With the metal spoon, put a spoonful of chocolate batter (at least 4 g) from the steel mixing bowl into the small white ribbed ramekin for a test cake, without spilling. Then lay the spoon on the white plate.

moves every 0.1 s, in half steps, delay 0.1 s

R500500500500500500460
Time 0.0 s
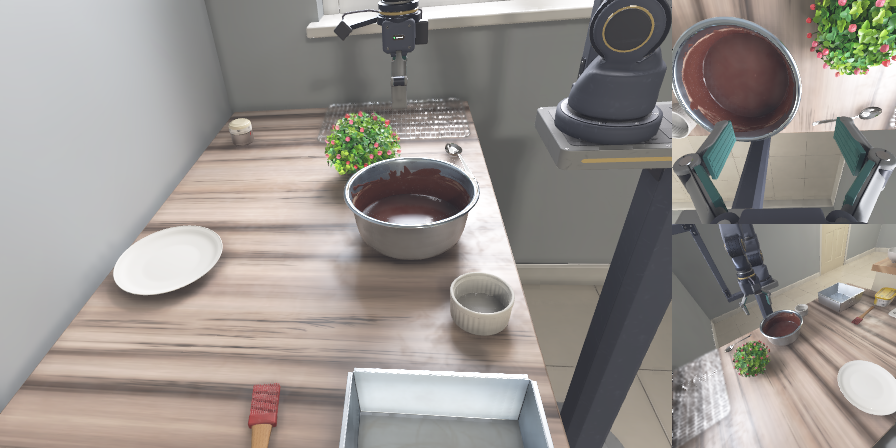C535 R521573446500600500512500599096e566463418

R505504503500504500460
R513510508500512500460
R525520517500524500500
R534530527500534500500
R545540534500544498460
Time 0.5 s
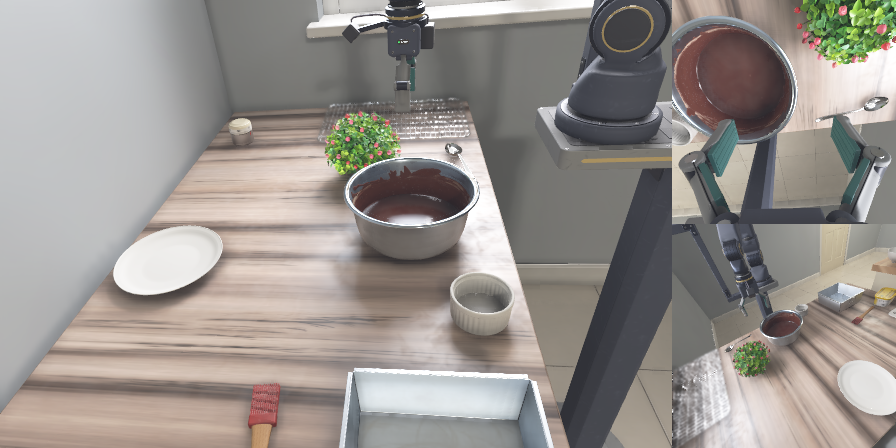C535 R525576449500600500525500597088e566464419

R554546541500552498460
R559548542500556500460
R559548542500558500467
R557550544500558498500
R559550544500558498500
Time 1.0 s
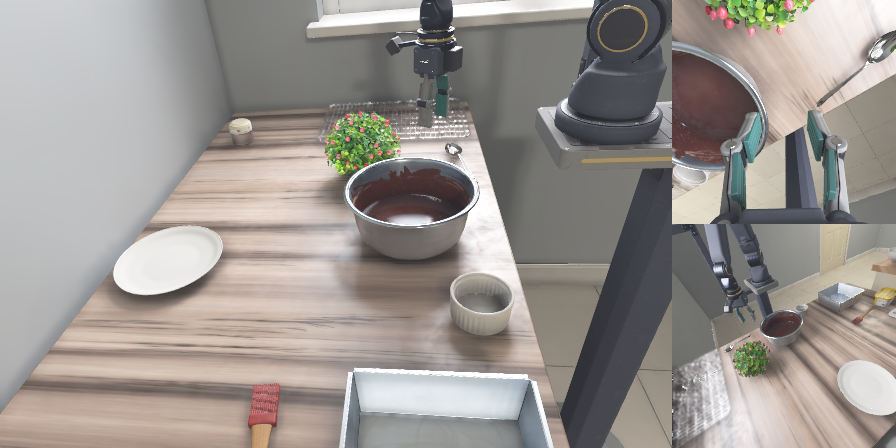C535 R540589460500600499570501572044e562467428

R559552544502556500500
R559558542502556500500
R552558539500552498500
R545552534500544500500
R534542525500534500500
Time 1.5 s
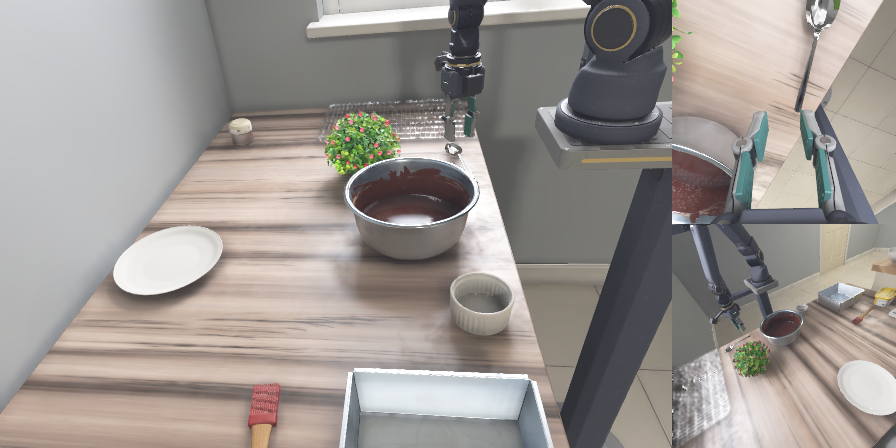C535 R556605472501600498596500527034e560477445

R523530517500522500500
R512516510502512500500
R505504503
hold
R500500500500500500500
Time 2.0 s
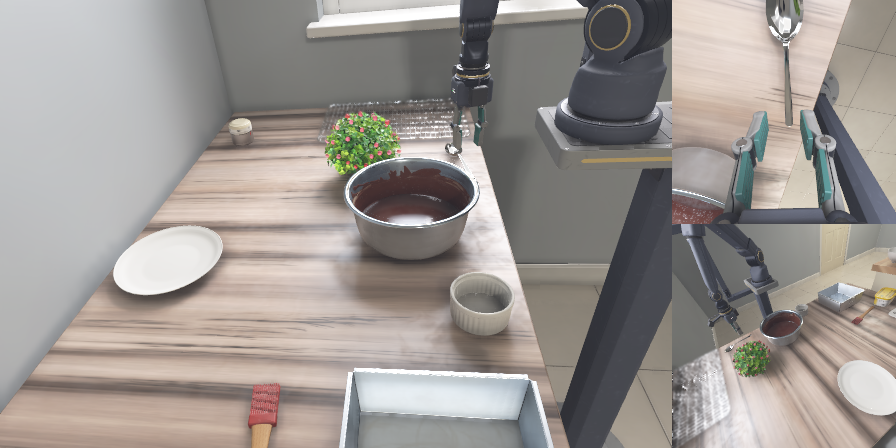C535 R560611475500600499599500512034e563482454

hold
R502512500504500499500
R504530499512498500500
R506544497519498503500
R508554497523498503500
R506550499521500503500
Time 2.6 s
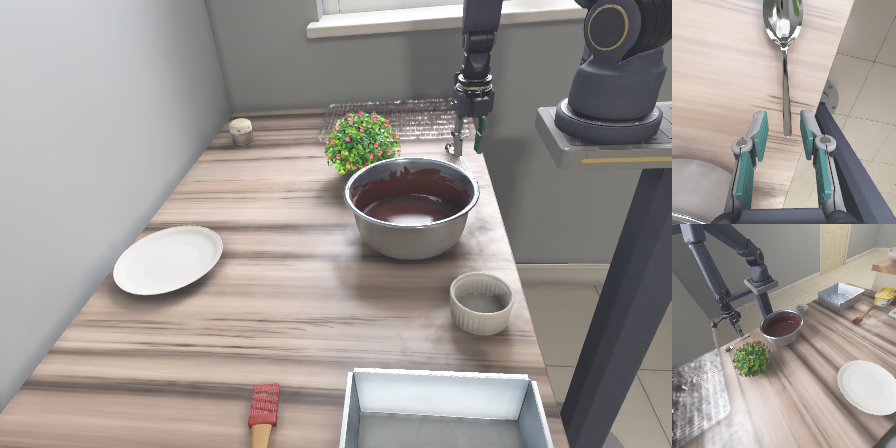C535 R561617475499600507599500513034e565486459

R502536500512500502500e505538532
R502526500e492528517
R500524500e492524513
R500518500e496518511
Re497508505
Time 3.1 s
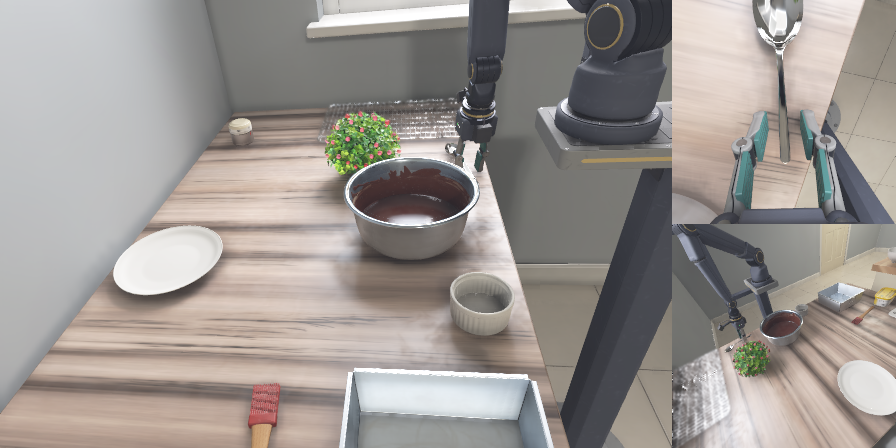C535 R562627475498599517599500513034e566496467

hold
hold
R500502500502500500490
R500502500502500500490
R500502500500500500490
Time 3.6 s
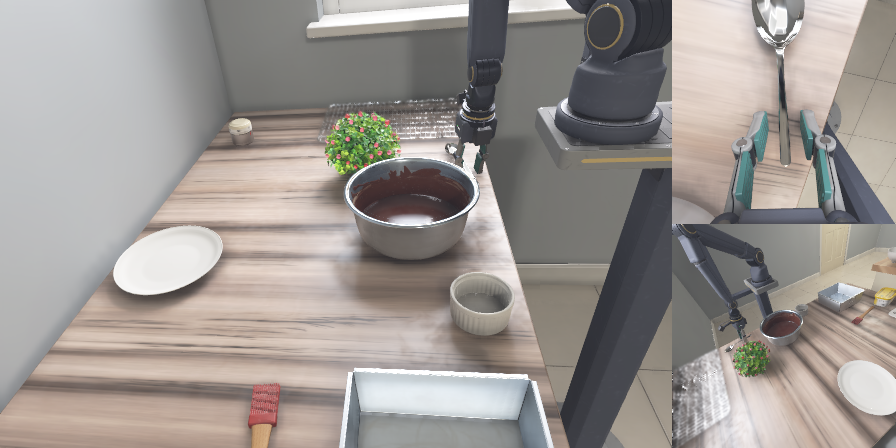C535 R562628474498598517599500513034e566497468

hold
R500504500500500500471
hold
hold
hold
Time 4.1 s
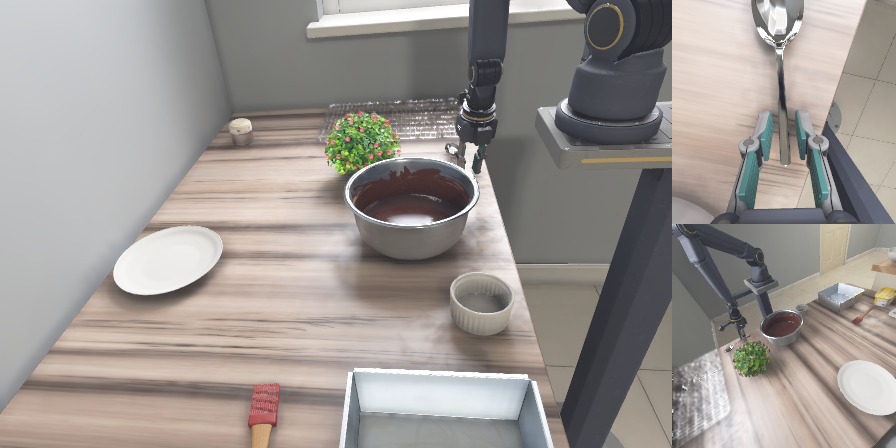C535 R562628474498598517599500513024e566497468

hold
hold
hold
hold
R500498500
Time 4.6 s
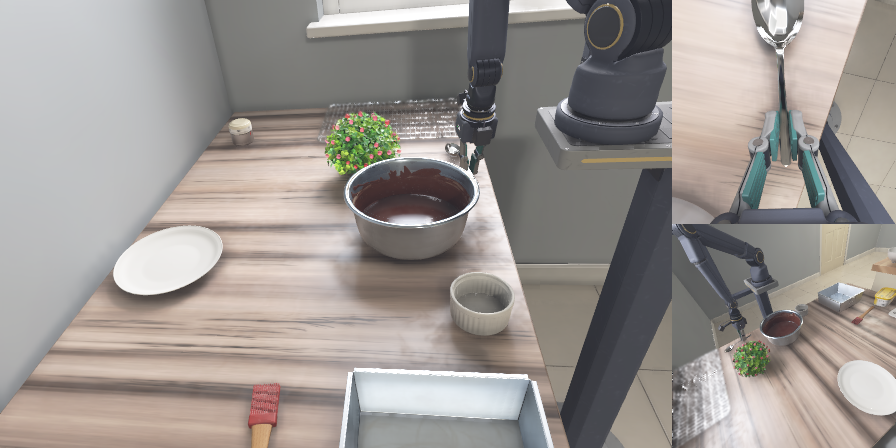C535 R562628474498598517599500513010e566497468

R500482500e492482485
R498462500498500500500e487460466
R491444495e485444450
R482432488498500498500
R462432475496500499500
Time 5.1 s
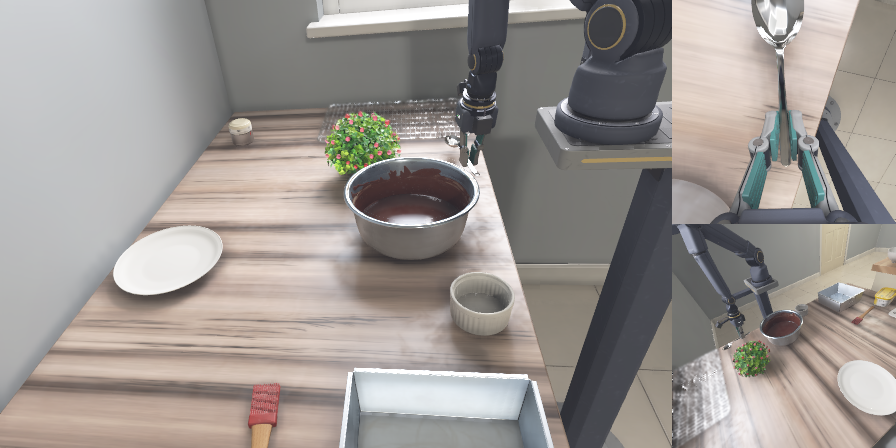C535 R561620474497599516599500513010e564489461

R442436466494500499500
R433438459494500499500
R431440456494500499500
R434444449492498499500
R437448441490498499500
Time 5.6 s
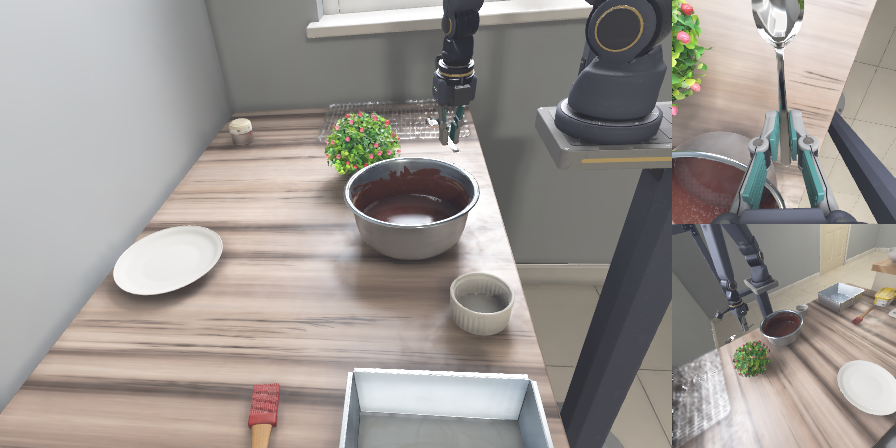C535 R546602465499599511599500513010e555474437

R441456430490500497500
R448466421490500497500
R459478413488498500500
R468486408486498500500
R474492405486500498500
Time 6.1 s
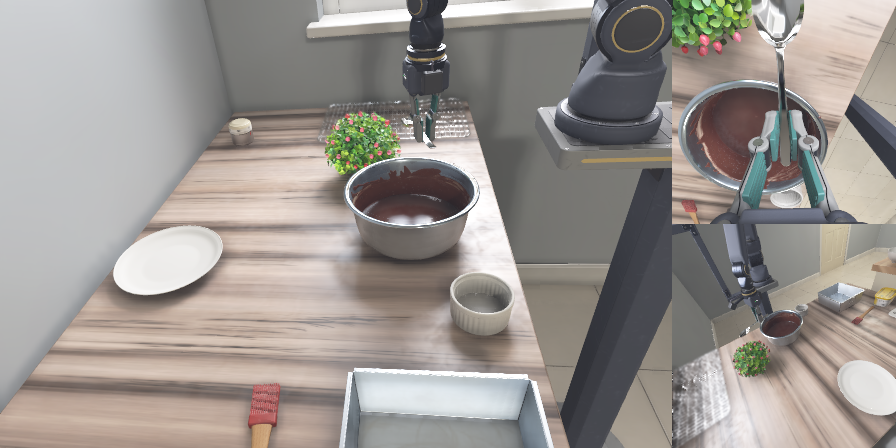C535 R532591445500600502599500514010e554468417

R478496404488500498500
R480498408488500500500
R484498417488500500500
R487498439490500499500
R490500461
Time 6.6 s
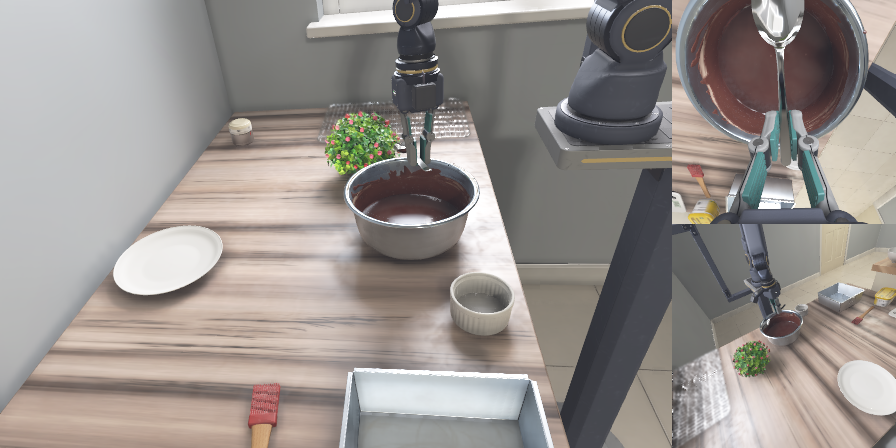C535 R526590420502600491599499514010e555467408

R495500481496500501500
hold
hold
R500502500
R500518500502500500500
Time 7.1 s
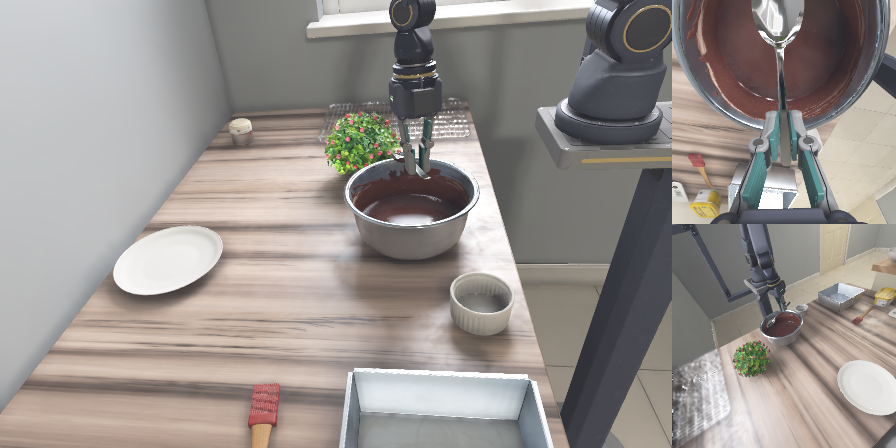C535 R525590414502599488599500514010e555467407

R500538500504500499500
R498562500506500501500
R498578500508500503500
R500578500508500503500
R500572502508500503500
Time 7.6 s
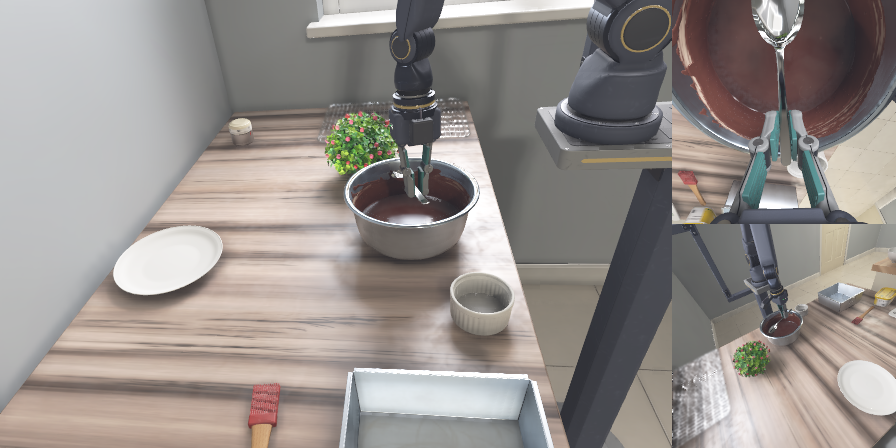C535 R524603414502600492599499514010e542474410

R498556500508498503500
R498540500508500501500
R500534500508500501500
R502534500506500501500
R500532500507500503500
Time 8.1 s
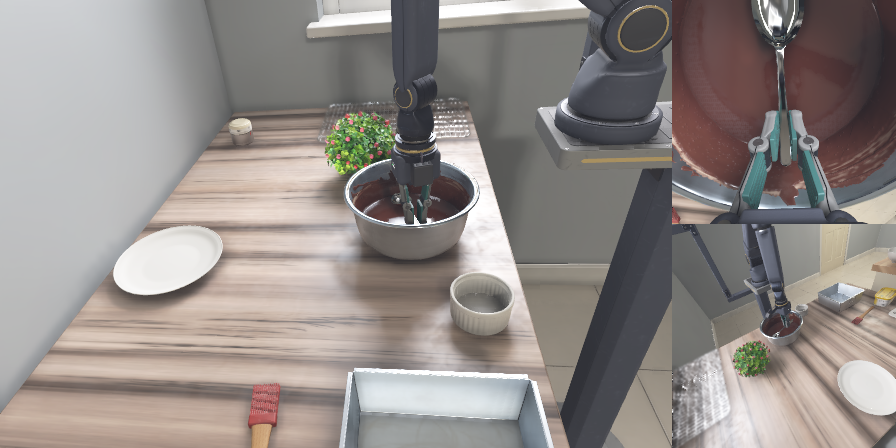C535 R524618414500600500599500515010e530487414

R500526500506500501500
R500516500504500501500
hold
hold
hold
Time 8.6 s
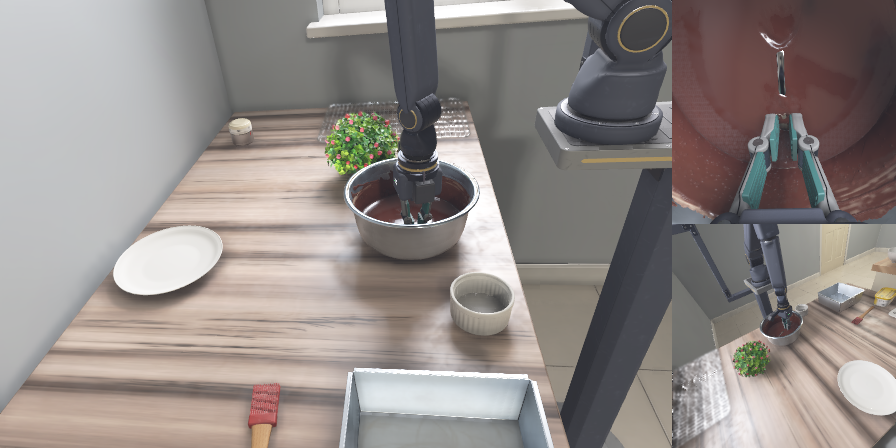C535 R524624414499600504599500515010e525492415

hold
hold
hold
hold
hold
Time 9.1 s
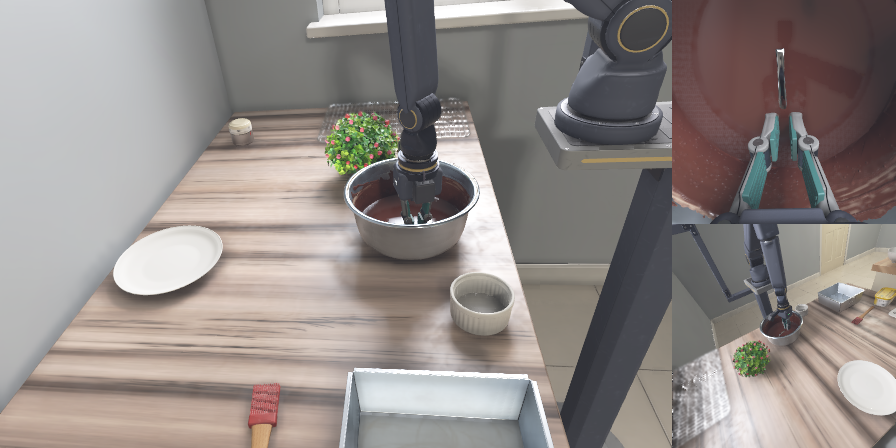C535 R524624414499600504599500515010e525492415

hold
hold
hold
hold
hold
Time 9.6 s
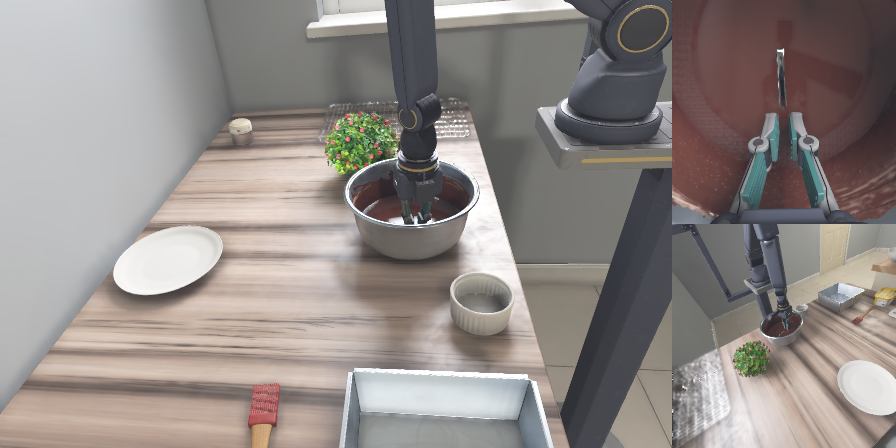C535 R524624414499600504599500515010e525492415

R500494500504500499500
R500490500510500501500
R500488498510500501500
R500484500510500501500
R500480500510500501500
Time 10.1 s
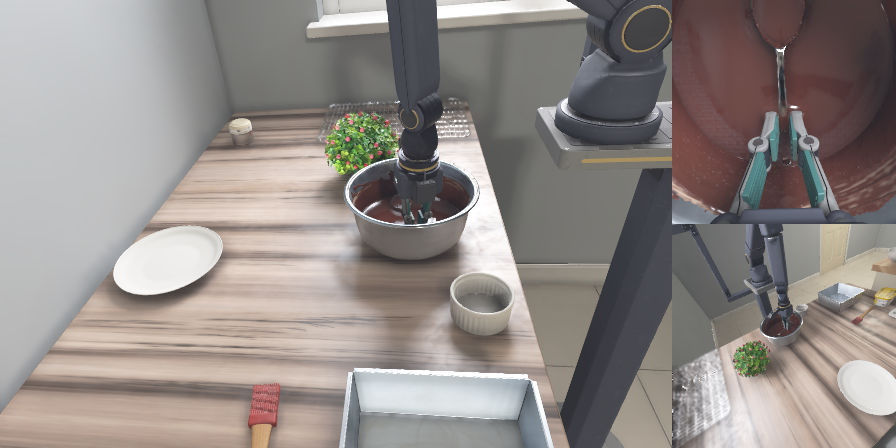C535 R524622414499600509599500515010e526490409

R500474500510500503500
R500470500508500503500
R500466500
R500458500504500499500
R500450502
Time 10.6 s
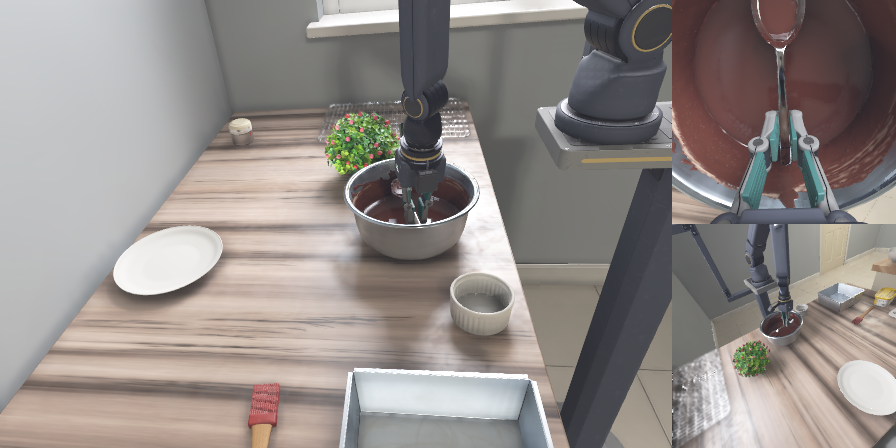C535 R524614414497599516599500515010e531484396

R500448500
R500450500
R500458500
R502468500
R500482500
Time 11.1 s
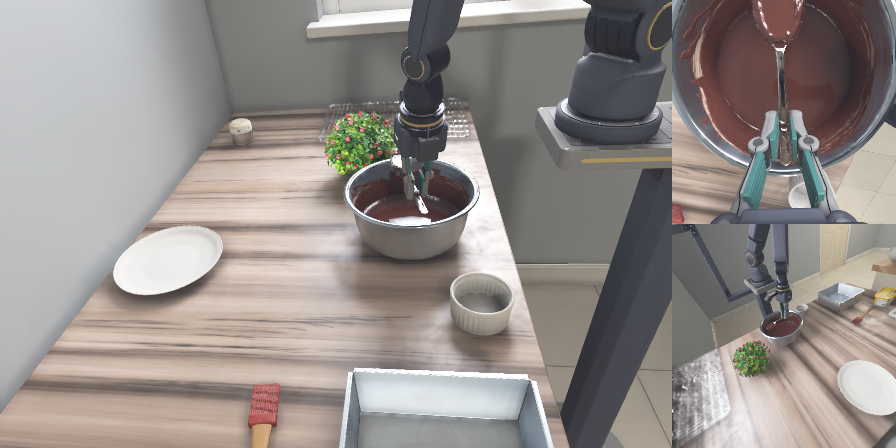C535 R524601414497598517599500515010e545475383

hold
R500500502500500500500
hold
R500500500
hold
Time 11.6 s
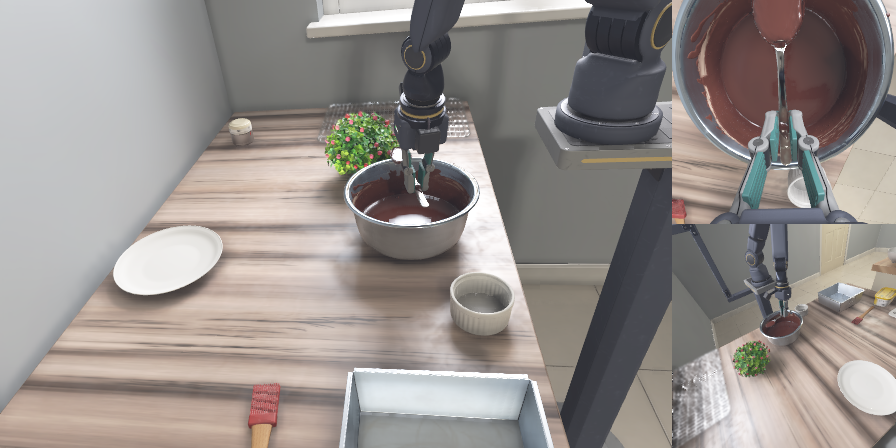C535 R524598414497598517599500515010e547474382

hold
hold
hold
hold
hold
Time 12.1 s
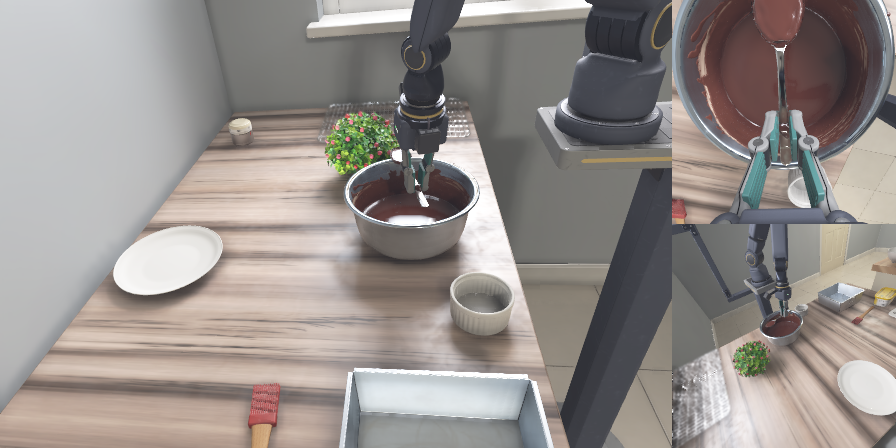C535 R524598414497598517599500515010e547474382

hold
hold
hold
hold
hold
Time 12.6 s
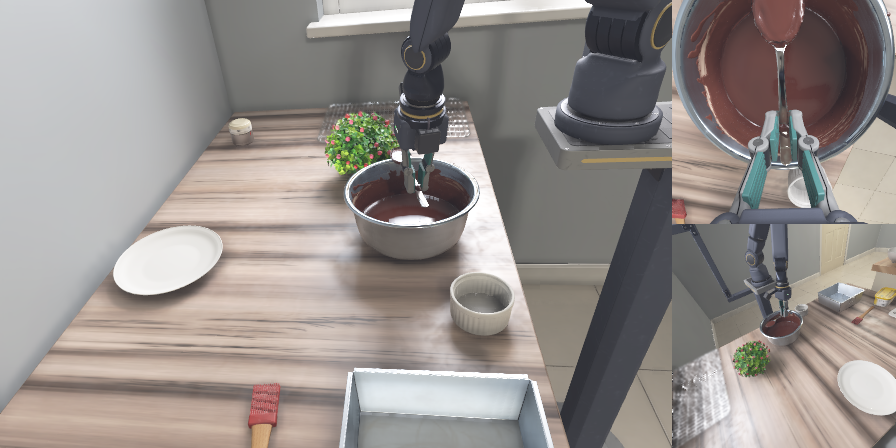C535 R524598414497598517599500515010e547474382

hold
hold
hold
hold
hold
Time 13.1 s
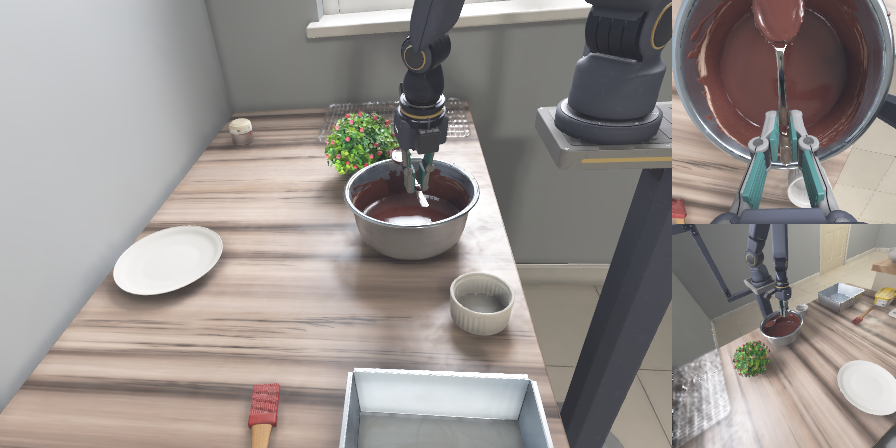C535 R524598414497598517599500515010e547474382

hold
hold
hold
hold
hold
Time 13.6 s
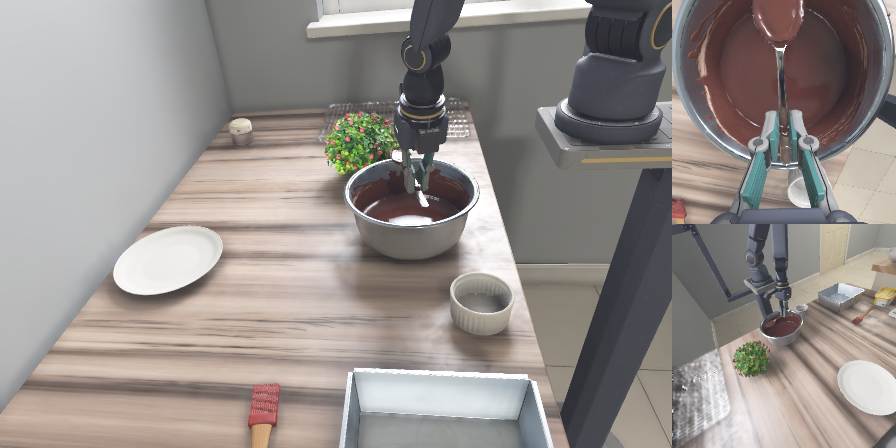C535 R524598414497598517599500515010e547474382

hold
hold
hold
hold
hold
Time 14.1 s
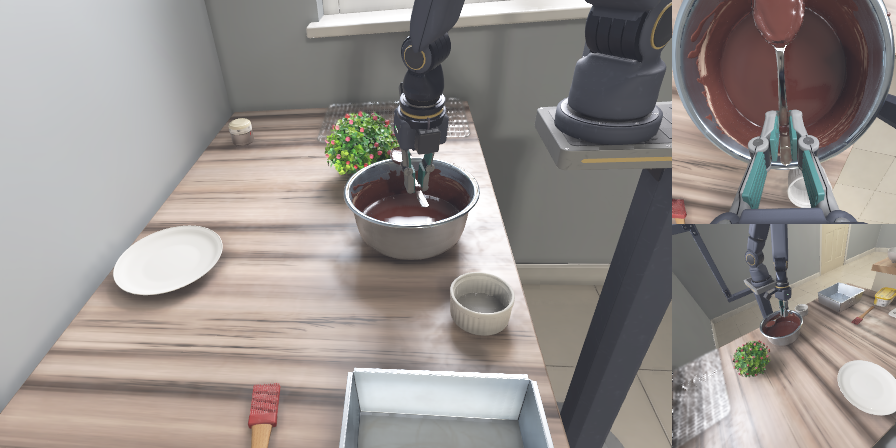C535 R524598414497598517599500515010e547474382

hold
hold
hold
hold
hold
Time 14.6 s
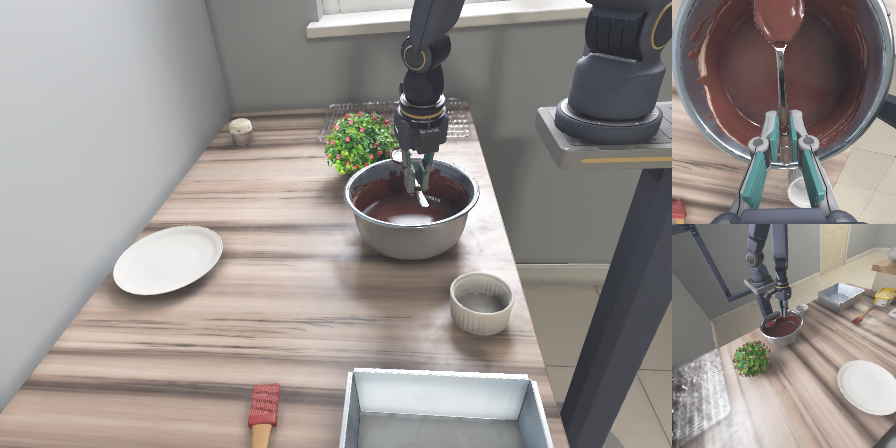C535 R524598414497598517599500515010e547474382

hold
hold
hold
hold
hold
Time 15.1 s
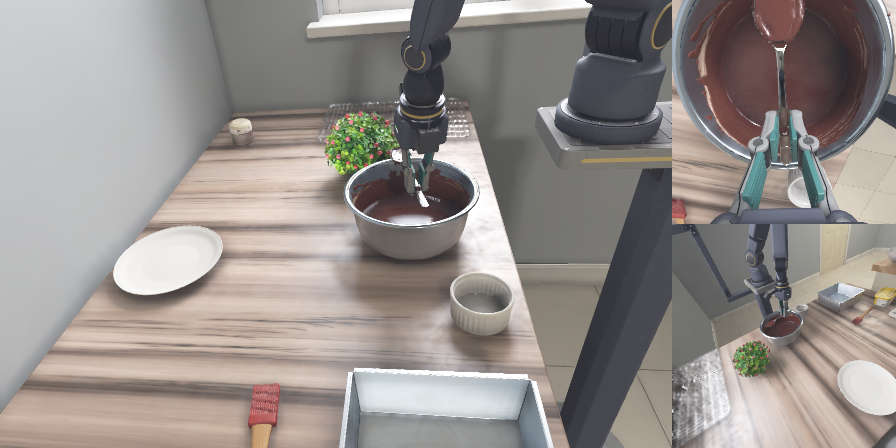C535 R524598414497598517599500515010e547474382

hold
hold
hold
hold
hold
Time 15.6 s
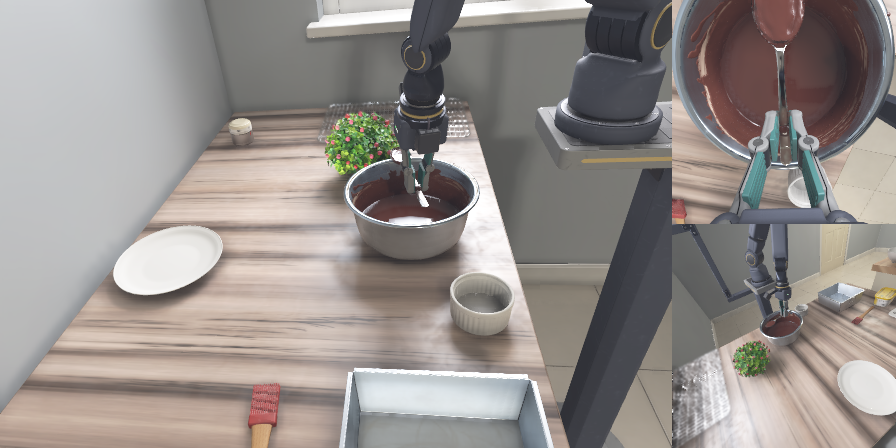C535 R524598414497598517599500515010e547474382

hold
hold
hold
hold
hold
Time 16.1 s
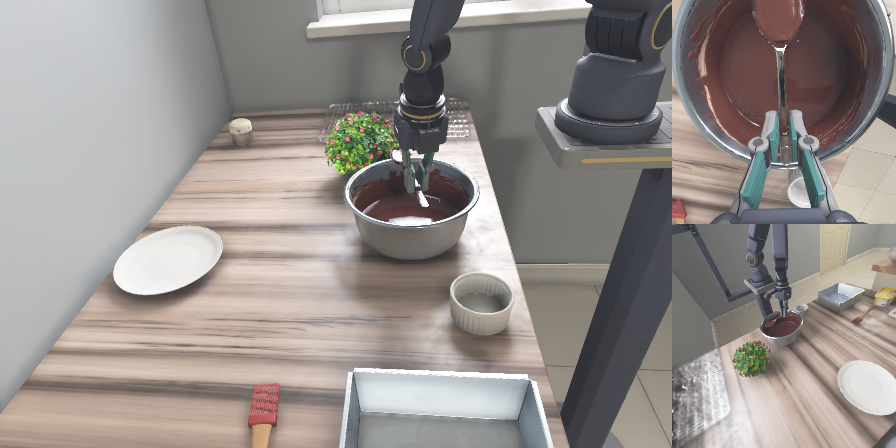C535 R524598414497598517599500515010e547474382

hold
hold
hold
hold
hold
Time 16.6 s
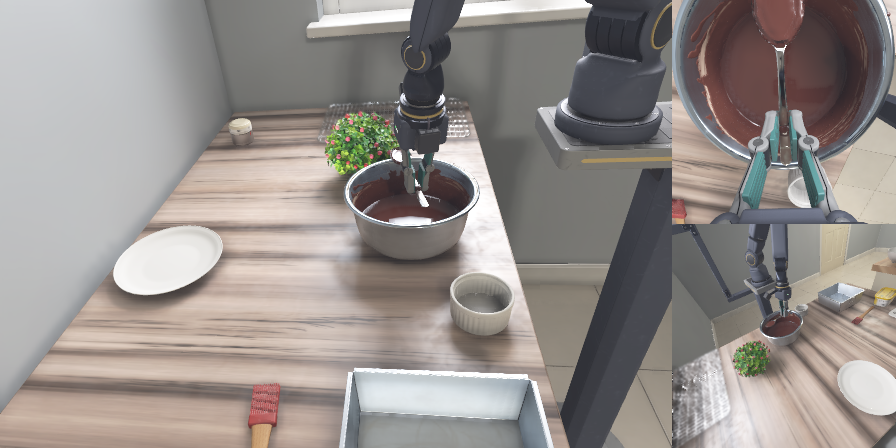C535 R524598414497598517599500515010e547474382

hold
hold
hold
hold
hold
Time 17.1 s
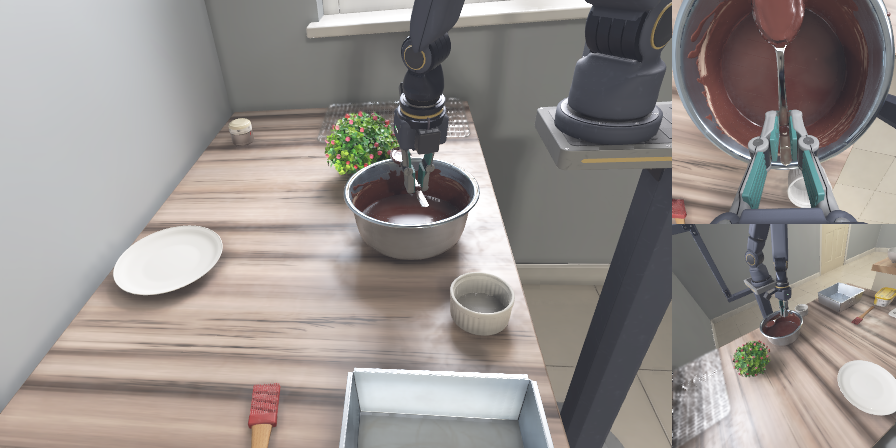C535 R524598414497598517599500515010e547474382

hold
hold
hold
hold
hold
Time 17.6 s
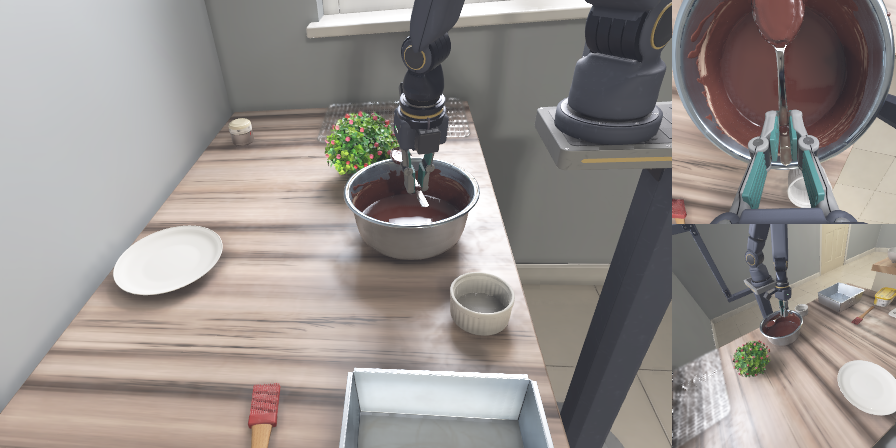C535 R524598414497598517599500515010e547474382

hold
hold
hold
hold
hold
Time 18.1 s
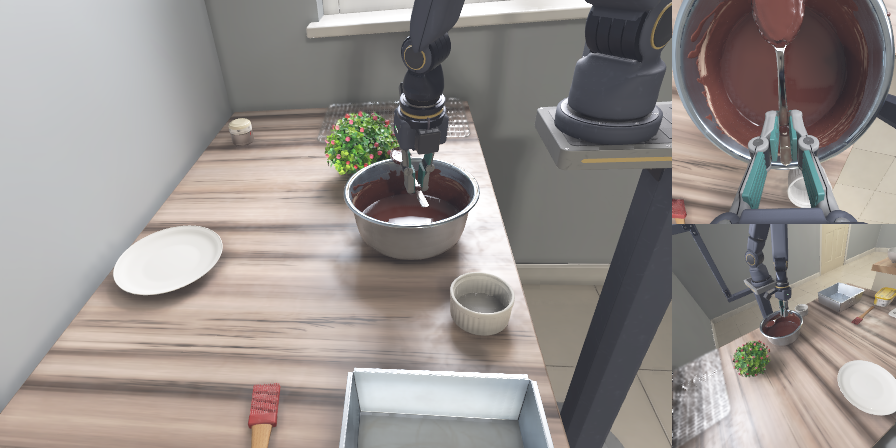C535 R524598414497598517599500515010e547474382

hold
hold
hold
hold
R497500490
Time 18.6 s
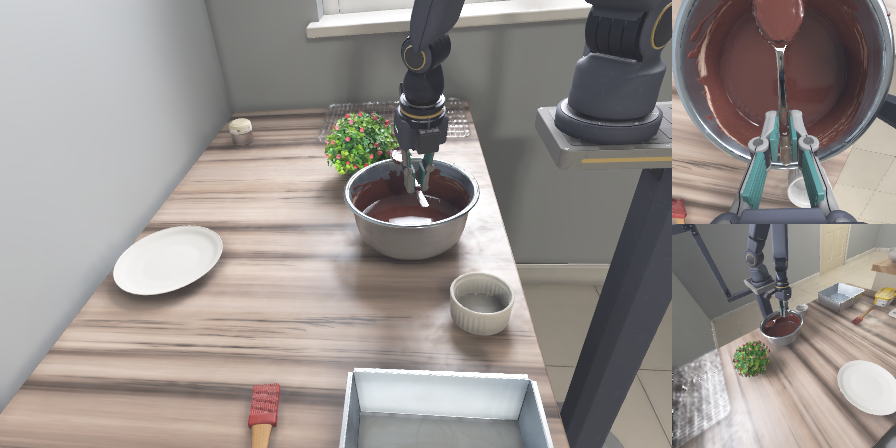C535 R524598414497598517599500515010e547474382

R495500479500498500500
R491500465500496500500
R487500453498496500500
R486500443498496498500
R484500436498494500500
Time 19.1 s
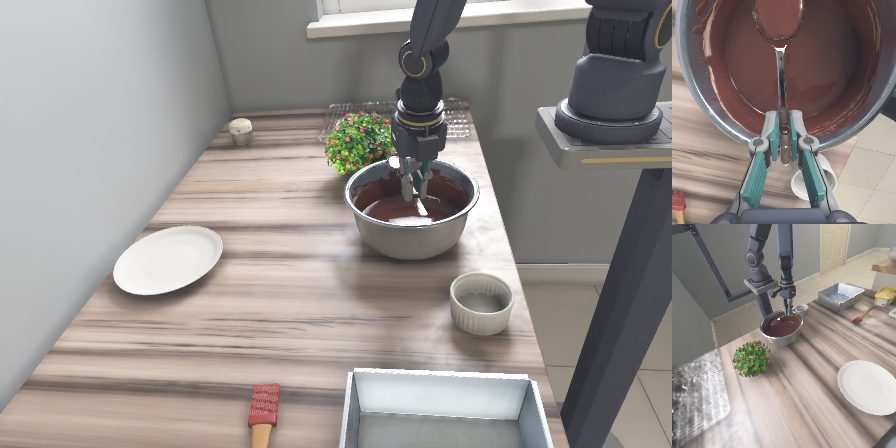C535 R522598407497599517599500517010e549475376

R488502433498494500500
R492502430498494500500e520504473
R500500431498494500500e522498483
R508498432498494500500e524496486
R516500433498494500500e524494486
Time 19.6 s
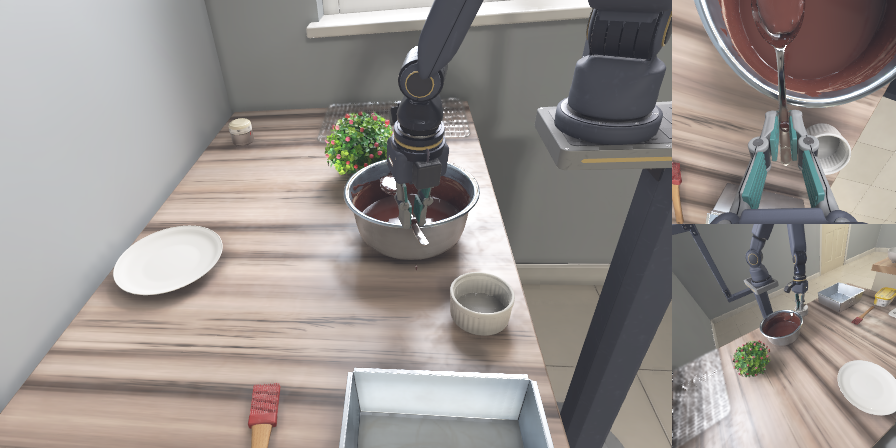C535 R520599388496599515598500522010e555477366

R523500434498494500500e525494490
R529500435500494500500e520490499
R533500437500494498500e513490506
R538504440498494498500e509492505
R542510443498494500500e504496501
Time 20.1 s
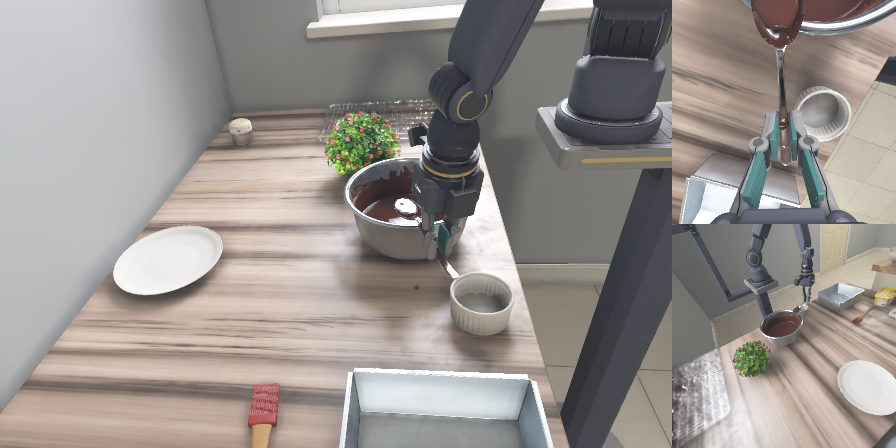C535 R526599370496599515596500528010e561475364

R545514447500494500500e501502496
R545516449500496500500e499506492
R546520453498496500500e496510488
R548524455498494498500e494514485
R550526458500494498500e491518481
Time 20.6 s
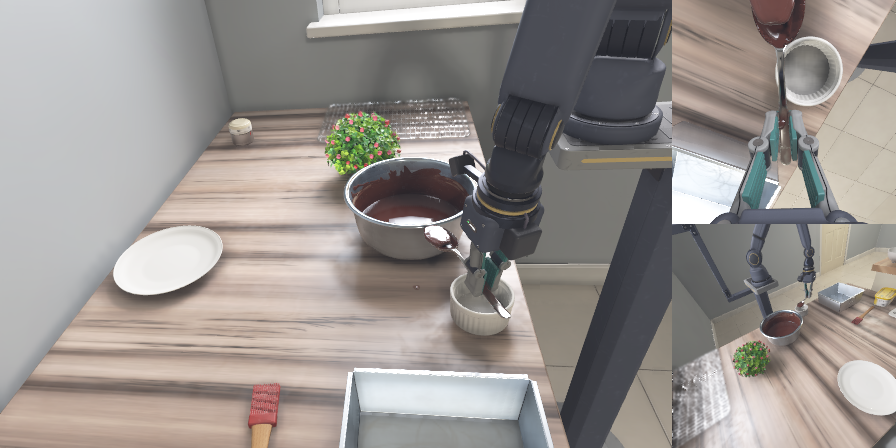C535 R539603355494599514594501533010e562476361

R547526459500494500500e491520479
R541522464500494500500e491518481
R536518470e492516485
R527514478498498500500e492514489
R518510485e493510493
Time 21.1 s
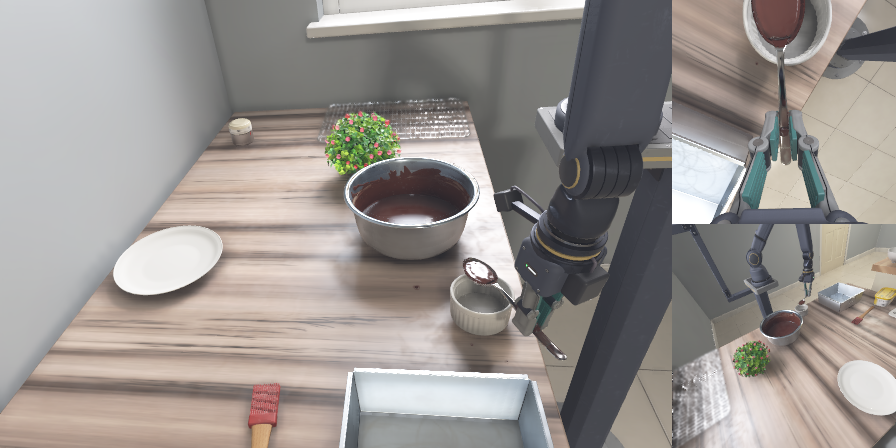C535 R551609345494599514592500539010e560481356

R509504493500498498500e495506497
Re498502498
hold
hold
hold
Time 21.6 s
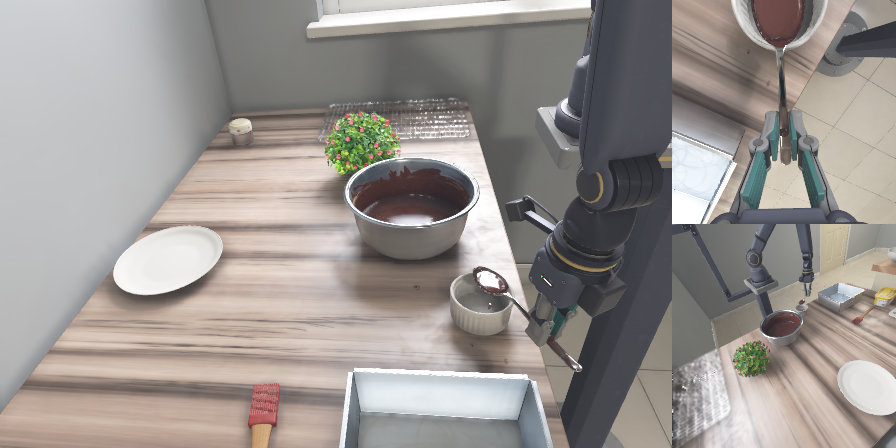C535 R553611343495599513592500540010e559482355

hold
hold
hold
hold
hold
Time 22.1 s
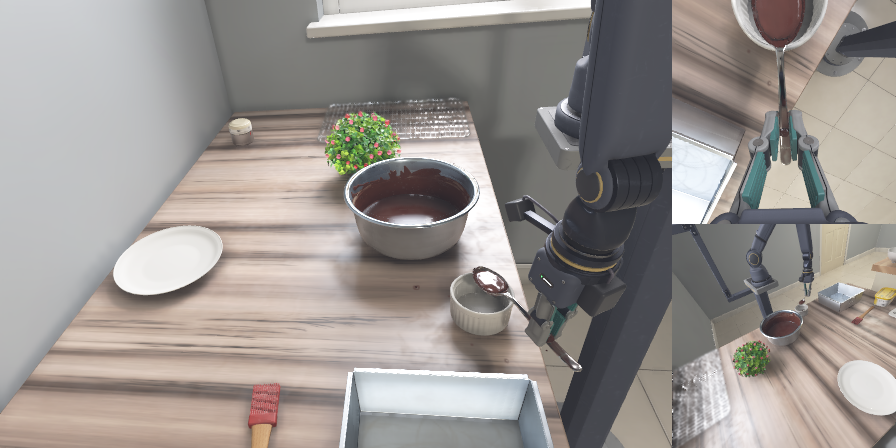C535 R553611343495599513592500540010e559482355

hold
hold
hold
hold
hold
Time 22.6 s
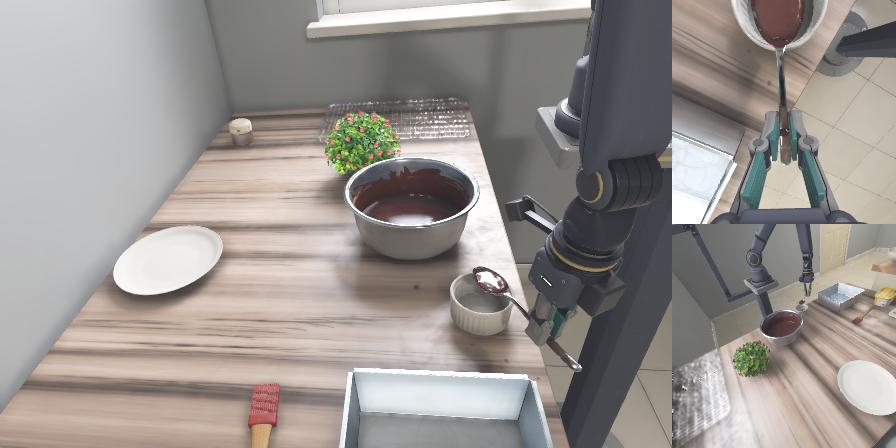C535 R553611343494599513592500540010e559482355

hold
hold
hold
hold
hold
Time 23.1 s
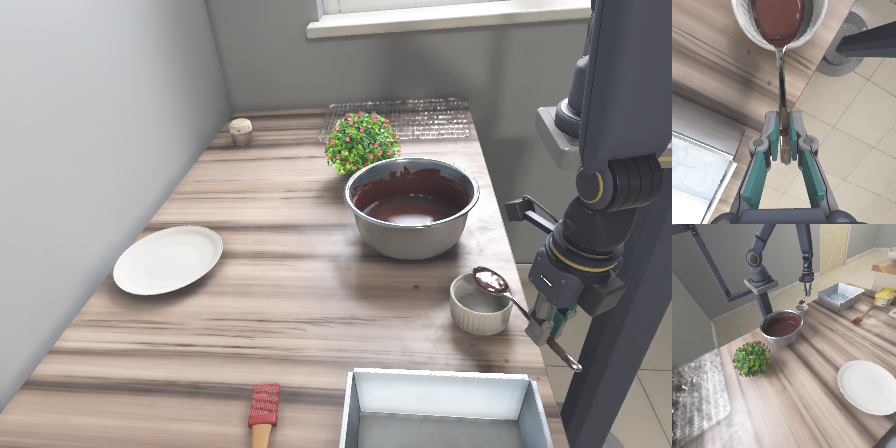C535 R553611343494599513592500540010e559482355

hold
hold
hold
hold
hold
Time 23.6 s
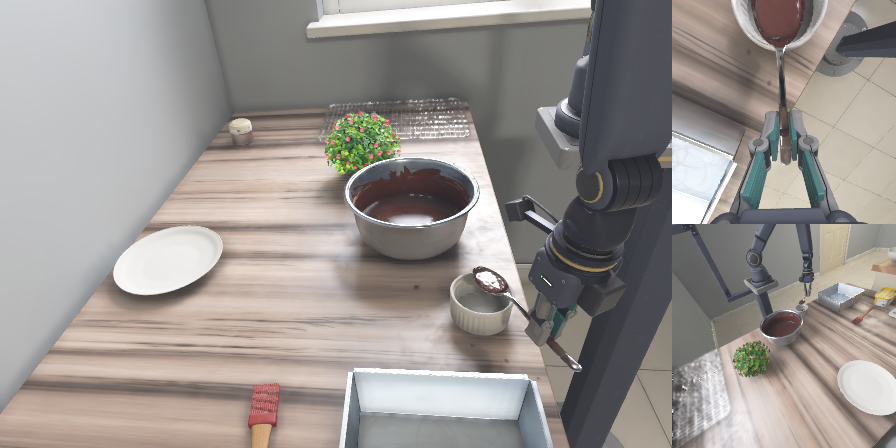C535 R553611343494599513592500540010e559482355

hold
hold
hold
hold
hold
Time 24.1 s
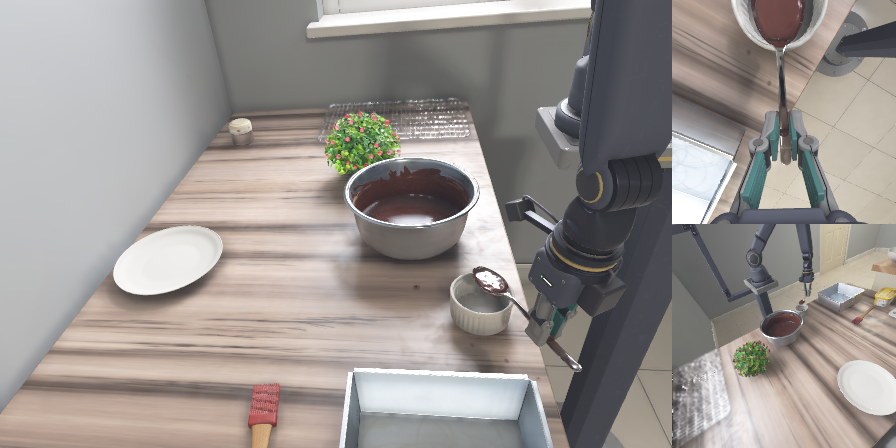C535 R553611343494599513592500540010e559482355

hold
hold
hold
hold
hold
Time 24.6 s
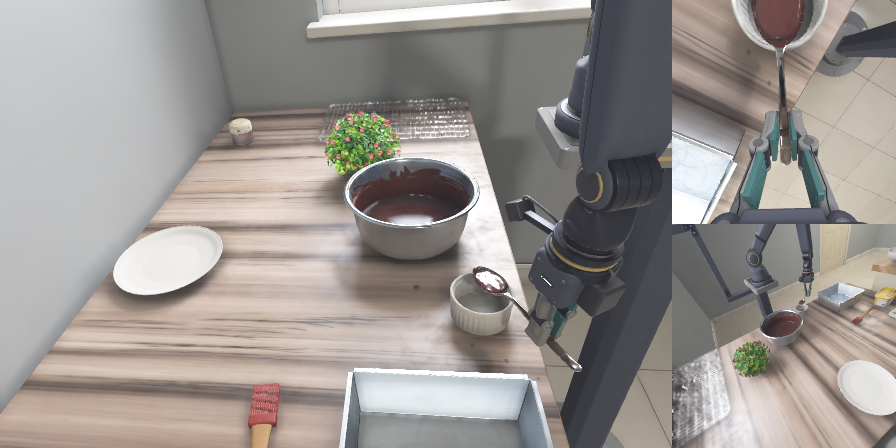C535 R553611343494599513592500540010e559482355

hold
hold
R500492500492500497500
R498484502483500492500
R499478504476500489500
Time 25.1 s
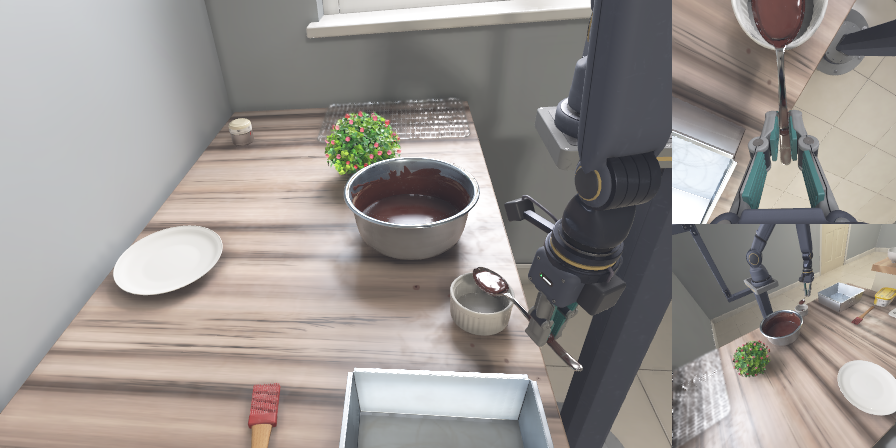C535 R553610343495599511592500540010e559481356

R499474506470500486500
R497472508467500485500
R496474511467500485500
R494474513465500485500
R494476513465500483500
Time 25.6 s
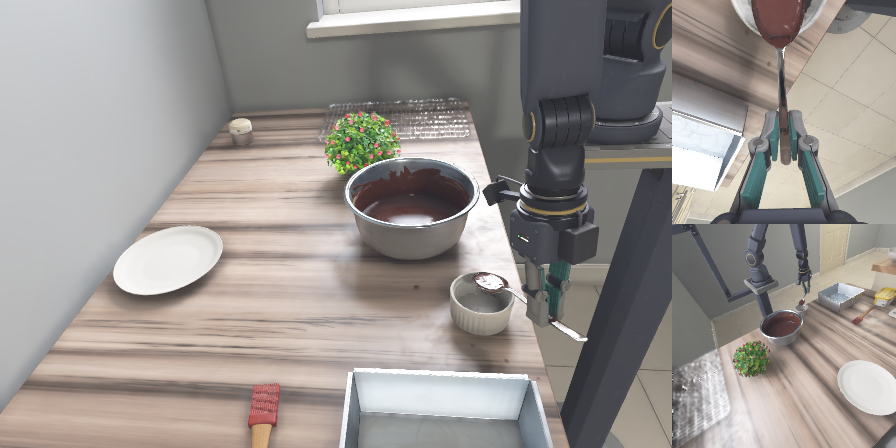C535 R553603345508598483592500540010e548476376

R494478515467500483500
R494478517469500482500
R493480519467500483500
R489480522465500485500
R489482522466502487500e492608677
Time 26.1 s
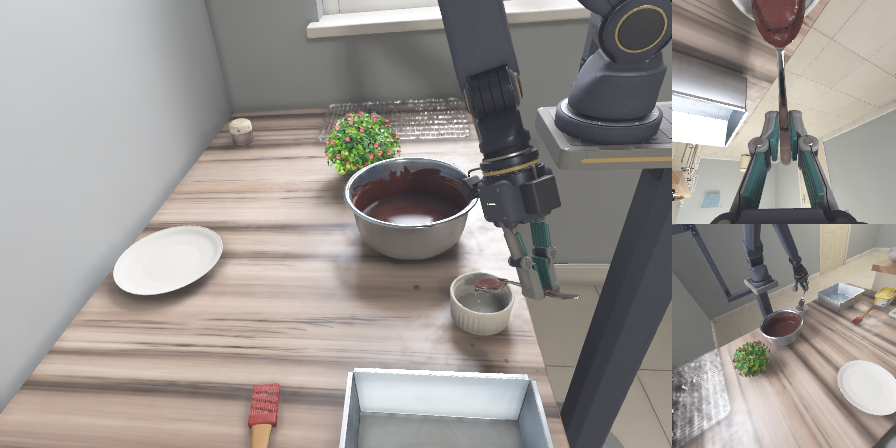C535 R551597349522585453591498541010e530487417

R487484522466504487500e516618663
R489486520472502490500e529610631
R492490515479500493500e534588592
R495496509489500496500e521550545
Re506516513
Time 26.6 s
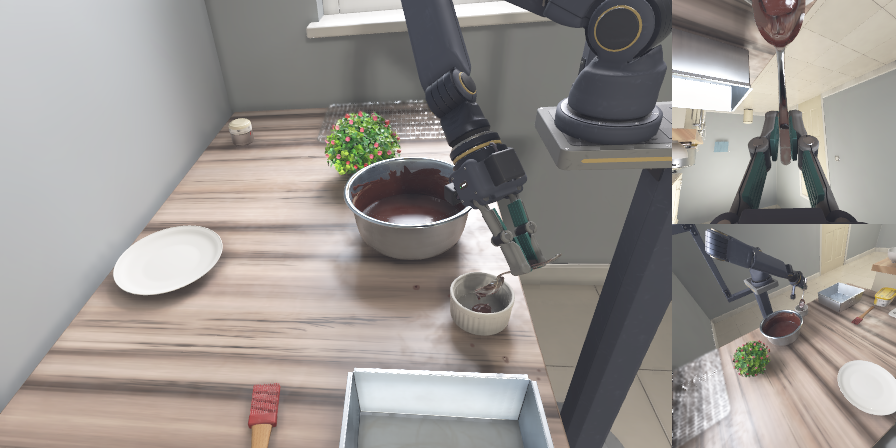C535 R548592354529566431592501540010e534515457

hold
hold
hold
hold
hold
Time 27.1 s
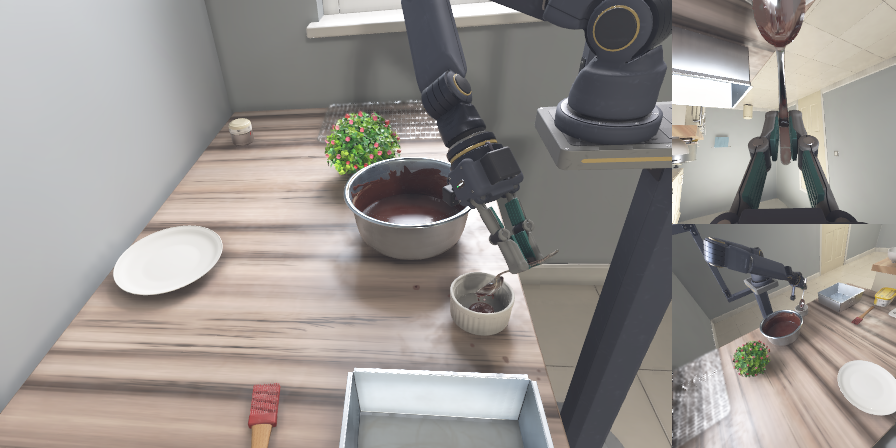C535 R548592355530565430592501540010e535517458

hold
hold
hold
hold
hold
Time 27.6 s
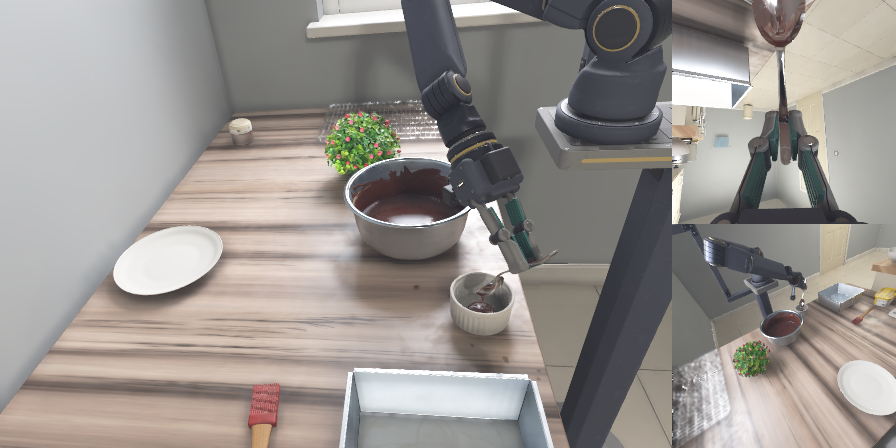C535 R548592355530565430592500540010e535517458

hold
hold
hold
hold
hold
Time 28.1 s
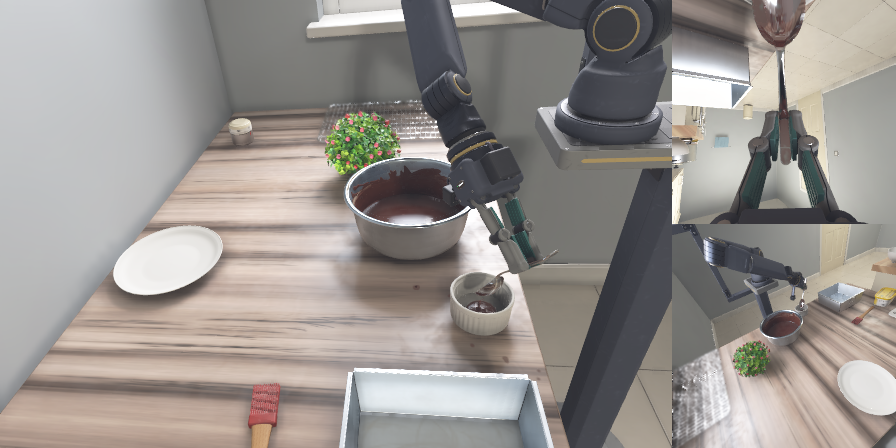C535 R548592355530565430592500540010e535517458

hold
hold
hold
hold
hold
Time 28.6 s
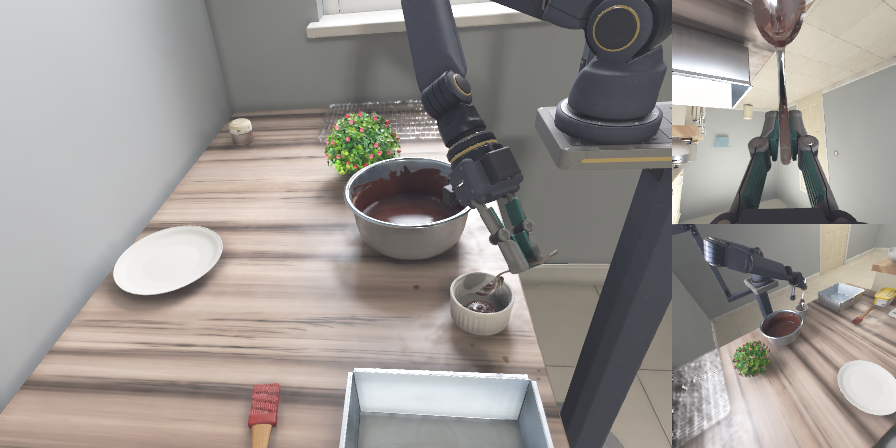C535 R548592355530565430592500540010e535517458

hold
hold
hold
hold
hold
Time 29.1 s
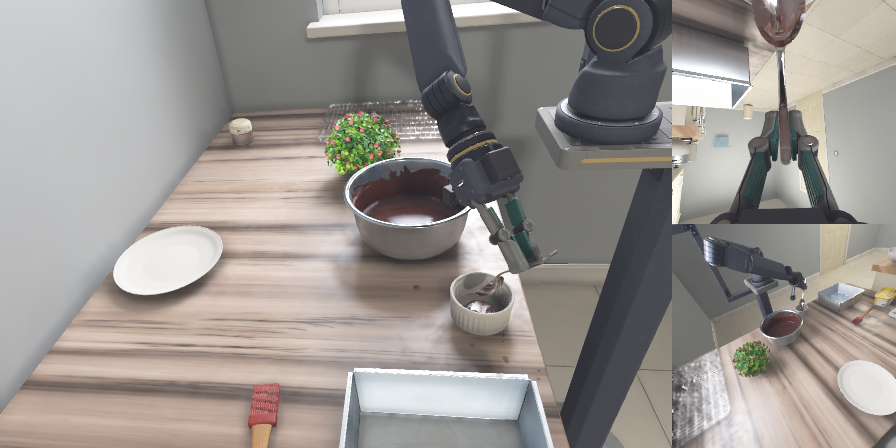C535 R548592355530565430592500540010e535517458

hold
hold
hold
hold
hold
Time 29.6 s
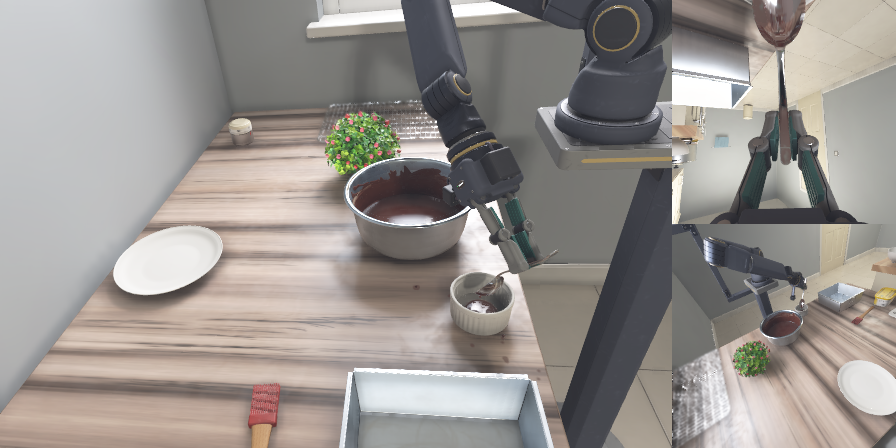C535 R548592355530565430592500540010e535517458

hold
hold
hold
hold
hold
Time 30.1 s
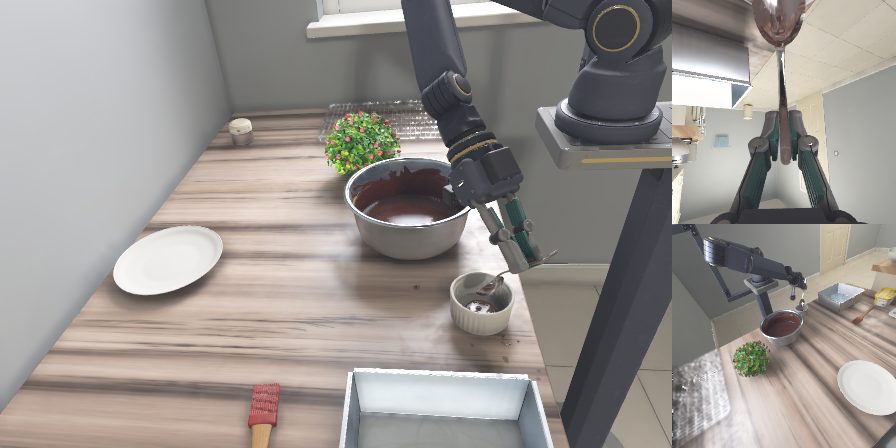C535 R548592355530565430592500540010e535517458

hold
hold
hold
hold
R503502493508500503500
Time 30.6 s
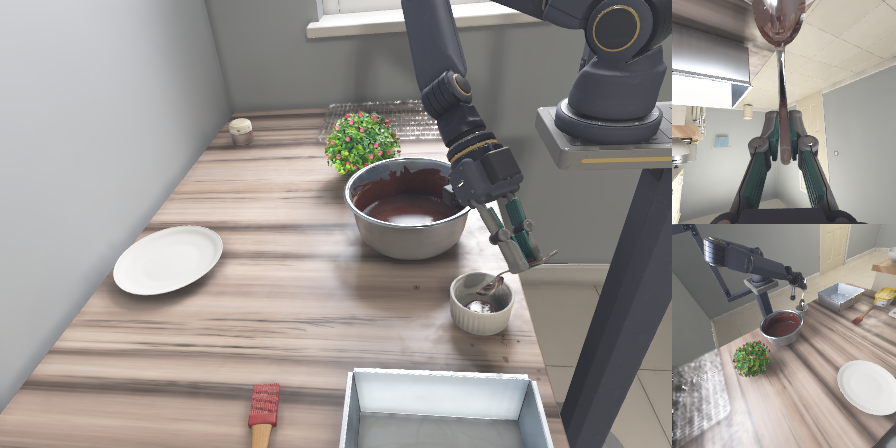C535 R548592355530565430592500540010e535517458

R506506487517500508500
R510510482526498510500
R509514480532498509500
R509516480534498511500
R509516480533500515500
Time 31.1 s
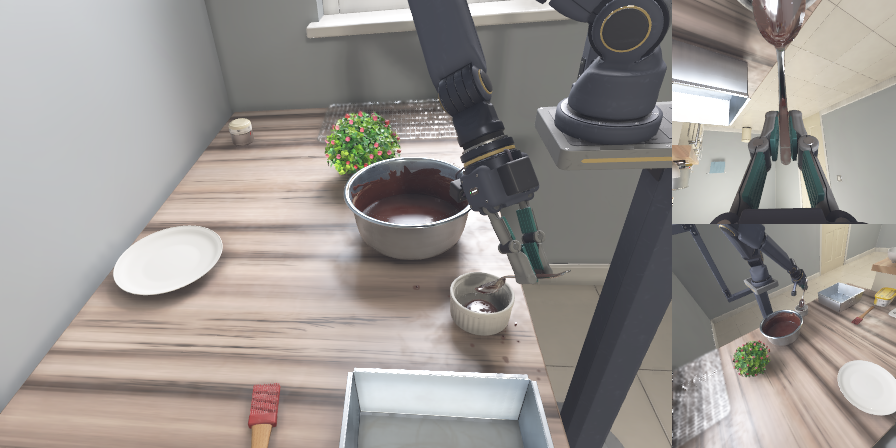C535 R550595351526579444591499541010e529496435

R507516481531502518500
R508516483531502518500
R506518483533500515500
R506520485535500515500
R506522487535500515500
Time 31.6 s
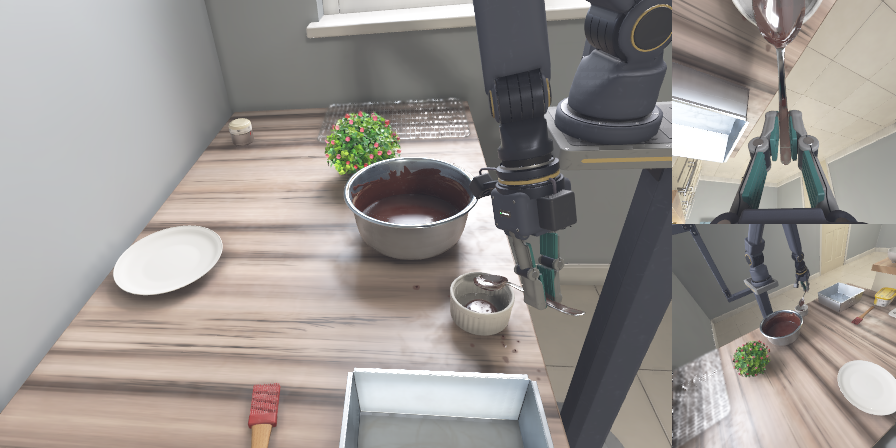C535 R552600346513595471592500539010e541476390

R506522487533498515500
R503522492533498515500e570510401
R497524496533500517500e566518410
R482524505531500518500e540526431
R462522514527500516500e508528456
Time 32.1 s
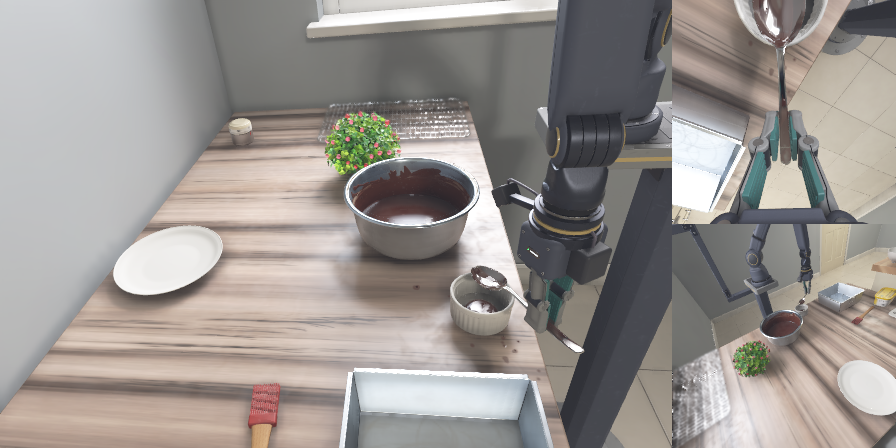C535 R552606343499600502592500539010e558477362

R435512526516500514500e482518488
R414504537504498512500
R405500540495498509500
R403498541493500509500
R403498541495500509500
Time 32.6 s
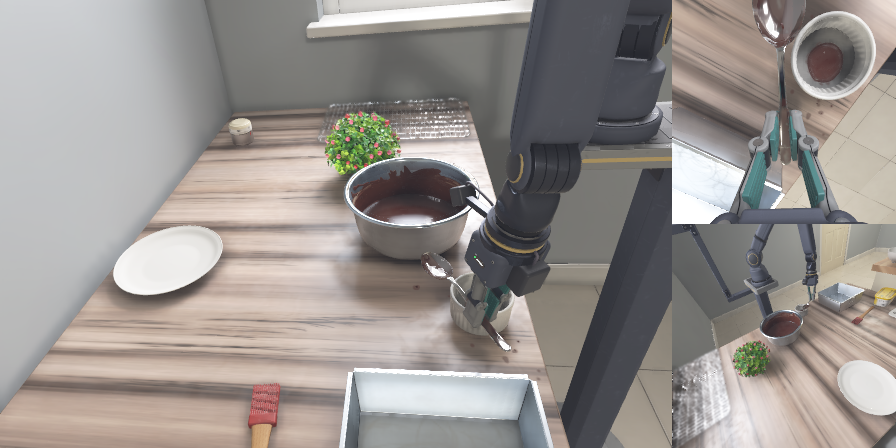C535 R533609351487598513592507540010e554482360

R403498541495500509500
R403498543496500511500
R403498541496498511500
R403498541495498509500
R405498540495500509500
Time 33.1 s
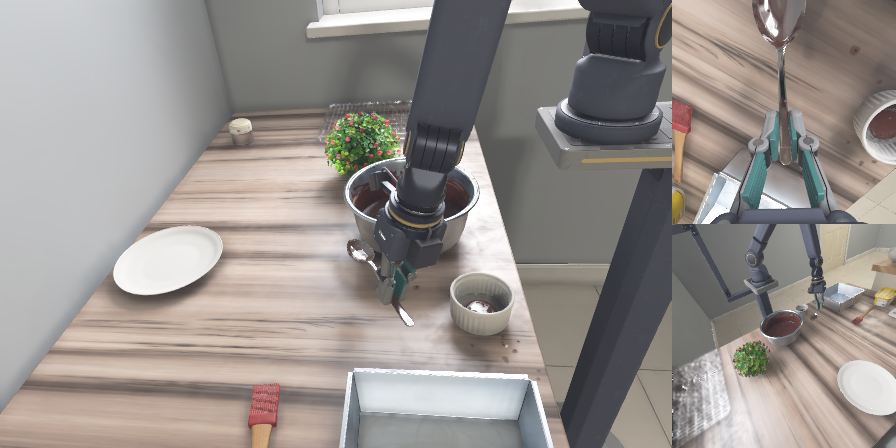C535 R506609363479597508590516539010e542484369

R403500541496500511500
R403500541496500511500
R403500541493500509500
R403500541493500509500
R403500541493500509500
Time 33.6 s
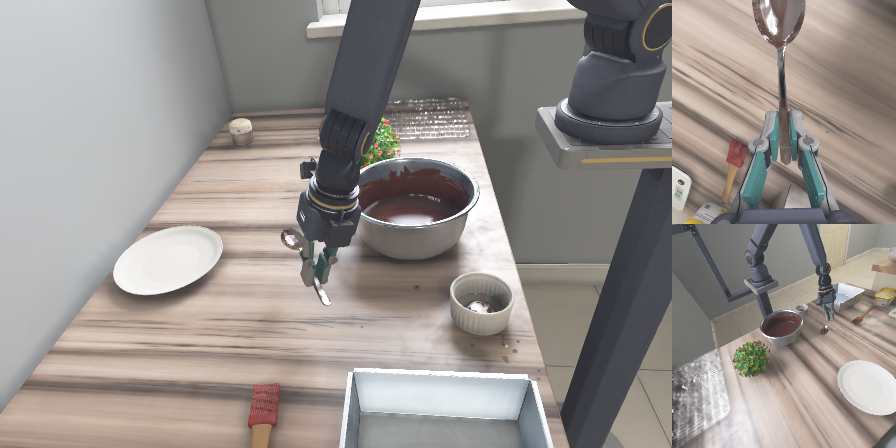C535 R479609374471596504589526538010e529489385

R403502541493500509500
R403504541493500509500e464544574
R403504541493500509500e466552572
R403504539493500509500e471558567
R403504539493500509500
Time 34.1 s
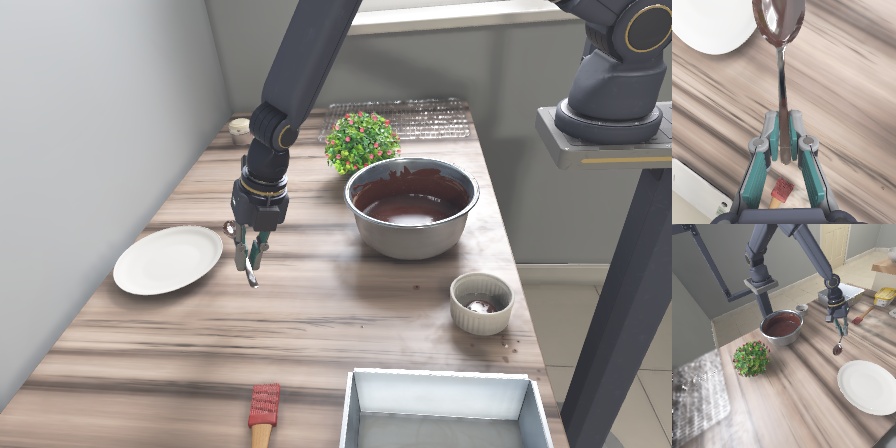C535 R452610386464593498587534536010e519501405

R401506539491500509500
R403506539492500511500
R407506538494500511500
R414506533493500509500
R437514523495502507500
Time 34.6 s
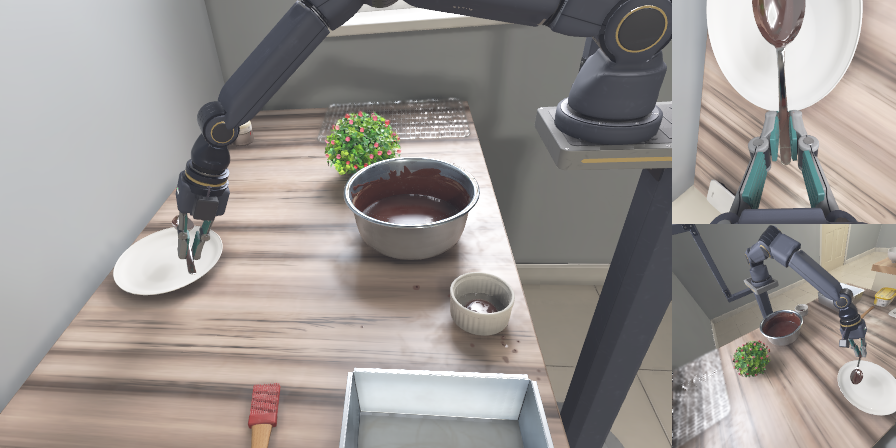C535 R425611397457590492584543534010e512523418

R460524514
R479530505
R492532499498500502500
R497532496
R500530498
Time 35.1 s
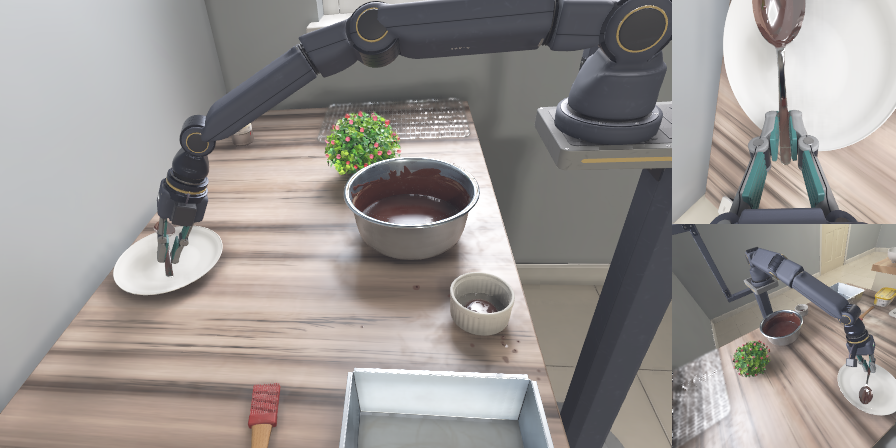C535 R415618402454588490583547532010e510540416

R502520498
hold
hold
hold
hold
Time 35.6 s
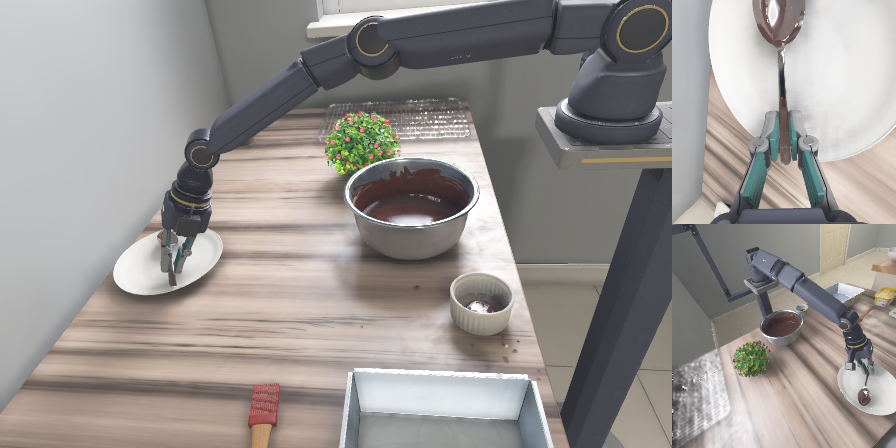C535 R415622401454588489582547532010e510543415

hold
hold
R500500500500500500518
hold
hold
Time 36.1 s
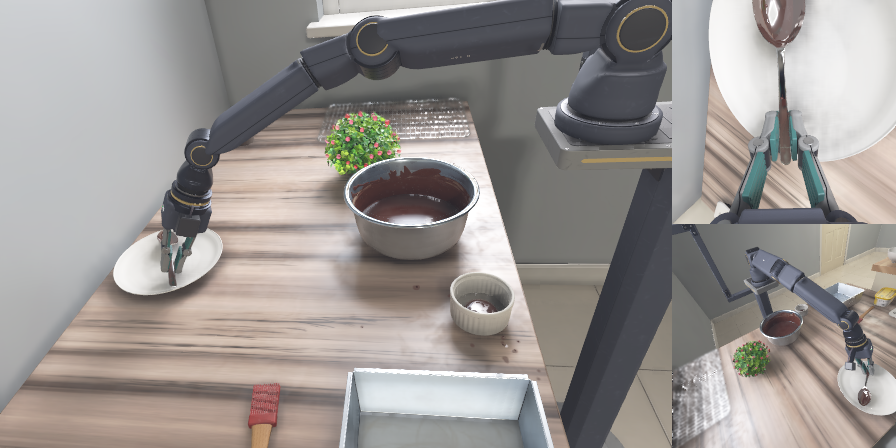C535 R415622401454588489582547532010e510543415

hold
hold
hold
hold
hold
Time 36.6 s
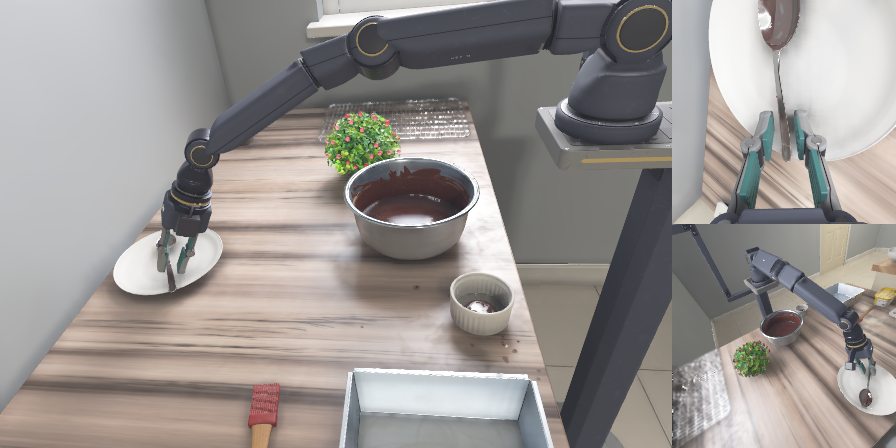C535 R415622401454588489582547532025e510543415

R500498500
R500486500
R500472500
R502458500
R508450499502500500500
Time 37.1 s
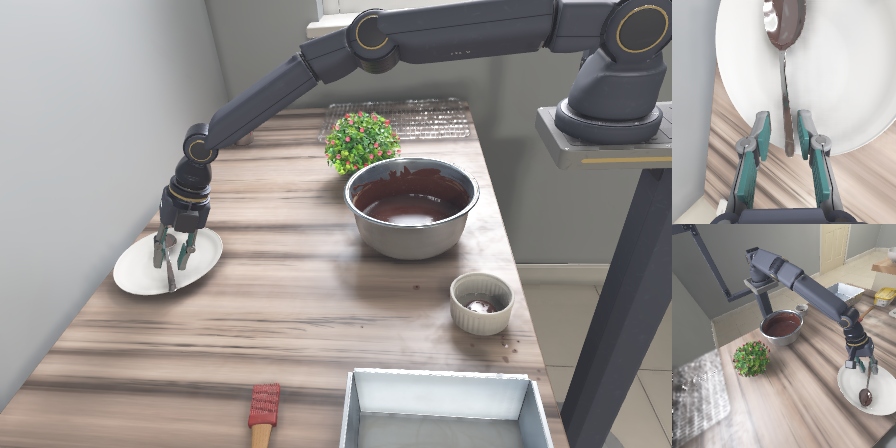C535 R415619401454588490582547532028e510540416

R518440497504500501500e509426519
R530436496506500501500
R536438497506500501500
R534446497506500501500
R526460496504500501500
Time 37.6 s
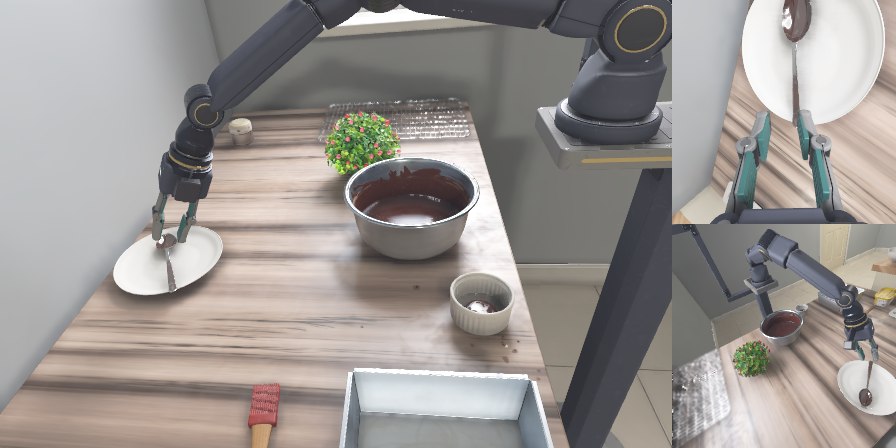C535 R421603401452588493582547534028e513519420

R516474496
R508486499
hold
hold
hold
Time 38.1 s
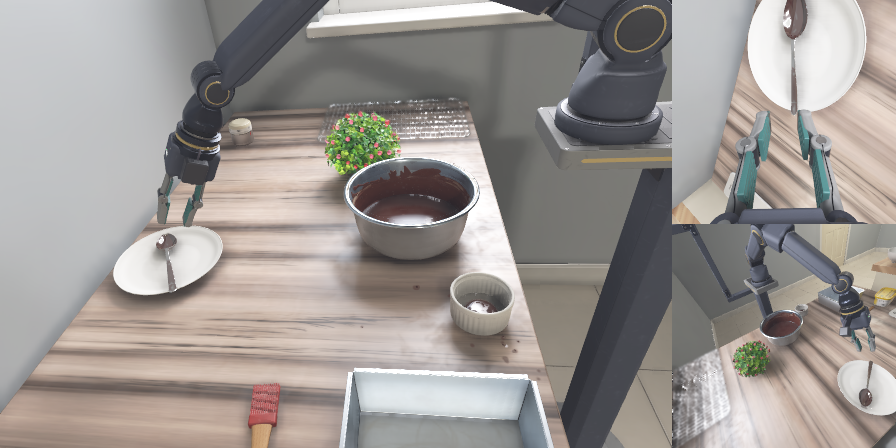C535 R425596400452587495581547534028e516510419

hold
hold
hold
hold
hold
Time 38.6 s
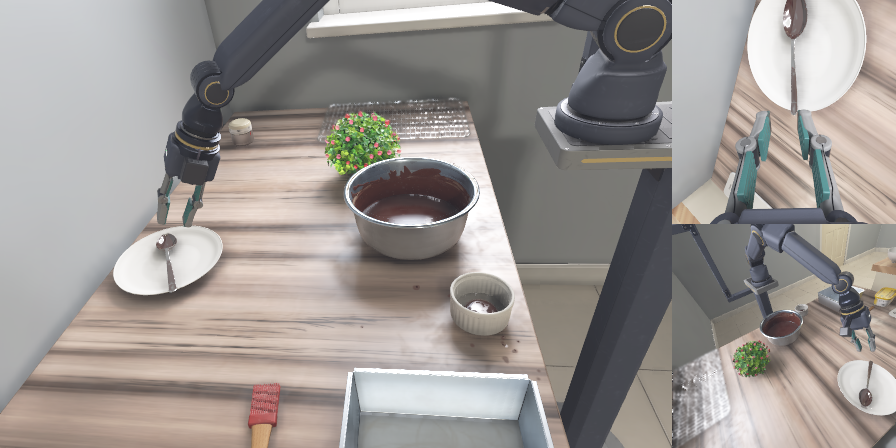C535 R425596400452587495581547534028e516510419

hold
hold
hold
hold
hold
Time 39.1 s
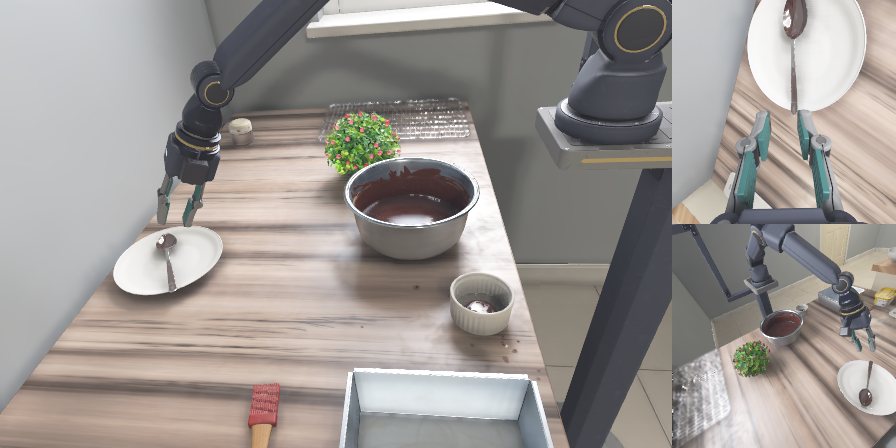C535 R425596400452587495581547534028e516511419

hold
hold
hold
hold
hold
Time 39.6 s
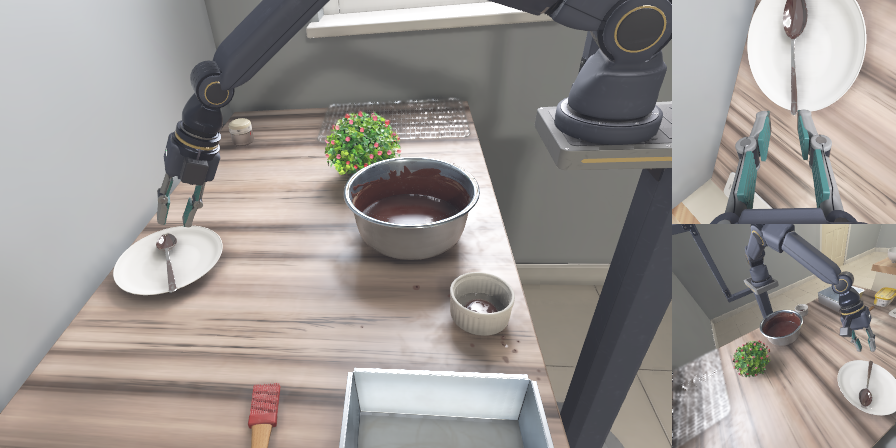C535 R425596400452587495581547534028e516511419

done
